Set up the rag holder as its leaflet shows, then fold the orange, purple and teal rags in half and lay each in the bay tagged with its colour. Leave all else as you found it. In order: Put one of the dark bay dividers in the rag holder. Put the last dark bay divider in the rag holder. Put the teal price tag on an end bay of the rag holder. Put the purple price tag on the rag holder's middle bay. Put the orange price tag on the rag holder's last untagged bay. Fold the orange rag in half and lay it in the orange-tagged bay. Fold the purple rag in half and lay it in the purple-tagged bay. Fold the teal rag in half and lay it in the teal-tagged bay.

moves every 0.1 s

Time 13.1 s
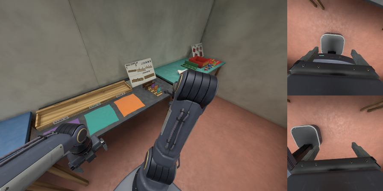C540 R554641371500600500567500574110e536539309 L441631292500600500567500574110e434536224

R500499499 L500499499
R500496499 L500497499
R500490499e500491500 L500490499e500491500
R500481499e500482500 L500482498e500482500
R500475498e500477499 L500475498e500477499
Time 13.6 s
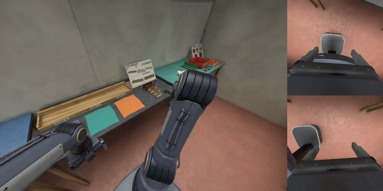C540 R554640371500600500567500575110e536540308 L441631292500600500567500574110e434537223

R500474498e500478498 L500474498e500478498
R500477498e500479499 L500477499e500479499
R500479499e500479501 L500479499e500479501
R500484499e500480503 L500484499e500479503
R500491499e500487503 Le500487503
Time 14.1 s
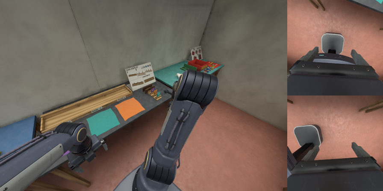C540 R555641371500600500567500574110e536540308 L441631293500600500567500574110e434536223

hold
hold
L499498498
hold
L500499499
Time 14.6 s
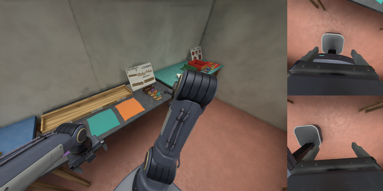C540 R554641371500600500567500575110e536539309 L441631292500600500567500574110e434536224

B504499499
B511497497
B520495495
B529493493
B538491491
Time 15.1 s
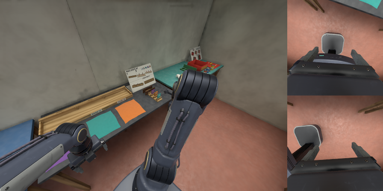C540 R554641372500600500567500574110e536539308 L441631293500600500567500574110e435536222

B545489489
B552487487
B557485486
B561484485
B566483484
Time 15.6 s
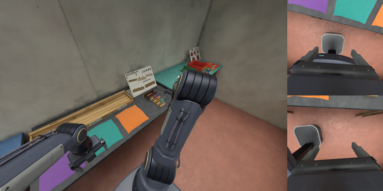C540 R554641372500600500567500574110e537539306 L441631293500600500567500574110e436536221

B569483483
B568483483
B570482482
B566483484
B564484484
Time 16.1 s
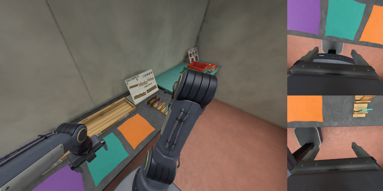C540 R555641371500600500567500575110e538539306 L441631292500600500567500574110e436536220

B561485485
B556486486
B550487488
B544489489
B537491491
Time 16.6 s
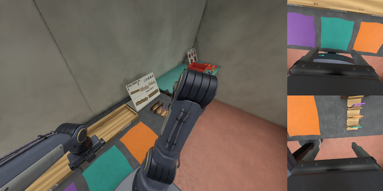C540 R555641371500600500567500574110e537539306 L441631292500600500567500574110e435535221

B528493493
B520495495
B510497497
hold
hold
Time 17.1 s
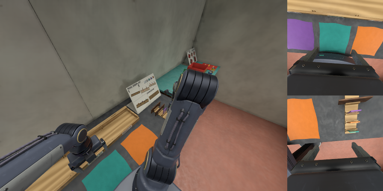C540 R555641371500600500567500574110e536539308 L441631292500600500567500574110e434535223

hold
hold
hold
hold
hold
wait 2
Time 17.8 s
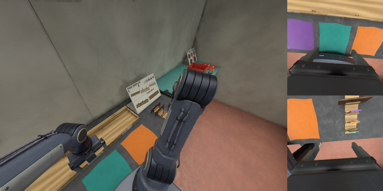C540 R554641371500600500567500575110e536539309 L441631293500600500567500574110e434536224

R499502503500504500460 L495502492500504500460
R498505510500510500460 L487505484500510500460
R495510519500518500460 L475509472500518500460
R493514526500524500500 L466513462500524500460
R492517531501527500460 L461516457500527500473
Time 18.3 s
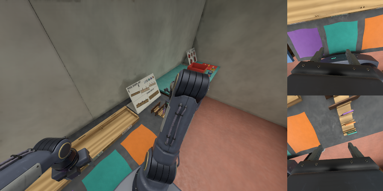C540 R552646381500600499585500552079e537543317 L429636280500600500585500552066e429535215

R492518534501529500460 L459517455500529500500
R492518534500530500460 L459517454500530500500
R491519534500531500473 L458517453500531500500
R491519534501531500500 L458517453500531501500
R492518534501530500500 L459517454500530501500
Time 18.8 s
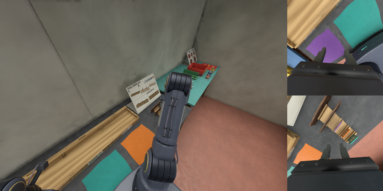C540 R548657400500600499600500498030e535553335 L407646256500600501600500499060e425537199

R493518534501530500500 L460517454500530501500
R492520534501530500500 L462515458500528500500
R492522535501530499500 L469512465499522501500
R492523533501529499500 L478508476499515501500
R493522529501526500500 L489504487500508501500
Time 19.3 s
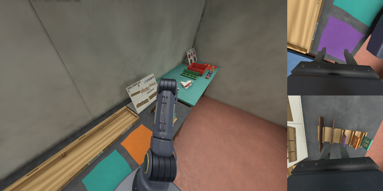C540 R544669419501600500585499447030e529569351 L391652239500600500592500460060e424538194

R495520523501520500500 L496501495500503500500
R498515513501512500500
R499509505500506500500
R500503501
hold
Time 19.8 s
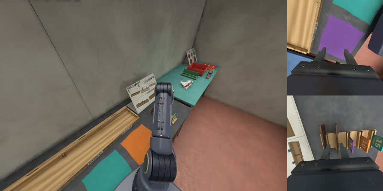C540 R543675424501600499575499434030e527579357 L391652238500600500591500459060e424538194

R501499499501500500500
hold
hold
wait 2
R500498498 L500500498
R500497497
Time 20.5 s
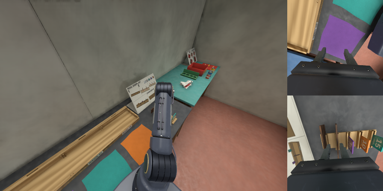C540 R543675424500600500575500434030e527578357 L391653238500600500591500459060e424538194

hold
L500499498
hold
hold
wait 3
R500505494
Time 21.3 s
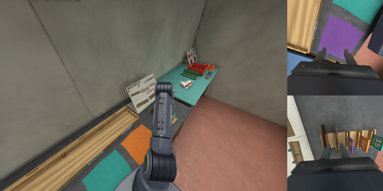C540 R543674424501600500575500434030e527578357 L391652238500600500591500459060e424538194

R500513490
R500522489500501500500
R500526490
R500523493
R500517496
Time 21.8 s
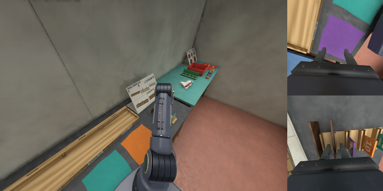C540 R543685419501600500574499433030e527580358 L391652238500600500591500459060e424538194

R500508499
hold
R500499499
R500499499500500500470
R500499499
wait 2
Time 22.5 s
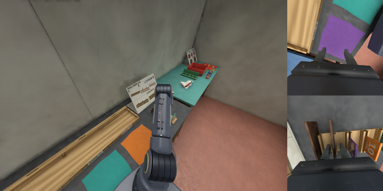C540 R543688420501600500574499433029e528582359 L391652238500600500591500459060e424538194

hold
hold
R502499497500500500500
hold
hold
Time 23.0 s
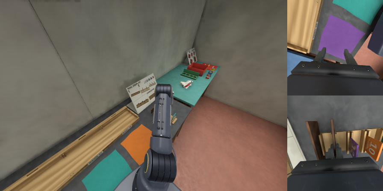C540 R542688420500600500574500433005e528582359 L391652238500600500591500459060e424538194

hold
R502492497
R502483497
R501467497
R499454495500499500500
R488454489500496500500
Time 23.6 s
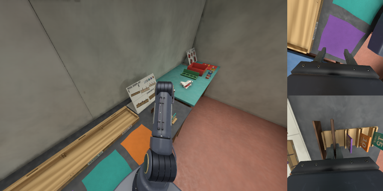C540 R542676419500600500575500434005e527574355 L391652238500600500591500459060e424538194

R474464481500493500500
R458479471499489499500
R448491464499486500500
R441498460500484500500
R442499459500484500500
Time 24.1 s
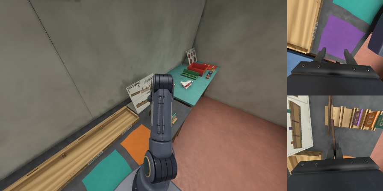C540 R520666404500600500587500451005e520558343 L391652238500600500591500459060e424538194

R443499459500485500500
R442499459499484500500
R441500459499484500500
R442500460500484501500
R442500459500484501500e484494490 L501500499
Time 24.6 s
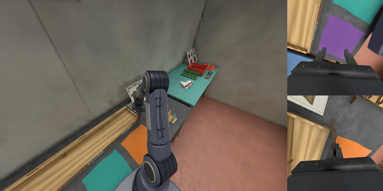C540 R488666383500600500598500479005e511550334 L391652238500600500591500459060e424538194

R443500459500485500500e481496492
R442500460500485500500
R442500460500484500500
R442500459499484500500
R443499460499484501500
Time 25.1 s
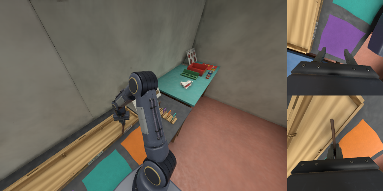C540 R457667362501600500600499507005e498550330 L391653238500600500591500459060e424538194

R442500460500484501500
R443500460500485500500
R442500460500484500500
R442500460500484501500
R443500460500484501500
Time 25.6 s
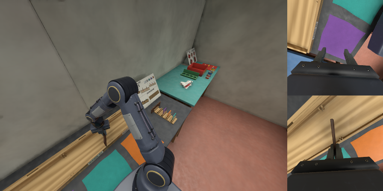C540 R426667341501600501593499537005e479554324 L391653238500600500591500459060e424538194

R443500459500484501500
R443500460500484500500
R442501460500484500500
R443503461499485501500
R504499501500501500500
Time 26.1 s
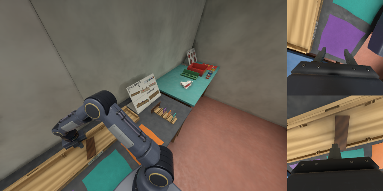C540 R397668322501600501580499560000e459565315 L391653238500600500591500459060e424538194

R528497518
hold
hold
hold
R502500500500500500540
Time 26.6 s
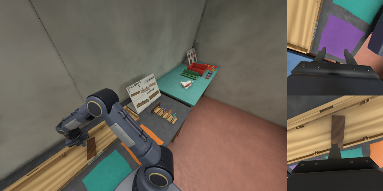C540 R401668324501600501582499557000e463562317 L391653238501600500591500459060e424538195

R503499501500500500540
R502499501500500500540
R501499500500500500540
R501500499500500500540
R501499500500500500540
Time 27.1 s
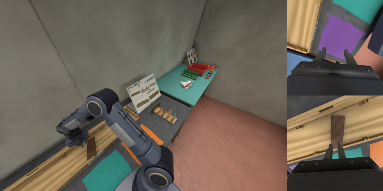C540 R401668324501600501582499557023e463562317 L391653238501600500591500459060e424538194

R501499500500500500540
R501499500500500501540
R502500500500500501533
R502499500500500500500
R501499500
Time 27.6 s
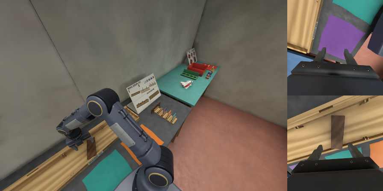C540 R401668324501600500582499557085e463562317 L391653238501600500591500459060e424538194

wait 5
R502500500
hold
hold
R501499501
hold
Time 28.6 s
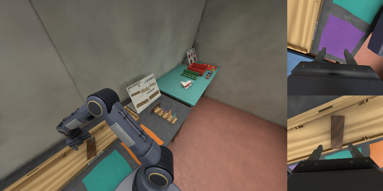C540 R401668325501600500582499557085e463562317 L391653238501600500591500459060e424538194

R501500500500500500497
R502504499499501499500
R504509498498502498507
R506518498496504496500
R508526498495507493500
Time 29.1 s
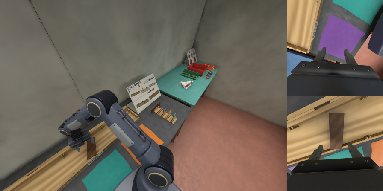C540 R402672324504600497584498555082e461565319 L391653238500600500591500459060e424538195

R509530497495507493500
R508529497495505495500
R507526497497503497500
R505523497
R504520498
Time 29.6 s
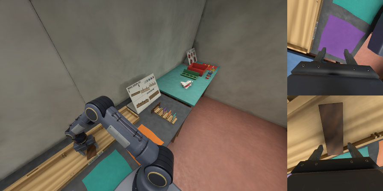C540 R406688322512599490588494548082e455575322 L391653238500600500591500459060e424538194

R504516499
R503511499
R502507499
hold
hold
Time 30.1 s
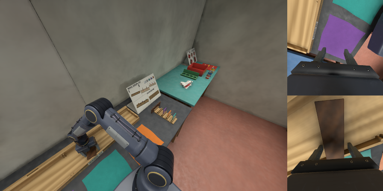C540 R406693322512599490588494548082e453578322 L391653238501600500591500459060e424538194

R501499500500500500460
R501499500500500500460
R501500499500500500460
R501500499500500500460
R501499500500500500490
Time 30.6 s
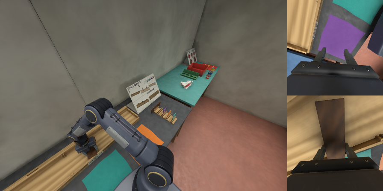C540 R406693322513599490588494548061e453578322 L391653238501600500591500459060e424538194

R501499500500500500490
R501499500500500500490
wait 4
R501496500 L501499500500500500470
R502490499
R503481497499500502500 L501497500500498500500
R504472495497500504500 L502494500500495500500
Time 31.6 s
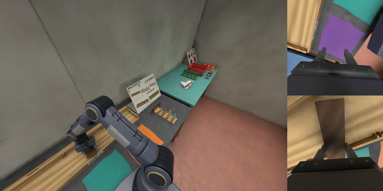C540 R407689321512599490588495548061e455575322 L391652238501600500592499460060e425538194

R507463492494499508500 L502487501500489501500
R510456488491499512500 L503481504500482501500
R513458484488498517500 L507478511500478500500
R515465482485498521500 L512478520500476500500
R516473481482497525500 L516479529500476500500
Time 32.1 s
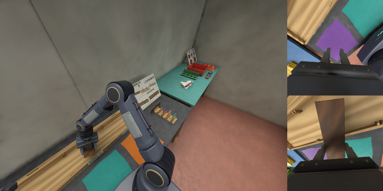C540 R413668314483594469582530548061e477559330 L394642244500600500600500496030e428538190

R517478480481497526500 L519481534500477500500
R518480479482497526500e562519548 L520482536500477500500
R518480480482498526500e561530547 L520483536500477500500
R517481480481498527500e560544546 L521485538500477500500
R516483482481497527500e559562545 L522489541500478499500
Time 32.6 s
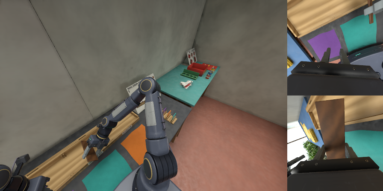C540 R421658304450566444557574536061e508570353 L403634262499600500594501534030e425537197

R515485484481497527500e558580541 L524494544500478499500
R514486486481497527500e556593532 L525498547500478500500
R514487486481497527500e551599519 L526500549501479500500
R513488488482498526500e541593505 L525501547501480500500e500500524
R510490490486499520500e528572496 L522502541501484500500e505504540
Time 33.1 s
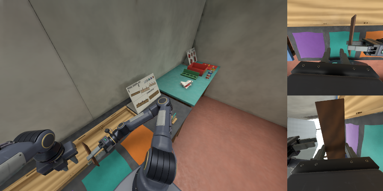C540 R428650295433510426509599505061e535615365 L418632289500600500572500569030e424537217

R507493492491499513500 L519504535500489500500
R504497495496499507500 L515505529500494500500
L512506522
L508505516
L506503509
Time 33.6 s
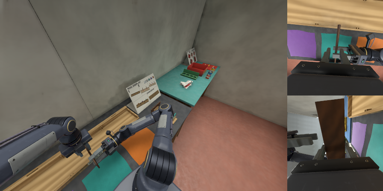C540 R430650294433500426500600500061e540628363 L424636302500600499566501575030e427540233

L503501503
hold
L500499499
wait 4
R499500498
hold
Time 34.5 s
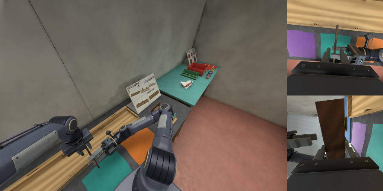C540 R430650294433500425500600500061e539628363 L425636303500600500567500575030e427540234

hold
R500499498
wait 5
L500507499
L500514499
L500522499
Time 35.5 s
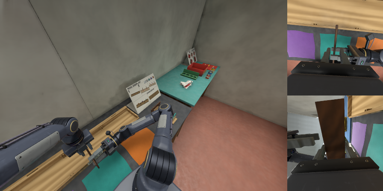C540 R430650294433500425500600500061e539628363 L425639303500600500567500575030e427541236

L501525499
L500522499
L500516498
L500507498
hold
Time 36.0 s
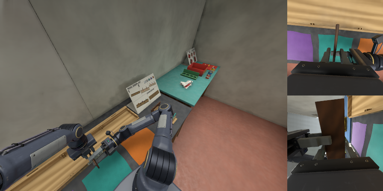C540 R430650294433500425500600500061e539628363 L425649303500600499567500575030e426543241

L500499499
L500499499500500500470
hold
hold
hold
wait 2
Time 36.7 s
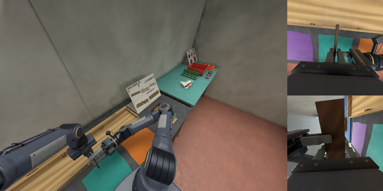C540 R430650294433500426500600500061e539628363 L425649303500600499567501575007e426543241

hold
hold
hold
hold
R500499498499500501525
hold
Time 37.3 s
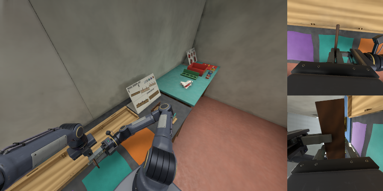C540 R430650294433500425500600500061e539628363 L425649303499600498567502574005e426543241

hold
hold
hold
R500500499500500500500
hold
hold
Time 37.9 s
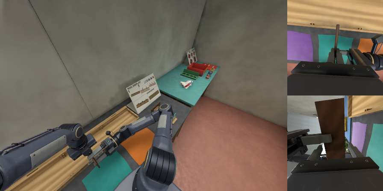C540 R430650294433499425500600499086e539629363 L425649303500600499567500575005e426543241

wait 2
R503499502 L499500497
R507499506 L496500495
R513499514 L492500491
R519500520501500499500 L489500489
R525500527502501495500 L482503490
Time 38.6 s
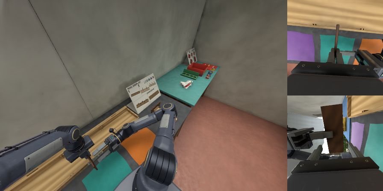C540 R435650300433500426501600500086e546624362 L422649301500600499567500575005e425542239

R530501533503501490460 L474506493
R536502541506502484460 L466509496
R541502546507503479460 L461512498
R544502549508504477500 L458513499
R546503550508504476460 L457514500
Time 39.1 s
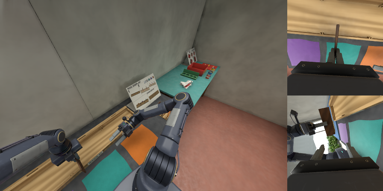C540 R455651323434528431531595509065e558591352 L404655299500600499567500575005e416546240

R545503549508504477465e499447474 L459513500
R545503550508505476500e495456477 L458513500
R544503551507508476500e492464480 L457515499
R542504552506511476500e490471484 L458518499
R540505553506515476500e489478488 L462521498
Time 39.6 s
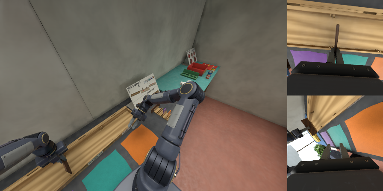C540 R479653350446563444570571513030e555568340 L381663300500600499567500575005e405555244

R539505553506518477500e489483492 L468522498
R540506553506519477500e489488497 L479518498
R541506554505519476500e488493501 L490512498
R541505553505519476500e487498505 L497505498
R541505554506520477500e487501509
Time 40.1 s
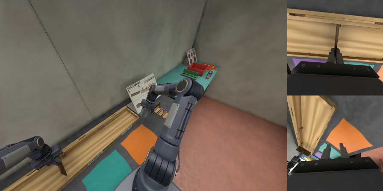C540 R501656379464587467593534489030e550563338 L371671300500600499567501575005e399561247

R539507553507521478500e488505512 L500499499
R537510553507522480500e488510516
R533514553508523482500e488515518
R530516553509524484500e488518520
R529518553510524486500e488522521
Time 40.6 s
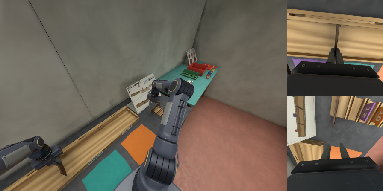C540 R518661404485598486590507457030e544569346 L371671300500600499567501575005e399561247

R528519550509522488500
R525519542507516491500
R520516531505510495500
R514512519
R507508509501501499500
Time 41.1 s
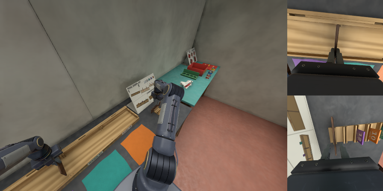C540 R532670426499600500574500433030e540581355 L371671299500600499567501575005e399561247

hold
R500501500
hold
hold
hold
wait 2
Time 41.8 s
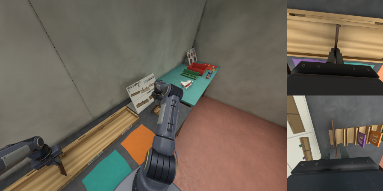C540 R533672428500600500574500433030e540583356 L371671299500600499567501575005e399561247

L503501502
L506504506
L506507506
L503508502
L501506499
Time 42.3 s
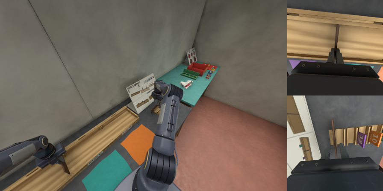C540 R533672428500600500574500433030e540583356 L373674302500600499567501574005e400563250

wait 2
L500499499
hold
L499500499
L499501499
L499503498
L500504498
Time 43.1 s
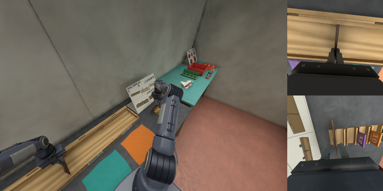C540 R533672428500600500574500433030e540583356 L373675302500600499567501575005e399564250

L500505498
L500505499
L500505499
L500504499
L500504499
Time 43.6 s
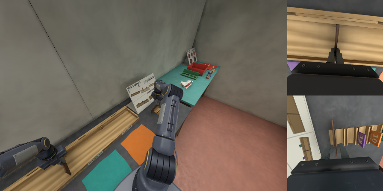C540 R533672428500600500574500433030e540583356 L373678302500600499567501575005e398565251

L500505499
L500505499
L500505499
L500505498
L500505498
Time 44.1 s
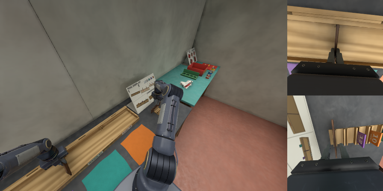C540 R533672428500600500574500433030e540583356 L373681302500600499567501575005e398567252

L500505499
L500505499
L500505499
L500505499
L500505499
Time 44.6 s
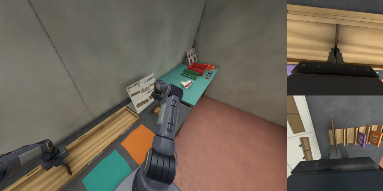C540 R533672428500600500574500433030e540583356 L373685302500600499567501575005e397569254

L500504498
L500502498
hold
hold
L500499499500500500500
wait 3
L500500499501500500521
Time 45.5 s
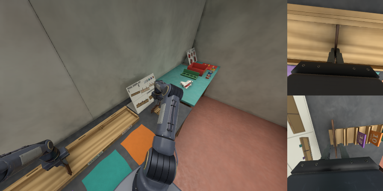C540 R533672428500600500574500433030e540583356 L373685302500600499567501575005e397569254

L501501498
hold
L500501499
hold
hold
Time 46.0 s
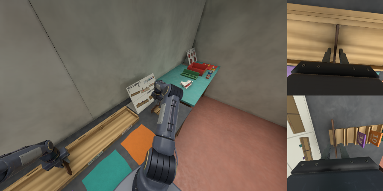C540 R533672428500600500574500433030e540583356 L373686302500600500567500575026e397570254

hold
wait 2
R500506499 L501492499500500500504
R500514500 L501483499
R501522501 L501474500
R501525501 L501470500
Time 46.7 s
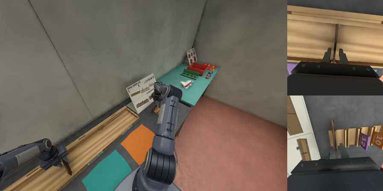C540 R533678429500600500574500433030e540586357 L373680302500600500567500575026e398566252

R500523500 L500475500
R500516499 L500486499
R500507499501499500500
R500502498
hold
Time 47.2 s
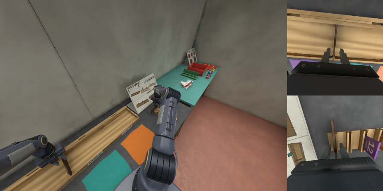C540 R533686429500600500574500433030e540590359 L373673302500600500567500575030e400563249

R500498499500500500470
R500498499
hold
hold
hold
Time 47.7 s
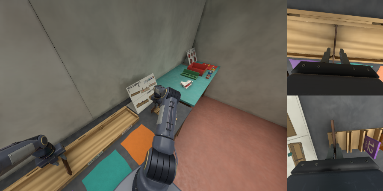C540 R533686429500600500574500433006e540590359 L373673302500600499567500575030e400563249

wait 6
R500498499
hold
hold
hold
R500492498 L503495496500500500530
R500483498 L507489492
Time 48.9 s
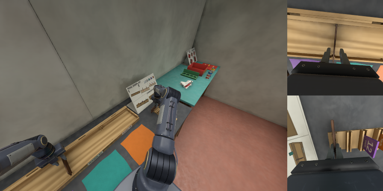C540 R533684429500600500574500433005e540590359 L374672301500600499567500575030e400562249

R500469498 L513482485500502501500
R498457497500499500500 L518477478500504500500
R489455492500496500500 L518476469500510500500
R478463485500491500500 L515480461500517500500
R463477475500485500500e495473486 L512484453500524500500
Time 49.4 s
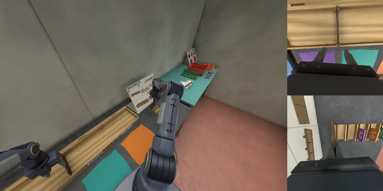C540 R526664425500600501580501441005e538577353 L382661286500600500580500560060e405550235

R453490468500480500500e494477488 L510488450500528499500
R447498464500478500500 L509489449500530499500
R446499464500478500500 L509489449500530500500
R446500463499477500500 L509489448499530500500
R445500462499477500500 L509489448499530500500
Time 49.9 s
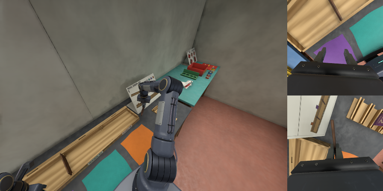C540 R498664406500600500598500478005e532566348 L387655260500600500600500510060e410542211

R444500463500477501500e485494498 L509489448500531500500
R443500462500477501500e484497500 L509488448500531500500
R445500463500477500500e481499502 L508490455499526500500
R446500463500477500500 L507492465499521500500
R444500463500477500500 L504495477499514499500
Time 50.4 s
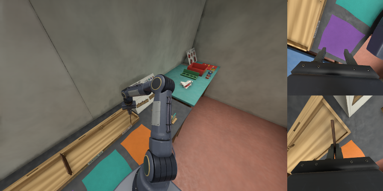C540 R470664389500600500599500517005e523564348 L390650238499600500594501465060e424538191

R445500463500477500500 L502497488500506499500
R444501462499476500500 L501499495500502500500
R445501463500477501500e469511506
R445503463500477501500e466514506
R446506464500477500500e462516505
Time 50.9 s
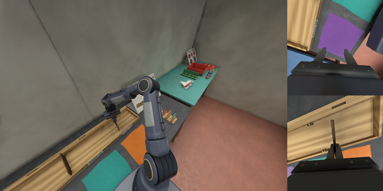C540 R441665370500600500583500556005e506568351 L391650235500600500592500460060e426538189

R453509469500480500500
R464512476500485501500
R479511484500491501500
R491507493500496501500
R498502498
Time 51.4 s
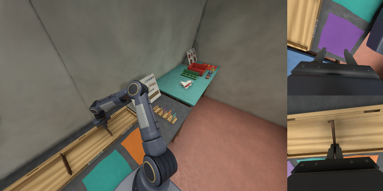C540 R424671359500600499567501575005e493574352 L391650235500600500592500460060e427538189

hold
hold
hold
hold
hold
R501500500
L501499500
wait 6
R499500497
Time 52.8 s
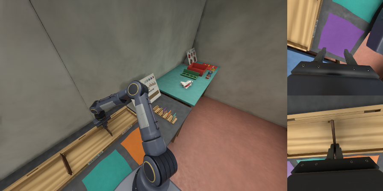C540 R424671359499600499567501574005e493574352 L391650236500600500592500460060e427538189

R496501494
R495503492
R495504493
R497506495
R499507498
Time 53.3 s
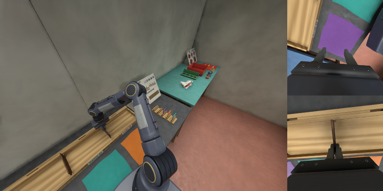C540 R422673357499600499567501574005e490575351 L391650236500600500592500460060e427538189

R501505499
hold
hold
hold
R501499500
R502500501
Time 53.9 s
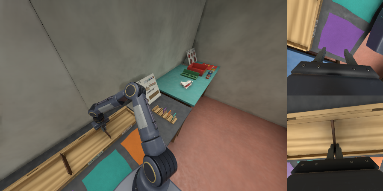C540 R422675356499600499567501574005e489576352 L391650236500600500592500460060e427538189

R502502501
R501503500
R500504499
R500505499
R501505500
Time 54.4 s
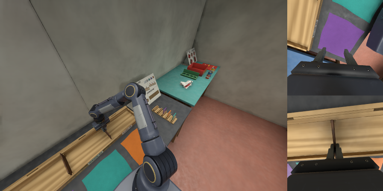C540 R422677357499600499567501574005e489577352 L391650236500600500592500460060e427538189

R501505500
R501505499
R501505499
R501505499
R501504500
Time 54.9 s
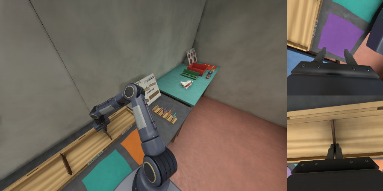C540 R422680357499600499567501574005e488579353 L391650236500600500592500460060e427538189

R501504500
R501505500
R501505500e498506503
R501505500e498506503
R501505499e498505502
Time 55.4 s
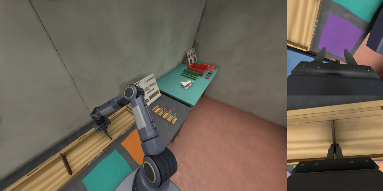C540 R422684357499600499567501575005e487581354 L391650236500600500592500460060e426538189

R501505499
R501505500
R501505500
R501503500
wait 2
R501501499500500499521
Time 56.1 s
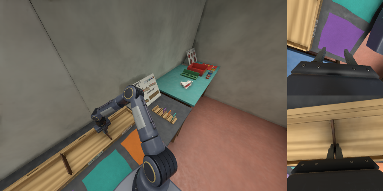C540 R422686357499600499567501575005e487582354 L391650236500600500592500460060e426538190

hold
hold
R502501500500500500500
R501500500
hold
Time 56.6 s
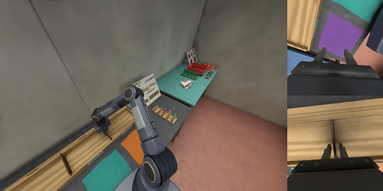C540 R422686357500600499567501575026e487582354 L391650236500600500592500460060e426538189

hold
hold
hold
R501494499500500500504
R501488499
R502478500500501500500
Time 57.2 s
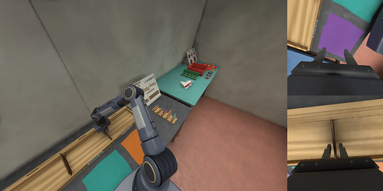C540 R422684357500600499567501575026e487581354 L391650236500600500592500460060e426538189

R506470501500502500500
R519466504500506500500
R534470508500510500500
R550476513500515500500e544474495
R561484515500518500500
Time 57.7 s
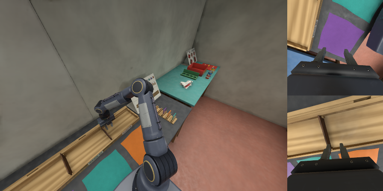C540 R432670359500600500575501567030e501568350 L391650236500600500592500460060e426538189

R567492517500520500500
R567497516500520500500
R568499517500520500500
R569499517500520499500
R567499516499520499500e535489483
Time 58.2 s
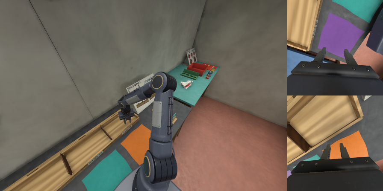C540 R471667369499600500595501532030e524557342 L391650236500600500592500460060e426538190

R569499517499521500500
R569499517500521500500
R567499516500520499500
R567500517500520499500 L500500499
R567500517500520500500
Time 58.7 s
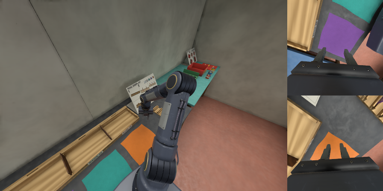C540 R507667378499600499600501494030e538552333 L391650236500600500592500460060e426538190

R567499516501520500500
R568499516501520500500
R567499516500520500500e518507499
R569500517500520499500e520510502
R568502516500520499500
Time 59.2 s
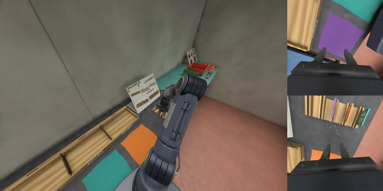C540 R543667388499600500591501458030e547555331 L391650236500600500592500460060e426538190

R567504516500520499500
R558507514500518500500
R546509511500514500500
R529509506501509500500
R513506502501504499500
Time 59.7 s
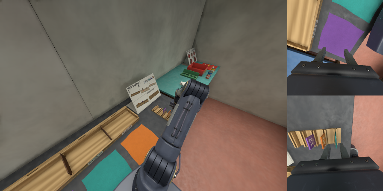C540 R570671394499600500575501434030e555563335 L391650236500600500592500460060e425538189

R504503500
hold
hold
hold
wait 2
R499498499
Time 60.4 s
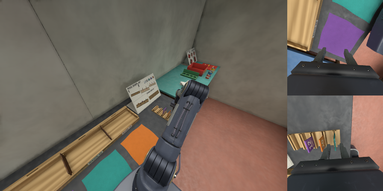C540 R571672394500600500574500433030e555564336 L391650236500600500592500460060e426538190

hold
hold
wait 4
R500504499
R500509499
R499515499
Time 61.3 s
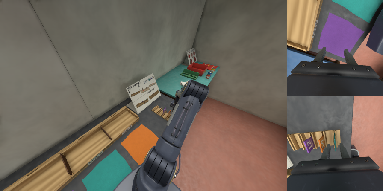C540 R571674395500600500574500433030e556565336 L391650236500600500592500460060e426538190

R499517499
R500515499
R501510499500499500500
R500505499
hold
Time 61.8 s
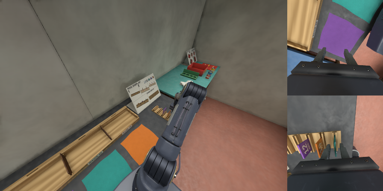C540 R571681395500600500575500434030e557569339 L391650236500600500592500460060e426538189

hold
R500499499500500500470
hold
hold
hold
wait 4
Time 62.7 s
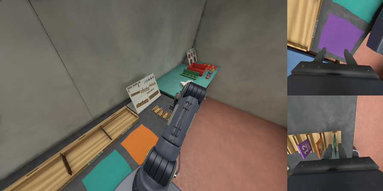C540 R571681395500600500575500434013e557569339 L391650236500600500592500460060e426538190

hold
hold
hold
hold
R500492499
R500483499
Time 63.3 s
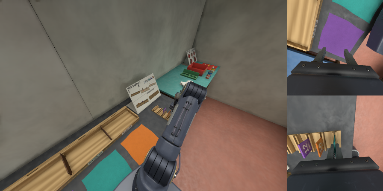C540 R571679394500600500575500434004e556568339 L391650236500600500592500460060e425538189

R499467499
R495455499e493477482
R482456499
R467465499
R449480500
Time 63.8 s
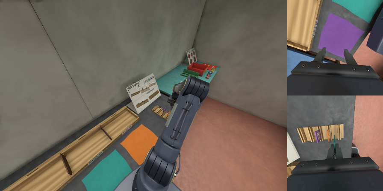C540 R561660395500600500575500434004e551558332 L391650236500600500592500460060e426538190

R437493500
R429499501
R428499501
R428500500
R429501500e483503511
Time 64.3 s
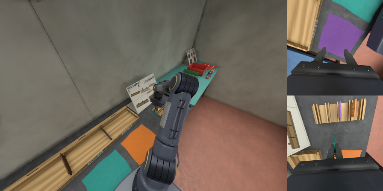C540 R528660396500600500575500434004e540554334 L391650236500600500592500460060e426538190

R428501500
R430500500
R428499501
R430500501
R429500500
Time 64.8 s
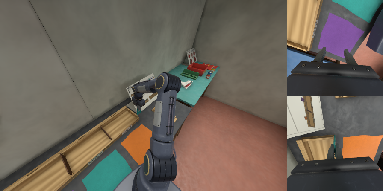C540 R486660397500600500575500434004e527558343 L391650236500600500592500460060e426538189

R429500500e466516518
R429500500e463519518
R430501500e459521516
R429503500
R433506501
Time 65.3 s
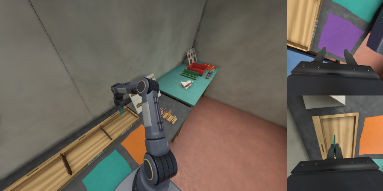C540 R448662397500600500575500434004e505569352 L391650236500600500592500460060e426538189

R441510500
R452512500
R471511500
R487508500
R497503500
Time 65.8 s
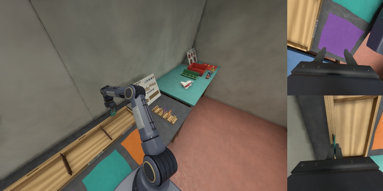C540 R430667398500600500575500434004e489580354 L391650235500600500592500460060e426538189

hold
hold
hold
R501499499500501500500
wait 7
R502500500
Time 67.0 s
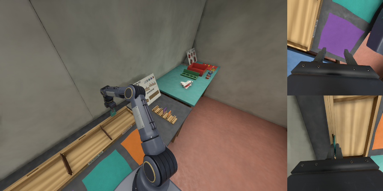C540 R430667398500600500574500433004e488580354 L391650236500600500592500460060e426538189

hold
R501499499
hold
R500499499
R499500501
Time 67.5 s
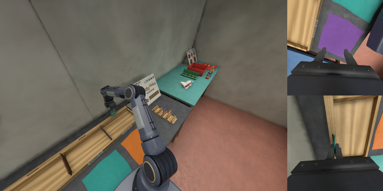C540 R430667398500600500574500433004e489580354 L391650236500600500592500460060e426538189

R498501503500499500500
R497502503
R498501503
R499500501
R500500500
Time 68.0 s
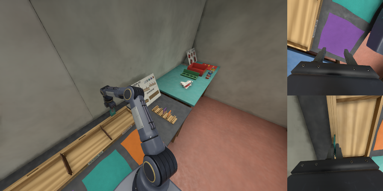C540 R428668400500600500575500434004e487583354 L391650236500600500592500460060e426538189

hold
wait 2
R501500499
R502501499
R502503500
R501504500
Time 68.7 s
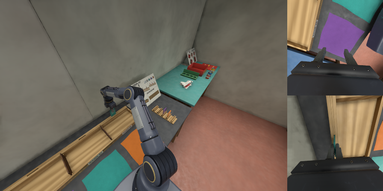C540 R429669400500600500575500434004e487583354 L391650236500600500592500460060e426538189

R500505499
R501505499
R501505499
R501504500
R501504500
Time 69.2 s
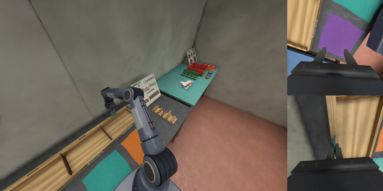C540 R429672400500600500575500434004e486585355 L391650236500600500592500460060e426538189

R501505499
R501505499
R501504499
R501504499
R501504499
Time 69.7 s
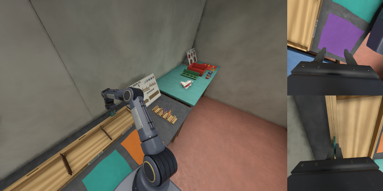C540 R429675400500600500575500434004e486586355 L391650236500600500592500460060e426538189

R501503500
hold
R501499500
hold
hold
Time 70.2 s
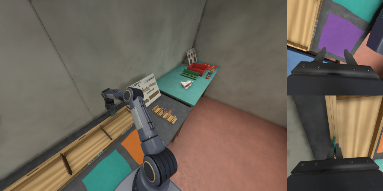C540 R429675400500600500575500434004e486586355 L391650236500600500592500460060e426538190

hold
hold
hold
R501500499500500500522
hold
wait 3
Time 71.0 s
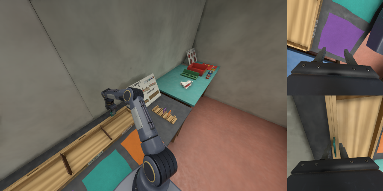C540 R429675400500600500575500434026e486586355 L391650236500600500592500460060e426538189

hold
hold
R500494500500500500504
R500487500
R502478499
R507473499
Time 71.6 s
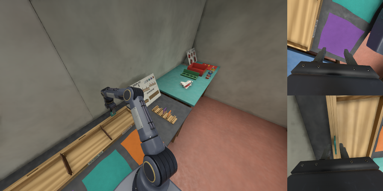C540 R429672400500600500575500434028e487584354 L391650235500600500592500460060e426538189

R521476501
R538483504
R555491506
R564498506
R568501506500500500500
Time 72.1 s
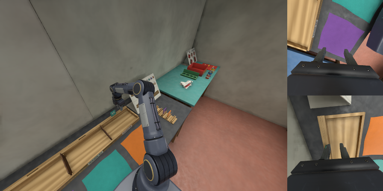C540 R450663402500600500575500434030e503572353 L391650235500600500592500460060e426538189

R569502506e544486496
R568502506
R569502506
R568501506
R568501506
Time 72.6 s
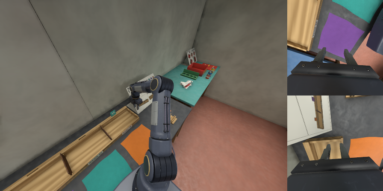C540 R483665405500600500575500434030e524565349 L391650236500600500592500460060e426538189

R570502506
R570502507
R569502506e530502493
R570502506
R568503506
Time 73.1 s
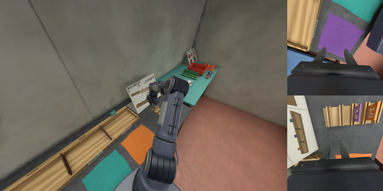C540 R520666409500600500575500434030e540565345 L391650236500600500592500460060e426538189

R565505506
R559509505501500500500
R546511503
R528510502
R513506501
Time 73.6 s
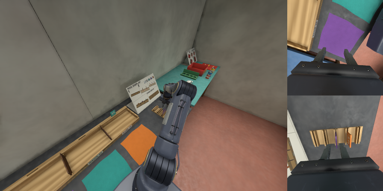C540 R551671412499600500575501434030e549571345 L391650236500600500592500460060e425538189

R503503499
hold
hold
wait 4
R499498499
hold
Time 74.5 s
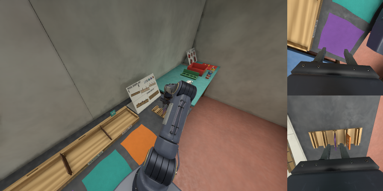C540 R552672412500600501575501434030e549571346 L391650236500600500592500460060e426538189

hold
hold
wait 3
R500504498
R500509498
R501514499
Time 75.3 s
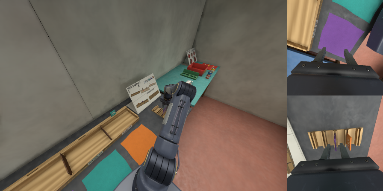C540 R552674412500600500575501434030e549572346 L391650236500600500592500460060e426538190

R501517499
R500515499
R500510499
R500505498
hold
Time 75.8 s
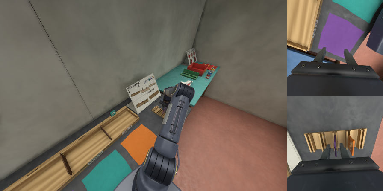C540 R552681412500600500575501434030e550576348 L391650236500600500592500460060e426538189

hold
R500498499500500500470
hold
R500499499
hold
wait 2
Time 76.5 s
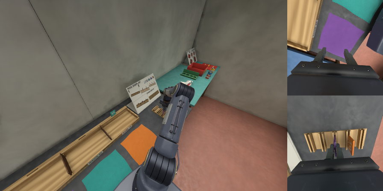C540 R552681412500600500575500434005e550576348 L391650236500600500592500460060e426538189

hold
hold
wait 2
R500492499e503497497
R500482499e502492494
R499467499e499484490
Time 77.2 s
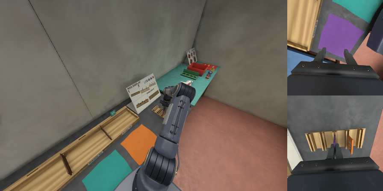C540 R552678412500600500575500434004e550574347 L391650236500600500592500460060e425538189

R496456497e496478486
R485456493
R471464487
R454479480
R443492476
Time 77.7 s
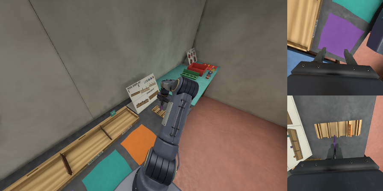C540 R540659407500600501575501434004e545561339 L391650236500600500592500460060e426538190

R436498473
R434500472
R435500473e484491497
R434500472
R436499473
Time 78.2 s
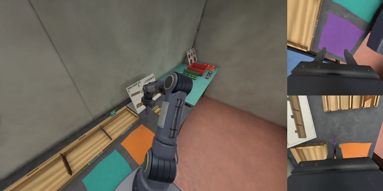C540 R506660394500600501575500434004e535555337 L391650236500600500592500460060e426538190

R434499472
R436500473
R436500473e475504509
R436500473e472507510
R436500473e468508510
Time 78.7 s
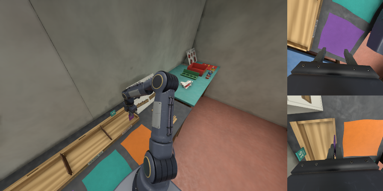C540 R474660381500600501575501434004e521555340 L391650236500600500592500460060e426538190

R437500473
R434500472
R436500473
R434500473
R435500473e453517502
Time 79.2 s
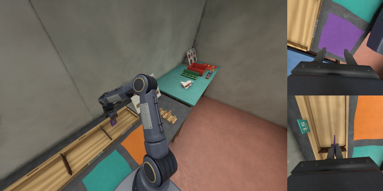C540 R436660366500600501575500434004e499561343 L391650236500600500592500460060e426538190

R435500472e452520499
R437500473e451521494
R435501473e448524489
R435503473e447527486
R437506474e448531482
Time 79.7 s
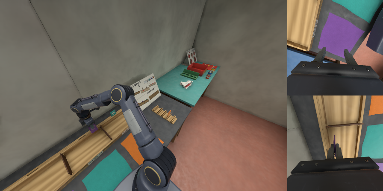C540 R404661353500600500575500434004e472573340 L391650236500600500592500460060e426538189

R447509478e453531481
R457512481e460531482
R474511489
R489508495
R497503499
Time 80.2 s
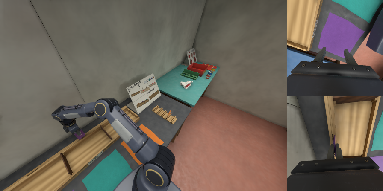C540 R381667344500600501575501434004e456585332 L391650236500600500592500460060e427538190

hold
hold
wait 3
R503500501
hold
hold
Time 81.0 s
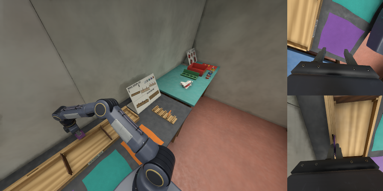C540 R381667344499600501575501434004e456585332 L391650236500600500592500460060e427538190

hold
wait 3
R499500501
R497501503500501500500
R497501503
R497501503
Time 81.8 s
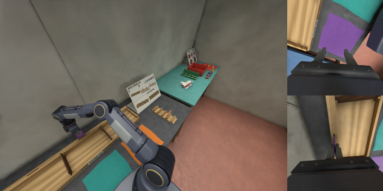C540 R380668345500600501574501433004e455587332 L391650236500600500592500460060e427538190

hold
hold
hold
R501500500
R502501500
R502502499
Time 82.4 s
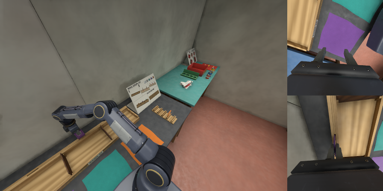C540 R379668346500600501574501433004e454588332 L391650236500600500592500460060e427538190

R502503500
R501505500
R501505500
R501505499
R502505500
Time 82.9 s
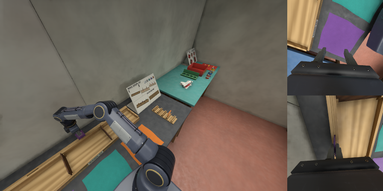C540 R380670346500600501574501433004e454589332 L391650236500600500592500460060e427538190

R502505500
R501504500
R501504499
R501504500
R501505500
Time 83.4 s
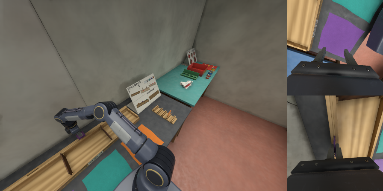C540 R380674345500600501574501433004e453590332 L391650236500600500592500460060e427538190

R501505500
R501503499
hold
hold
R501499500
hold
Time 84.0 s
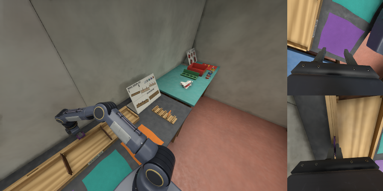C540 R380675346500600501574501433004e453591332 L391650236500600500592500460060e426538190

hold
hold
R501500499500500500522
R501501499
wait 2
R501501500
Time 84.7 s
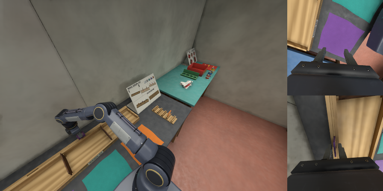C540 R380675345500600501574501433026e453591332 L391650236500600500592500460060e427538190

hold
hold
hold
hold
hold
R501494500500500500504
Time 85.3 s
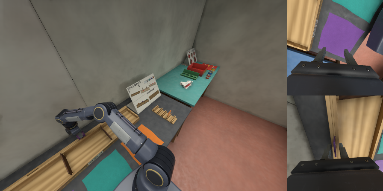C540 R380676346500600501574501433026e453591332 L391650236500600500592500460060e427538190

R502488500
R502479500
R506473501
R518473505
R533480510
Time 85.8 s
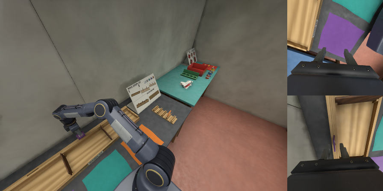C540 R383665346500600501574501433030e457584333 L391650236500600500592500460060e427538190

R548489516
R559496520e546471522
R565500521e550474521
R566501521
R565501520
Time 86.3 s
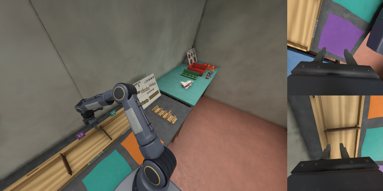C540 R412663356499600501574501433030e481568342 L391650236500600500592500460060e426538189

R566501520
R564501520
R564501520e545487503
R566501521
R564501520
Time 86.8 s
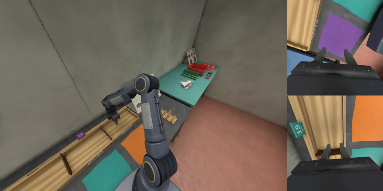C540 R444664366499600501574501433030e506559343 L391650236500600500592500460060e426538190

R564501520
R564501520
R565501521500499500500
R566501520e534495492
R565501520e531497492
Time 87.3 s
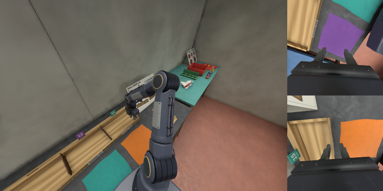C540 R478665377499600501575501434030e525554339 L391650236500600500592500460060e426538190

R564501520e527498492
R563501520e523500493
R565500520e522501495
R565501520e521504497
R565501520e520506499
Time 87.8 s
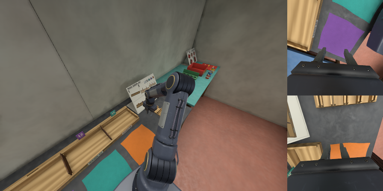C540 R516666389499600500575501434030e538554335 L391650236500600500592500460060e426538190

R563501519e519509501
R565501520e520511503
R564503520e520515506
R563505519e521518508
R554508516
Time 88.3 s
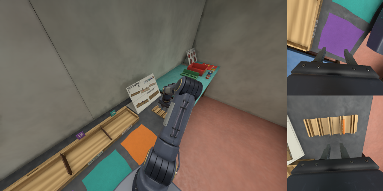C540 R549668400499600500575501434030e549561337 L391650236500600500592500460060e425538190

R544510513
R526510507
R512507503
R503503500
hold
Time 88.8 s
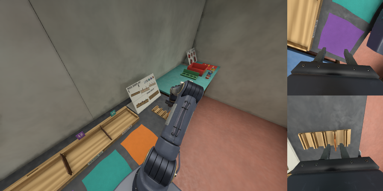C540 R562672404499600500575500434030e554568340 L391650236500600500592500460060e425538190

hold
hold
hold
hold
R499498498
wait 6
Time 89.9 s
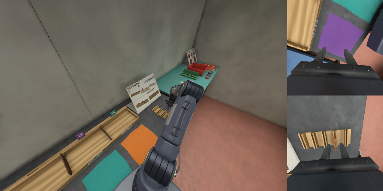C540 R562672404500600500575500434030e553568340 L391650236500600500592500460060e425538190

R499504498
R499509498
R499515498
R500518498
R500515498
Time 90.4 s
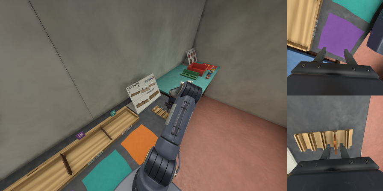C540 R562679403500600500575500434030e554571342 L391650236500600500592500460060e425538190

R500510498
R500505499
hold
hold
R500498498500500500470
hold
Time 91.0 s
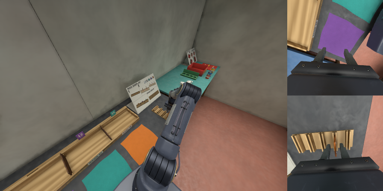C540 R561681403500600500575500434030e554572343 L391650236500600500592500460060e425538190

R500499499
hold
hold
hold
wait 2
R500492499
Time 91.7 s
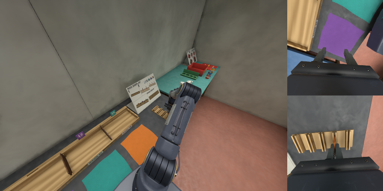C540 R562681403500600500575500434004e554572343 L391650236500600500592500460060e425538190

R498484499
R492472497501501500500
R482463495501502500500
R467456493501503501500
R458458488499505500500e483472481
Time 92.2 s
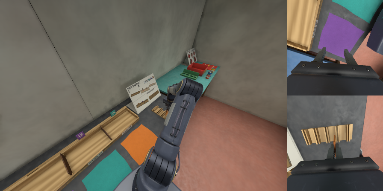C540 R556669402500600501574501432004e549562337 L391650236500600500592500460060e425538190

R449467486499506500500
R443478485500507500500
R439490484500507500500
R437498483500507501500
R435501483500507501500
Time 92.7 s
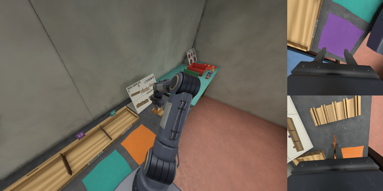C540 R528656395500600501565500424004e539552332 L391650236500600500592500460060e426538190

R434502482500507500500
R436502483500507500500e483501508
R436502483500508501500
R435501483500508501500
R436501483500507500500
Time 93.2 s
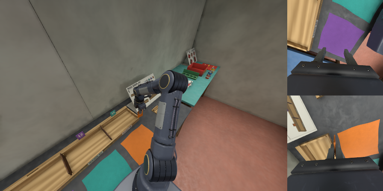C540 R493658386500600501554501416004e528553336 L391650236500600500592500460060e426538190

R435501482500508500500
R437502483500508500500
R436501483500507501500e467512513
R435501483500507501500
R437502483500508500500
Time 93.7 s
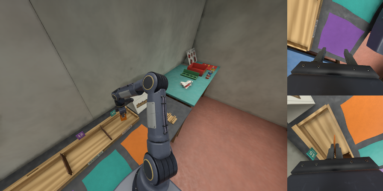C540 R454659377500600500541500409004e510558343 L391650236500600500592500460060e426538190

R436502483500508500500
R436502483500507501500
R435501483500507501500e453520501
R438501484501507500500e454522498
R443501485501507500500
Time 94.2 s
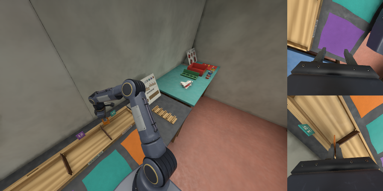C540 R420660369501600500528500404004e486567344 L391650236500600500592500460060e426538189

R457501488500505501500
R473500492500503501500
R488500496
hold
hold
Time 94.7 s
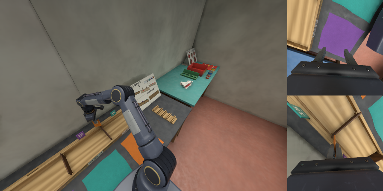C540 R406661365500600500523500403004e475572342 L391650236500600500592500460060e427538189

hold
R501499500
hold
R502499501
hold
hold
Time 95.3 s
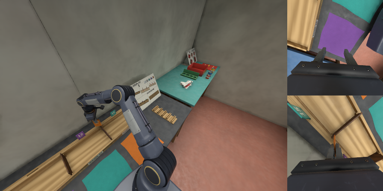C540 R407661366500600500523500403004e475572342 L391650236500600500592500460060e426538189

hold
hold
B500501507
B500502519
B500503532
B500504544
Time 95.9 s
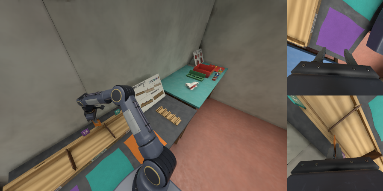C540 R407661366500600500523500403004e475572342 L391650235500600500592500460060e426538189

B499504554
B499505564
B499506571
B499507575
B499507576
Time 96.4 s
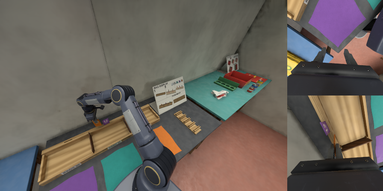C540 R407661366500600500523500403004e479572342 L391650235500600500592500460060e425538192

B499507575
B499506571
B500505566
B500505556
B500504546
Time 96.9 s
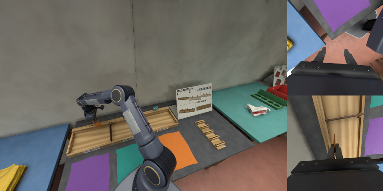C540 R407661366500600500523500403004e478572342 L391650236500600500592500460060e426538191

B499503536
B500502522
hold
hold
hold
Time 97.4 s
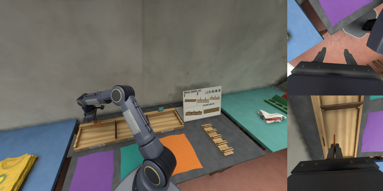C540 R407661366500600500523500403004e475572342 L391650236500600500592500460060e426538189

hold
hold
R496501506
R490504514
R485509522
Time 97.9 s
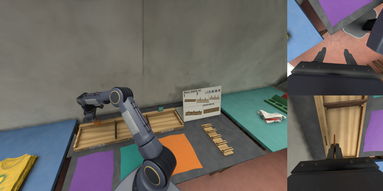C540 R404662370500600500523500403004e473575342 L391650236500600500592500460060e426538189

R483512525
R488512518
R494510509
hold
R501501500
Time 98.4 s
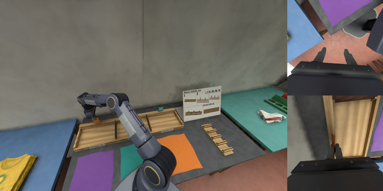C540 R399667376500600500523500403004e467586344 L391650236500600500592500460060e427538189

hold
hold
hold
hold
hold
R500499499
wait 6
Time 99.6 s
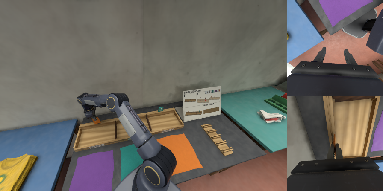C540 R399667376500600500523500403004e467586343 L391650236500600500592500460060e426538189

R502499502499500501500
R502500506499500502500
R502501507500500503500
R501502506500500503500
R501500504
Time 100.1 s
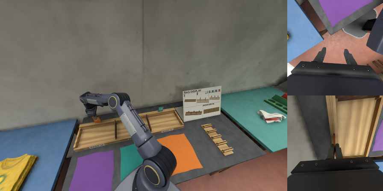C540 R399668379497600500523500403004e468586345 L391650236500600500592500460060e426538189

hold
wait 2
R501500499
R501501499
R501503499
R501504500
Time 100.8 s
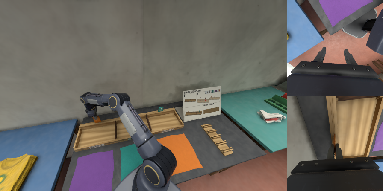C540 R399669379496600499523500403004e468587345 L391650236500600500592500460060e426538189

R501505500
R501505500
R501505499
R501504499
R501504499
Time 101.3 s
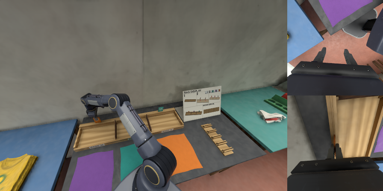C540 R399671379496600500523500403004e468588346 L391650236500600500592500460060e426538189

R501505499
R501505500
R501505500
R501504499
R501504499
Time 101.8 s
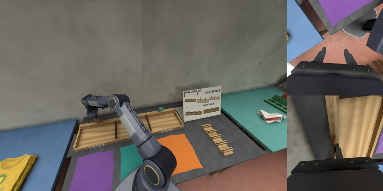C540 R399674379497600499523500403004e467590346 L391650236500600500592500460060e426538189

R501503500
R501502500
hold
hold
R501499500
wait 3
R501501499500500500522
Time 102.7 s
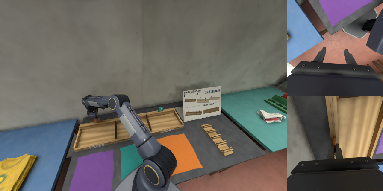C540 R399675380496600499523500403004e467590346 L391650236500600500592500460060e426538189

R501502499
hold
hold
hold
R501499499
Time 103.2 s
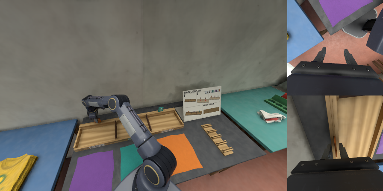C540 R399676379497600499523500403026e467590346 L391650236500600500592500460060e426538189

hold
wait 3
R501494499500500500504 L508499507500501500500
R501488499 L516499516
R502479499500499500500 L529500528500503500500
R504472499500497500530 L538500539500504500500
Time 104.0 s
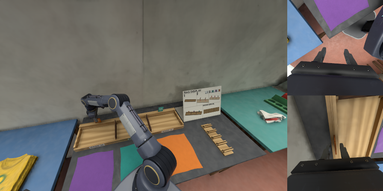C540 R399671379497600499523500403030e468588345 L398650242500600500591500458060e425538191

R512473497500488500500 L545500546500505500500
R521480495500479500500 L547501549501505500500
R532489493500469500500 L549504550501505500500
R539495491500462500500e536480510 L548508550500505500500
R543499490499458500500 L549512551500505499500
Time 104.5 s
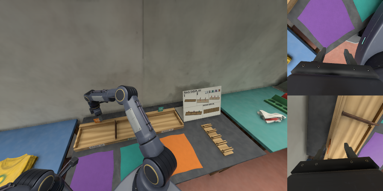C540 R412662376497600498563501422060e481576347 L422652268499600499586501449060e417539212

R542499491499458500500 L548514549501505499500
R542499490500458500500 L547515548501505499500
R542500490500458500500 L547515549501505500500
R542502490500458500500e535492505 L547516549501505500500
R542503490500457500500 L547517549501505499500
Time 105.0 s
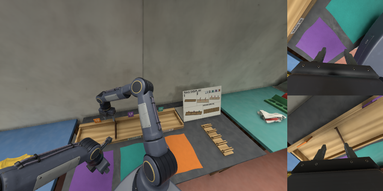C540 R434663371499600497599501490060e501568350 L447660294499600499581500442060e421547245

R542503490500458499500 L545518548501505499500
R541504490500458499500 L545518547501505500500
R541504490499458500500 L543518545501505500500
R542504490499457500500e533496498 L541518543501504499500
R542504490500458500500e532496496 L531514533501503499500
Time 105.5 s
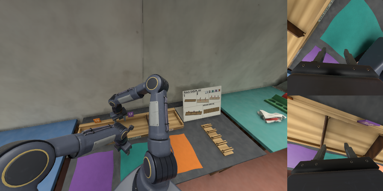C540 R456665366502600497578501563060e518564348 L470670318500600499576500435060e435561269

R542504490500457500500e531494493 L520509522501502500500
R541504490500457500500e529494490 L509503510501501500500
R540504490500458500500e529494489 L503500502
R542505490500457500500e530494487
R541505490500458501500e529493485
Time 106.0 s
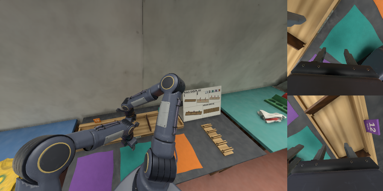C540 R478668361503600499510501600060e534560342 L476673324500600500575500433060e440566274

R541506490500458501500e528493483
R541506490500457501500
R540506490500458501500
R536505491500462501500
R527503493500471501500
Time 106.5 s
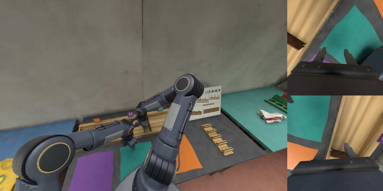C540 R499672357501600500439500579060e547556332 L476672324500600500575500433060e439566274

R517502495500481501500
R509501497500491500500
hold
hold
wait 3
L500499498
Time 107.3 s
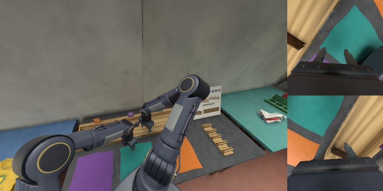C540 R504673356500600500426500567060e549555330 L476672324500600500575500433060e439566274

hold
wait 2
B500500497
B499498488
R500499499 B498496474
B497494461
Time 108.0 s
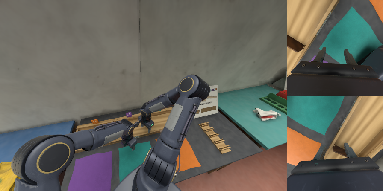C540 R504673356500600500426500567060e550555330 L476672324500600500575500433060e440566274

B496493449
B496492439
B495491431
B494490426
B494489423
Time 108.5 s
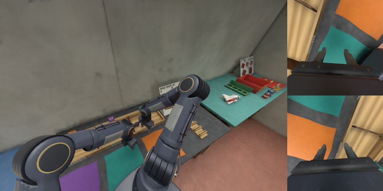C540 R504673356500600500426500567060e549555330 L476672324500600500575500433060e440566274

B495489426
B495490429
B494491432
B495492441
B496493450
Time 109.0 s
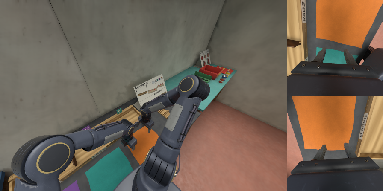C540 R504673356500600500426500567060e549555330 L476672324500600500575500433060e439565274

B498494461
L499500499 B499496475
B499499489
hold
hold
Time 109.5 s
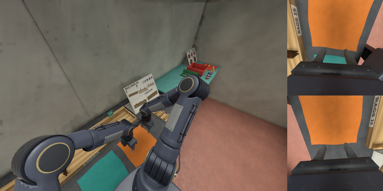C540 R504673356500600500426500567060e549555330 L475673324500600500575500433060e439566274

hold
hold
hold
hold
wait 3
R500510498 L500510498
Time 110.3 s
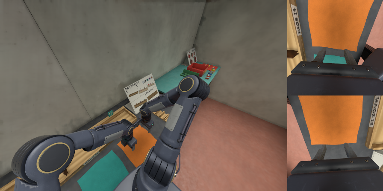C540 R504673356500600500426500567060e549555330 L476673324500600500575500433060e439566274

R501522496500501500500 L500523497500501500500
R502536495 L500536497500502500500
R502543495500502500500 L499543497500502500500
R501540496e499532529 L499540497
R500531497e500527522 L499532497501501500500
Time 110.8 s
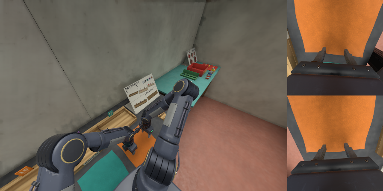C540 R505691354500600499427500569060e549568343 L475691323500600499573500432060e442575281

R500519497501500500500 L500519498
R500508498 L501508499
R500502499 L500503499
hold
hold
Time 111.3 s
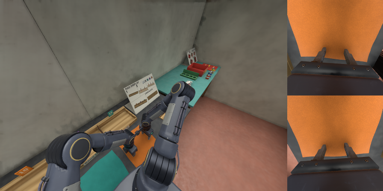C540 R504696354500600500427500569060e548573347 L475696323500600500573500431060e443579283

hold
R501500499
R501501499 L500501499
R500502499 L500502499
R500502499 L500503499
R500502499 L500503499
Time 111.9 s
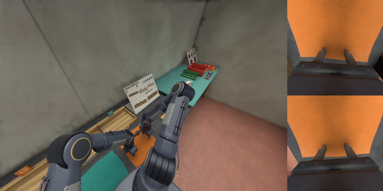C540 R505697354500600500427500569060e548574348 L475697323500600500573500431060e443579283

L500504499
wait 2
R500502499500500500493 L500504499500500500493
L500503499
R500502499500500500490 L500503499500500500490
hold
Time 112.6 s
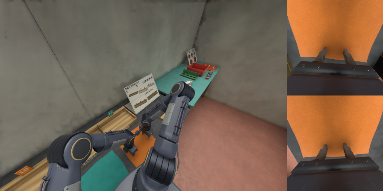C540 R505697355500600500427500569051e548574348 L475697324500600500573500431056e443579284

R500502498500500500492 L500503498500500500491
hold
R500502499500500500494 L500503498500501499496
hold
R500502499500500500493 L500503498500500500492
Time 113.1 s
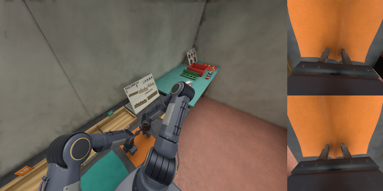C540 R505697354500600500427500569039e548574348 L475697324500600500572500431040e443579284

hold
R500502498500500500492 L501504497500500500493
hold
R500502499500500500492 L500503498500500500491
hold
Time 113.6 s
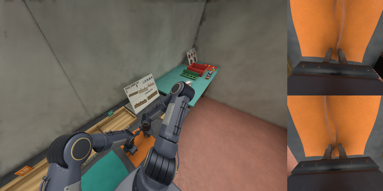C540 R505697354500600500427500569020e548574348 L476697324500600500572500431020e443579283

R500502499500500500492 L499504498500500500493
hold
R500502499500500500495 L499503498500500500493
L499503498500500500493
R500503499
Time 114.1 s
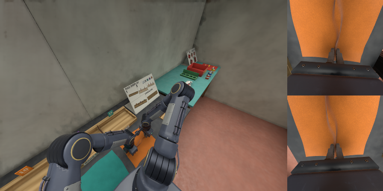C540 R504697354500600500428500569007e548574348 L476697323500600500572500431006e443579284

L498504499
R500502499
hold
R500502499500499500500
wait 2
R500502499500500500497 L498504499500500500497
hold
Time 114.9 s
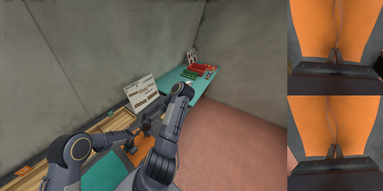C540 R504697354500600500427500569007e548574348 L476697323501600500572500431005e443579284

R500503499
L497503500
R499502500500500500497
L497504500500500501497
hold
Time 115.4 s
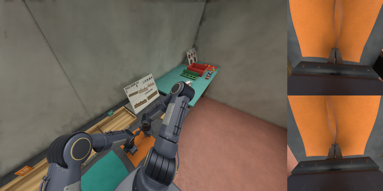C540 R505697354500600500427500569002e548574348 L476697323500600500572499431002e443579284

hold
R499501500 L497502500
R499498500 L496499500
R499489500 L496489500
R499477500 L497477499
R499463498 L497464497
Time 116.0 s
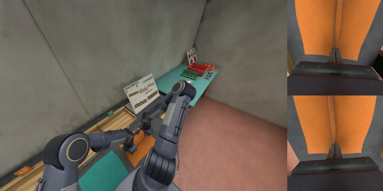C540 R504692354500600500427500569002e548569344 L475693323500600500572500431002e442576281

R496454496501500501500 L494455495501500501500
R487452493501500502500 L486451491501500502500
R476452488502499502500e493468468 L475452487502499503500
R463455483503499503500 L463456481503499503500
R454460477504499504500 L454461475503499504500
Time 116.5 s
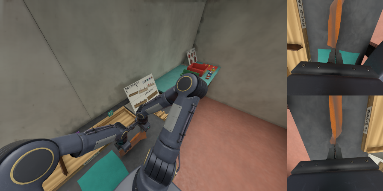C540 R494668350496600504427495568002e544551327 L464668319497600504573505432002e434558266

R448468472504499504500 L448469470503499505500
R446476468503499504500 L447476467503499505500
R444483465503500504500 L444484464503500504500
R443489462503500504500e471512529 L442490461502500504500
R443492461503500503500e461516534 L443493460502500504500
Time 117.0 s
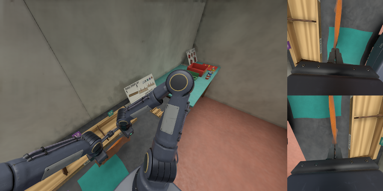C540 R466656334489599510427486567002e533550331 L436657302490599511573514433002e421545242

R443493460503500503500e449516530 L443493460502500504500
R443493460503500503500e440515522 L443493459502500504500
R442494459503500503500e434515514 L442493459502499504500
R443494460503500503500e433514505 L442493460502499504500
R444494460503500503500e433513496 L442493460502500503500
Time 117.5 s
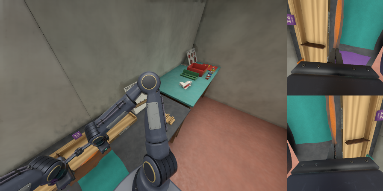C540 R438653315485598514427479566002e502557341 L409653283485598515572521434002e415540217

R443493460503501503500e435513488 L443493460502500503500
R443493460504501503500e437514481 L443493460503500504500
R444494462504500504500e442514475 L443493462503500504500
R443495464504500504500e446515471 L443493463503499504500
R440496469504500504500e450517468 L440494468503500505500
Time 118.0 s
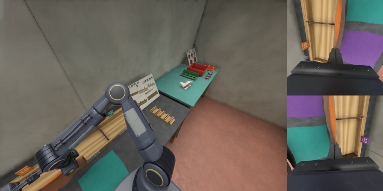C540 R404649293479596520429471564002e470565331 L375650261479596520571529436002e415540199

R439498476504500505500e455519467 L438496477503500506500
R435500485505500506500e458522467 L434498485504500506500
R432502494506500506500e462525468 L432501493505500506500
R435505504505500506500e467528471 L436504503504500506500
R441507512505500505500e472529475 L441506511504500506500
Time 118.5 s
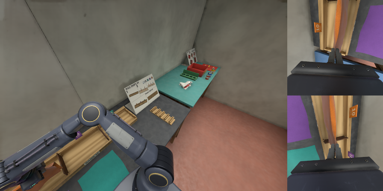C540 R370650286471592527432460562002e449577314 L340650255471592527567540438002e404547199

R452509520504500504500e478529483 L452507519
R462511523 L462509523
R474510522 L474508521
R485506516 L485505515
R494503509 L494501508
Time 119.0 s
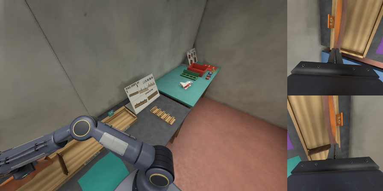C540 R352654295468590529433457561002e442588308 L322655263469590529566543439002e391557206

hold
L502498502500500501500
hold
L502499501
L502499501
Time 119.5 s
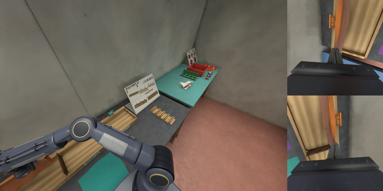C540 R350654296467590529433456560002e441589308 L321655264468590530566544439002e390557206

hold
hold
hold
hold
hold
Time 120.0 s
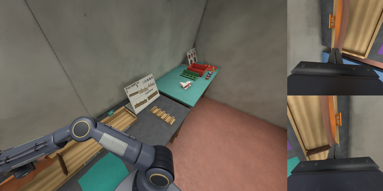C540 R350654296467590529433456560002e441589308 L321655264468590530566544439002e390557206

hold
hold
hold
R499504504 L499503504
R496510508 L495508507
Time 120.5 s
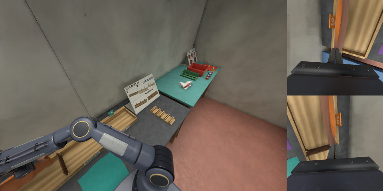C540 R350655296467590529433456560002e441590308 L320656265468590530566544439002e389558207

R491518512 L491516511
R489524514 L489522513
R493529511 L493527510
R500530504 L500529504
R510530495 L509528495
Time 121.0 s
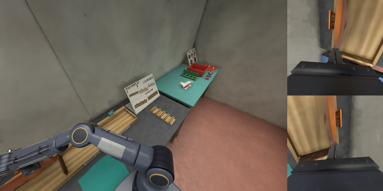C540 R345666301468590529433456561002e438598306 L316666269468590530566544439002e383566212

R518530488500500499500e500508506 L517528487499499500500
R523529483499500498500e502505507 L524528482498499499500
R526529481498500497500e500506505 L526528480498500498500
R527529479498500497500 L527527479498500498500
R526528479498501497500 L526526479498500497500
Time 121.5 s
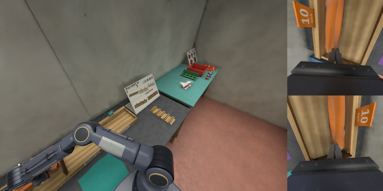C540 R354681292470591527432459561002e438600309 L325682260470591528567541438002e381568211

R524524482 L524522481498500498500
R522521484499500498500 L522519483498500498500
R517513489499500498500 L516511489498500499500
R511508494 L510506494
R507504498 L506503498
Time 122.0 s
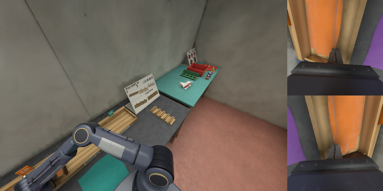C540 R364691283472593524431463563002e438601309 L335692252473593525569537437002e380569211

L504500500
hold
L502498501
R502501501500500499514 L502499501500500500514
hold
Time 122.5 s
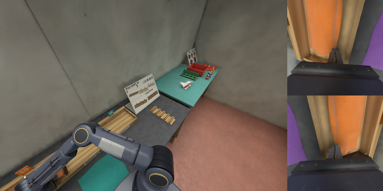C540 R364692283473593524431464563002e438601309 L335692251473593525569537437002e380569211

hold
hold
hold
hold
hold
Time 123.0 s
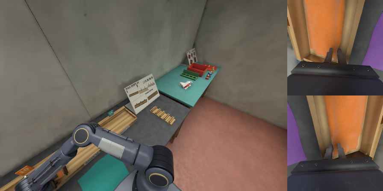C540 R365692283474593524431464563016e438601309 L335692252473593525569537437016e380569212

hold
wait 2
R502499501 L502499502
hold
R502499501 L502498501
hold
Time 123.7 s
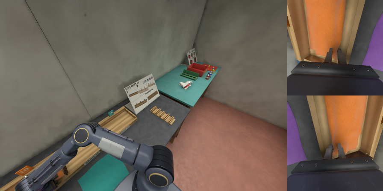C540 R365692283474593524431464563016e438601309 L335692252473593525569537437016e380569212

hold
R502495499 L503495500
R504489498 L504489498
R506480495e503490503 L506481496
R510473492500500500540e505485504 L509473493499500499540
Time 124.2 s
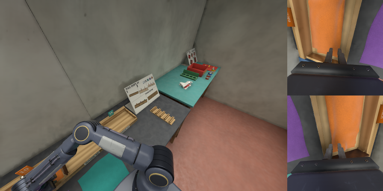C540 R367686282473593524431464563016e439598310 L337687251473593525569537437016e383566210

R516469487498500498540 L517469486498500498540
R524469480497500496540 L524469479496500496540
R533477469495500494540 L534477470494500494540
R540490462493500492531e503491499 L540489463493500492540
R545500457491500490500e500499499 L545501457492500490528
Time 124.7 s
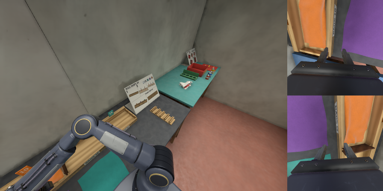C540 R382676267483597516428477565060e442588310 L352676236482597516572524435053e395553201

R548507455490501490500e498503497 L548507455491500489500
R547511454491500490500e496506495 L548510455491501490500
R543510458492500490500e495508494 L544509459491500491500
R533507469493500492500e496507495 L533507469493500493500
R522505480495500495500e497506497 L521504480495500495500
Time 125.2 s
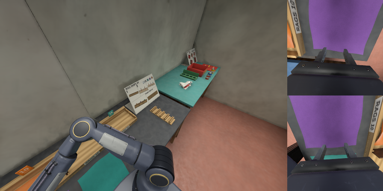C540 R402680247498600502426498567060e440590308 L373680216498600502574503432056e400550197

R512502490 L512502490
hold
R501499500
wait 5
L501500499
hold
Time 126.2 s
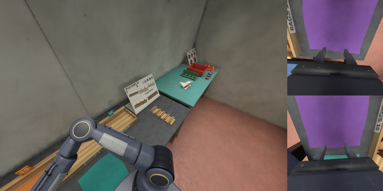C540 R404681245500600500426500567060e440591308 L375681214499600500574501432060e400550197

L500499500
hold
L501499500
hold
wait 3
R502508499 L502507500
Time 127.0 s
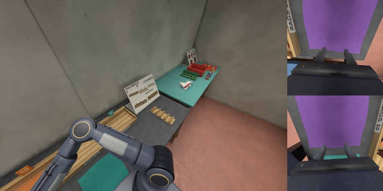C540 R404681245500600500426500567060e440591308 L375681214499600500574501432060e400550197

R502517499500501500500 L502516500500501500500
R501526499 L501525499500501499500
R501530499500502500500 L501529499
R501527499e494520497 L502526499500501500500
R501519500e496515499 L502518500
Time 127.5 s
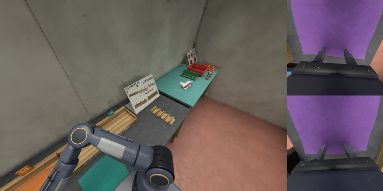C540 R404693245500600500427500569060e437599305 L375693214501600500573500432060e389559202

R502510500 L501509500
R502505499 L501505500
R501502499
hold
R501499501
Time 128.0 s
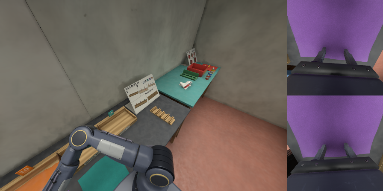C540 R404697244500600500427500569060e437601305 L375697214500600500573500431060e386561204

hold
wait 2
R501500500 L502500500
R501501500499500500500 L502501500
R501503500 L501502500
L501502500
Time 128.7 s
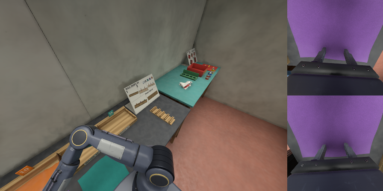C540 R404697245500600500427500569060e437601305 L375697214500600500573500431060e386562204

L501502500
R501503500
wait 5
R501502500
hold
hold
R501502500500499500494 L501502500500500500494
hold
R501503500500500500490 L501501500500500500490
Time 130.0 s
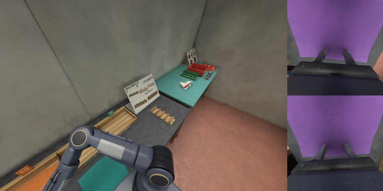C540 R404697245500600500427500568060e436601305 L375697214500600500573500431051e386562204

L501502500
R501503500500500500490 L501502500500500500493
R502503500500500500492
R502503500500500500490 L501502500500500500494
hold
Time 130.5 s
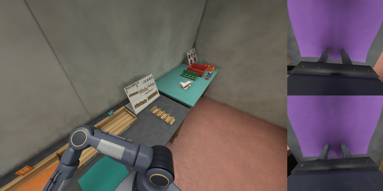C540 R404697244500600500427500569041e436601305 L375697214500600500573500431040e386562204

R501503501500500500490 L502502500500500500493
R501503501500499500490
R502503501500500500494 L502502500500500500493
hold
R502503500500500499492 L501502500500500500492
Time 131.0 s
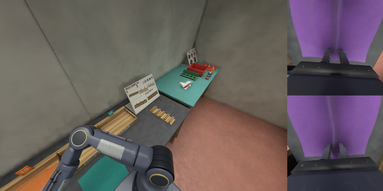C540 R404697245499600500427500569021e437601305 L375697214500600500573500431021e386562205

hold
R502503500500500500492 L501502500500500500491
hold
R503503500500500500494 L502502499500500500495
hold
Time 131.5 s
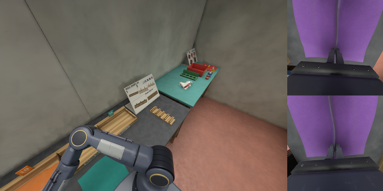C540 R404697244499600500427500569007e436601305 L375697214500600500573500431006e386562205

L501502500500500500495
hold
hold
R502504501
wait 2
R502503501500499499497
hold
R502504501500500500500
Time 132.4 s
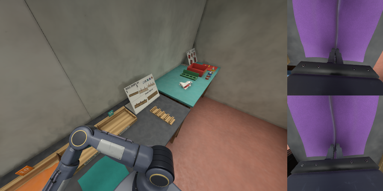C540 R404697244500600500427500568007e436601305 L375697214500600500573500431002e386562205

hold
hold
R501503501500500500497
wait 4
R501502502 L501501500
R501499502501500500500 L501498500
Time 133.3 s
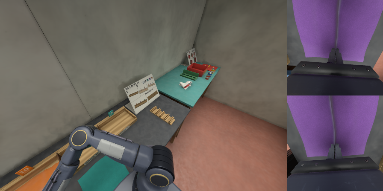C540 R404697244500600499427500568002e437601305 L375697214500600500573500431002e386562205

R501490502 L501489499500500499500
R501478502 L502477499
R502465502 L502464500
R503455505501500500500e509477508 L501455503501500501500
R503449512502499501500 L501449510502500502500
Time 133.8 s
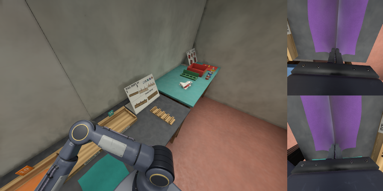C540 R404686245499600500427499568002e440592307 L375686214501600500573500431002e398552197

R503448522503499502500 L502447520502499503500
R504450534504499504500 L503449532503499504500
R506455545505500505500e529468529 L506454542505499505500
R509465554506500505500e533473533 L508463552506500506500
R512474559507500505500e537476534 L511473558506500507500
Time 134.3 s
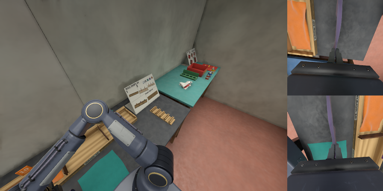C540 R406659264491599507427489567002e453575321 L377659232493599508573511432002e418541192

R514481564507500506500e541479535 L513481562506500507500
R516485567506500506500e545481535 L515484565506500507500
R517487568506500506500e548482532 L515486567506500506500
R516488567507500505500e548485526 L514487566505499506500
R512490567507500506500e547489522 L511489566506499507500
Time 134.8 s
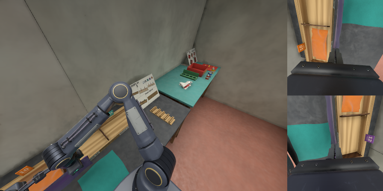C540 R413651298480596518429474565002e478565337 L384651266482597518571525434002e414541202

R507494568506501506500 L506492567506500507500
R500497570506501506500 L499496568506500507500
R493500569507500506500 L492501567506500507500
R486504564506500506500 L485504562506500506500
R481507558505500505500e504516515 L480507556505500505500
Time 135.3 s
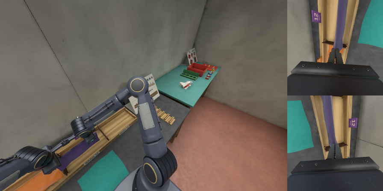C540 R412649329471592526432461562002e495564345 L384649298472592526568538437002e408545225

R475510549e493521515 L474509546503500504500
R473511537502501502500e486522511 L472511535
R478509524 L477509522
R485506515 L484506513
R493502507 L492502505
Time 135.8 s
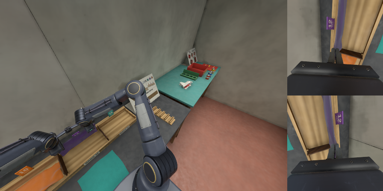C540 R400654350468590529434456561002e491573350 L372654318469590530566543439002e402554238

R498501503501500500500
hold
hold
hold
hold
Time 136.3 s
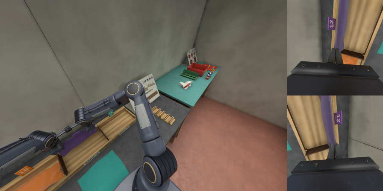C540 R400655351468590530434456561002e490573350 L371654319469590530566543439002e402555239

hold
hold
hold
hold
hold
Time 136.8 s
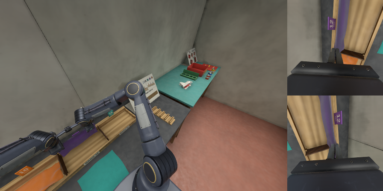C540 R400655351468590530434456561002e490573350 L371654319469590530566543439002e402555239

hold
hold
hold
R497505503 L496505501
R494510506 L493510504
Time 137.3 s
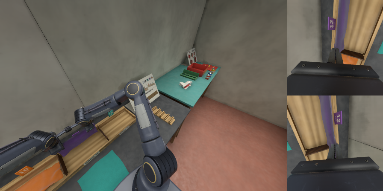C540 R399655351468590530434456561002e489574350 L370655319469590530566543439002e401555240

R490518510 L488518508
R488524511 L487524509
R492529508 L491530505
R499530501e491518505 L498531499
R509530493500500500500e495514505 L508529490
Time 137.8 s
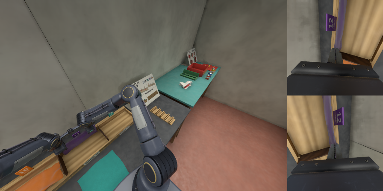C540 R395668355468590530434456561002e484582352 L367668323469590530566543439002e398563247

R517530486500500499500e498510504 L516529483499499500500
R522529481499500498500 L521529478498499499500
R524530478498500497500 L523530476497500498500
R525530477498500497500 L524529475497500497500
R525528478498501497500 L524528476497500498500
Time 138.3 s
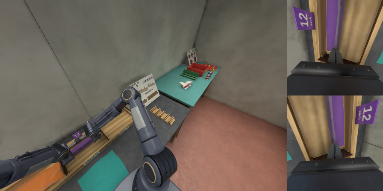C540 R406683345471592527432460561002e483585354 L377683313472592527568540438002e404563255

R523524480498501498500e498511504 L522524478498500498500
R520520483498500498500 L519521481498500498500
R514513488 L513513485498499499500
R508508492 L508508489498499500500
R504504495500500499500
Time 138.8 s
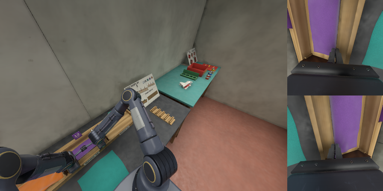C540 R414691338473593525431463563002e483589355 L385691306474593525569536437002e414564264

hold
hold
R500501499500500500515 L500500497500500500514
R500501499500500500514
hold
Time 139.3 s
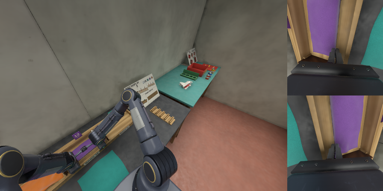C540 R415692337474593524431464563007e483589355 L386692306474593525569536437002e414564264

R500500499
hold
hold
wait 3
L500500498
R500499498
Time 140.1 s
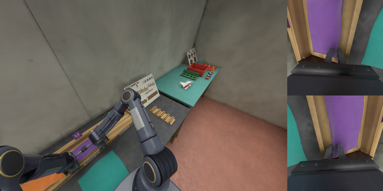C540 R414692337474593524431464563016e482589355 L385692305474593524569536437016e415565264

L501500498
R500500498
R500500499
hold
R500498499
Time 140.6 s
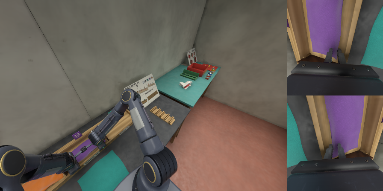C540 R414693337474593524431464563016e482589355 L386692305474593524569536437016e415565264

R501495498 L501496498
R503490497 L503490497
R506481495 L506481494
R508474492500500499540 L509474491499500499540
R515468485498500498540 L515469485498500498540
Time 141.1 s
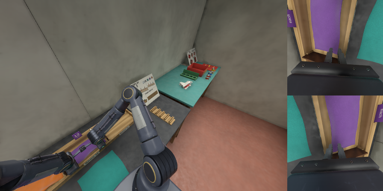C540 R417684334474594524431465563016e485583353 L388683302475594524569534437016e412559257

R523468478497501496540e518476495 L522469478497500496540
R533477470495500494540e517482496 L533478470495500494540
R541489463493500492533e513487497 L542489463492500492537
R545501459491500490500e506493499 L547501459491500491500
R548508456490500489500e501499500 L549509457491500490500
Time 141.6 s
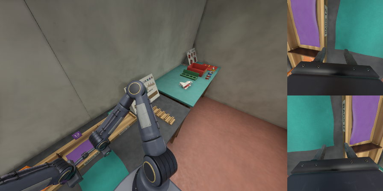C540 R436677317487598513427482566060e492574351 L408676285487598512572518433060e410550241

R547511457491500490500e497504501 L547512458491500490500
R544510460492500491500e496506502 L545511460491500490500
R534507469493500493500 L534507470493500492500
R522505479495500495500 L523505480495500495500
R511503490 L511503489498500497500
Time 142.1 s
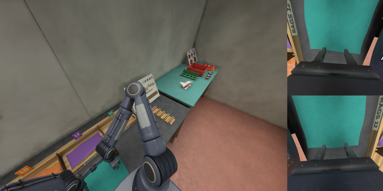C540 R454681301499600501426499567060e490575352 L425681269500600500573500432060e411550242

R504501496
R501500498500500499500 L501500499
R500499499
hold
hold
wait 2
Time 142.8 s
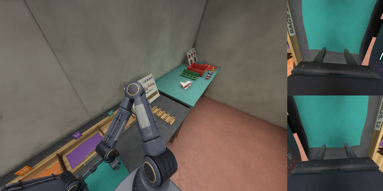C540 R454681301500600501426500567060e490576352 L426681269501600500573500432060e410550242

hold
R501508498 L500508499
R501517497499501500500 L500517499
R501526497 L499526499499500501500
R501530497500501501500e483527507 L499530499499501501500
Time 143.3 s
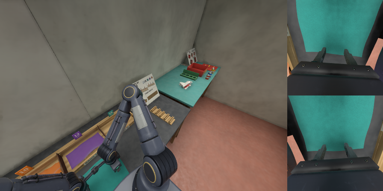C540 R454689300500600500427501568060e485581353 L425689269500600499573500432060e413554250

R501525498 L500525499
R501519498 L501518498
R501511498500500500500 L501511499
R501505499 L500506499
R500501500
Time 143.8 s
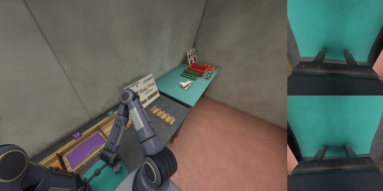C540 R454697299500600500427500568060e481589354 L425697268500600499573500432060e421560263

hold
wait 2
R501500499 L501500499
R501501499 L501501499
R501502499 L500502499
R500503499 L500502499
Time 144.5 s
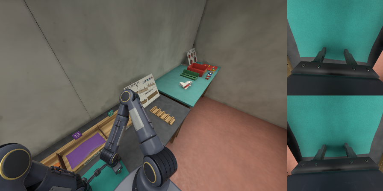C540 R454697299500600500427500568060e480590354 L425697268500600499573500431060e421561264

L500502499
hold
R500502499
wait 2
R500502499500500500493 L500502500500500500493
hold
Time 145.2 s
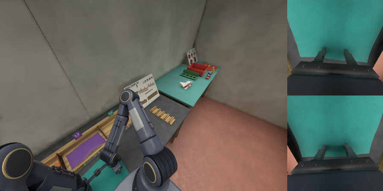C540 R454697300500600500427500568060e480590354 L425697268500600500573500431060e422560265

R500503499500500500490 L500502500500500500490
hold
R501502499500500500490 L501502499501500500492
R501502499500500500490
R501502499500500500497 L500502499500500500495
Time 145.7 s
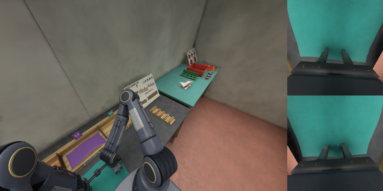C540 R454697299500600500427500568040e480590354 L425697268500600500573500431040e424560265

hold
R500503500500500500491 L499501500500500500492
hold
R500503500500500500494 L500502500500500500494
R501502500
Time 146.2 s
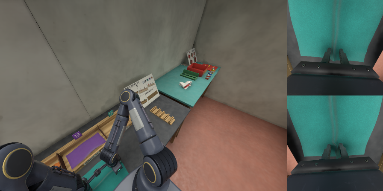C540 R454697299500600500427500568028e480590354 L425697268500600500573500431028e422560265

R501502499500500500490 L500502500500500500490
R501503499500500500490 L500502500500500500490
R501503500500500500494 L500502499500500500493
hold
R501502500500500500493 L500502499500500500491
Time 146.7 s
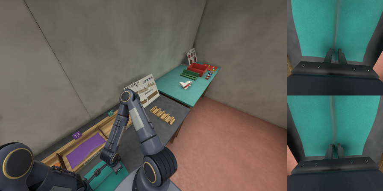C540 R454697300499600500427500568008e480589354 L425697268500600500573500431017e422560265

R501502499500500499493
R502503499 L500502499500500500494
L500502499500499500495
hold
L501502499500500500500
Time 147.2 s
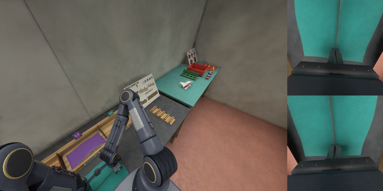C540 R454697299500600500427500568005e480589354 L425697269500600500573500432003e422560265

hold
hold
R502503499500500500497 L501502499500500500497
hold
hold
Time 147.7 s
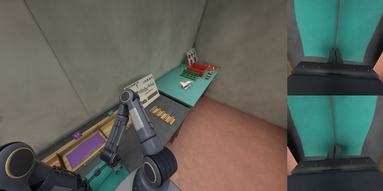C540 R454697300499600500427499568005e480589354 L425697269499600500573501431002e423560265

hold
hold
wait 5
R502501499 L501501498
R502498499500501499500 L501498498
R502489499 L501489498
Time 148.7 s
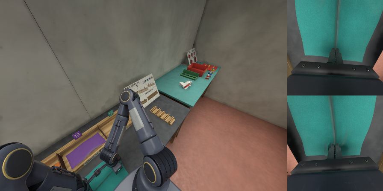C540 R454696299500600500427500568002e481589354 L425696268500600500573500431002e423560264

R502478499 L501478498
R502465500 L500465499
R501456503e528464493 L500456501
R501449511502500501500e541460492 L500449509501500501500
R502449520503500502500e550461489 L501449517502499502500
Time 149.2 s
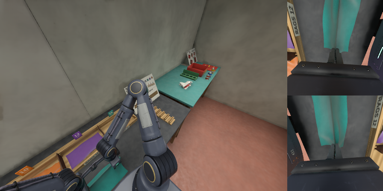C540 R455675303498600501427498568002e494572351 L426675271498600502573502432002e411549239

R503452532504500504500e559463486 L503451530504499504500
R504456543505500505500 L505455541505499506500
R508466552505500505500 L508466549505500506500
R511473558506500506500 L510474556505500506500
R513480563507500506500 L512481562506499506500
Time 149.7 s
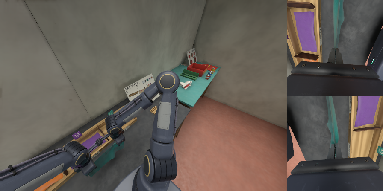C540 R458656328488599510428485567002e525555340 L429656296489599510573515433002e416544234

R514485565507500506500e540490478 L514485564506499507500
R514487566506500506500e533495483 L514487565506500507500
R514487565506500506500e526498488 L513488564506500507500
R510489564507500506500e519504497 L508491564506500507500
R505492566507500506500e514512508 L504493566507500507500
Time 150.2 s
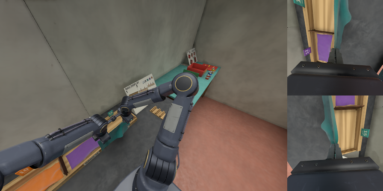C540 R464650359479596519430472565002e542554332 L435650327479596519571528435002e426550254

R498497566507500506500e509520519 L496498566507500507500
R492500566507501506500e504526526 L491501566507500507500
R485503561506501506500 L483505561506500506500
R480506554505500504500 L478507554505500505500
R474509544504500503500 L472510544
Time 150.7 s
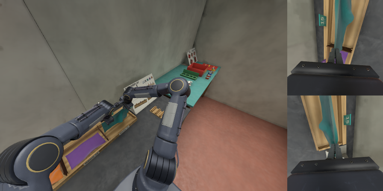C540 R457651395469591527433458562002e542567345 L428651363469591528567542439002e431566273

R472510534 L470511535502500503500
R478508522 L476509523
R485505513e486515513 L484506513
R493501504e493509507 L492503504
R497499500
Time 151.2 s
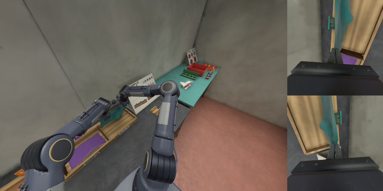C540 R449655404468590529434457561002e535576354 L420654372468590529566543439002e430577280

hold
hold
hold
hold
L498500498
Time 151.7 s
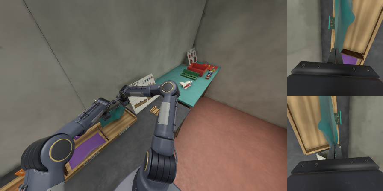C540 R449655404468590529434457561002e535577354 L420654372468590529566543439002e430578280

hold
hold
hold
hold
hold
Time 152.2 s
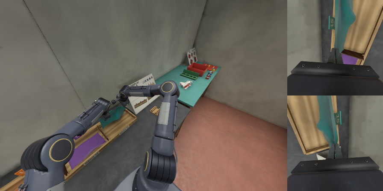C540 R449655404468590529434457561002e535577354 L420654372468590529566543439002e430578280

hold
hold
hold
R497504500 L495505501
R494509503 L492510504
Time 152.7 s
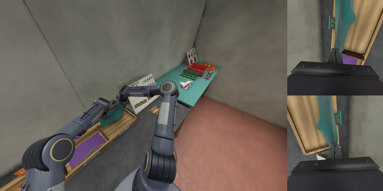C540 R448656405468590529434457561002e534577355 L419655373468590529566544439002e430578280

R489517507 L488519508
R487523509 L486525509
R491528506 L490530506
R498529500 L497530500
R508529490e501511505 L506530490500500500500
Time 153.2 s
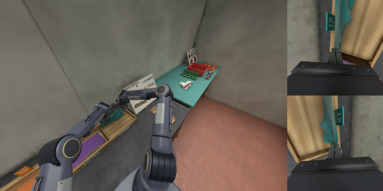C540 R445670408468590529434457561002e529585359 L416669376468590529567543439002e430588284

R516528483500500499500e506507502 L514529483499500499500
R521527479499501498500e508504500 L520529479
R523527477498501497500 L522530477498500499500
R523526476498500497500 L522528476497500498500
R523526476498500497500 L522527476497500497500
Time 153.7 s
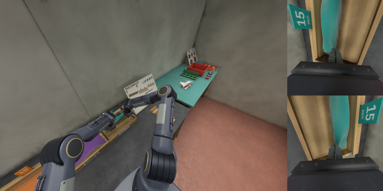C540 R456685397471592526432461562002e534587359 L427684366471592526568539438002e432587285

R522523478498500497500 L521525477498500498500
R519518480 L518520480498500499500
R514511486499500499500e505504500 L513513485498500499500
R509507490499501499500e505503500 L508509490
R504503494 L503505494
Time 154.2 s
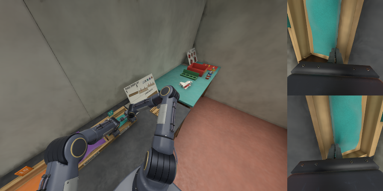C540 R464692390473593524432464564002e537587359 L435692359474593524569536437002e435587285

hold
hold
hold
R500498498500500499515 L499501498500500500514
R500498498500500499514
hold
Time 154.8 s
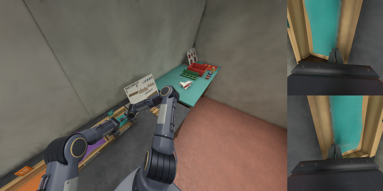C540 R464692390474594524431465564010e537587359 L434692359474594524569535437002e435587285

hold
L500500498
hold
R499499498
hold
hold
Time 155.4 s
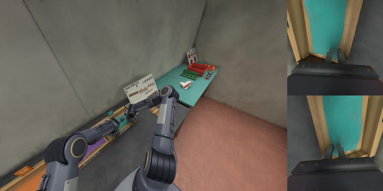C540 R464692390474594524431465564016e537587359 L434692358474594524569535437016e435587285

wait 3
R501495498 L501495498
R502489496 L503489496
R505480494 L506480494e498487494
R509472490500500500540 L509472491499500500540
R515466484498500498540 L513466483498500498540
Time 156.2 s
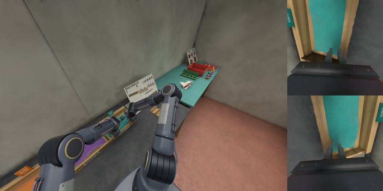C540 R466685388474594524431465564016e539581355 L436685356474594524569535437016e435581283

R521465477496500496540 L517464473497500496540
R523469469494500494540e514472477 L515469459495500494540
R524476463493500492540e511477479 L510477447492500492540
R523483459492499491532 L504483439491500491540
R522487457491500490500 L502486434490500490534
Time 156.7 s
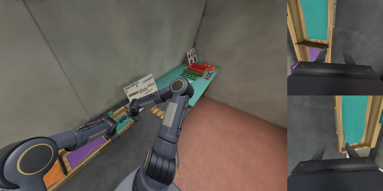C540 R476671374484597515429478566069e545566343 L443671338483597515572523434054e428564270

R522488457490500490500 L501489434490500490500
R520489460491500490500 L500490438491500490500
R515492470493500493500 L500492453493500492500
R510495480495500495500 L500495469495500495500
R505497490 L500498485
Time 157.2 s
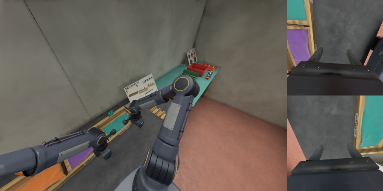C540 R486666356500600501427499568080e545558336 L443666308499600501573501432080e417555255

L500499494
hold
hold
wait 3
L499499498
hold
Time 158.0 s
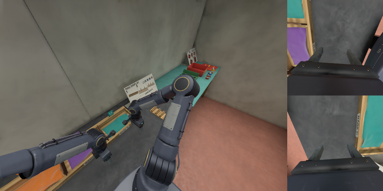C540 R487666355500600500427500568080e545558336 L443666306500600500573500432080e416555254

hold
hold
hold
hold
hold
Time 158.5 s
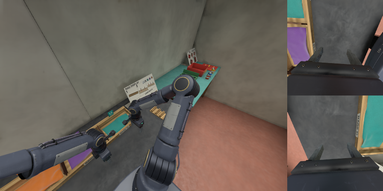C540 R487666355500600500427500568080e545558336 L442666306500600500573500432080e416555254

hold
hold
hold
hold
hold
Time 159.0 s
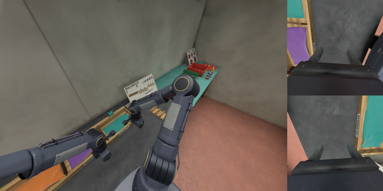C540 R487666355500600500427500568080e545558336 L442666306500600500573500432080e416555254

done
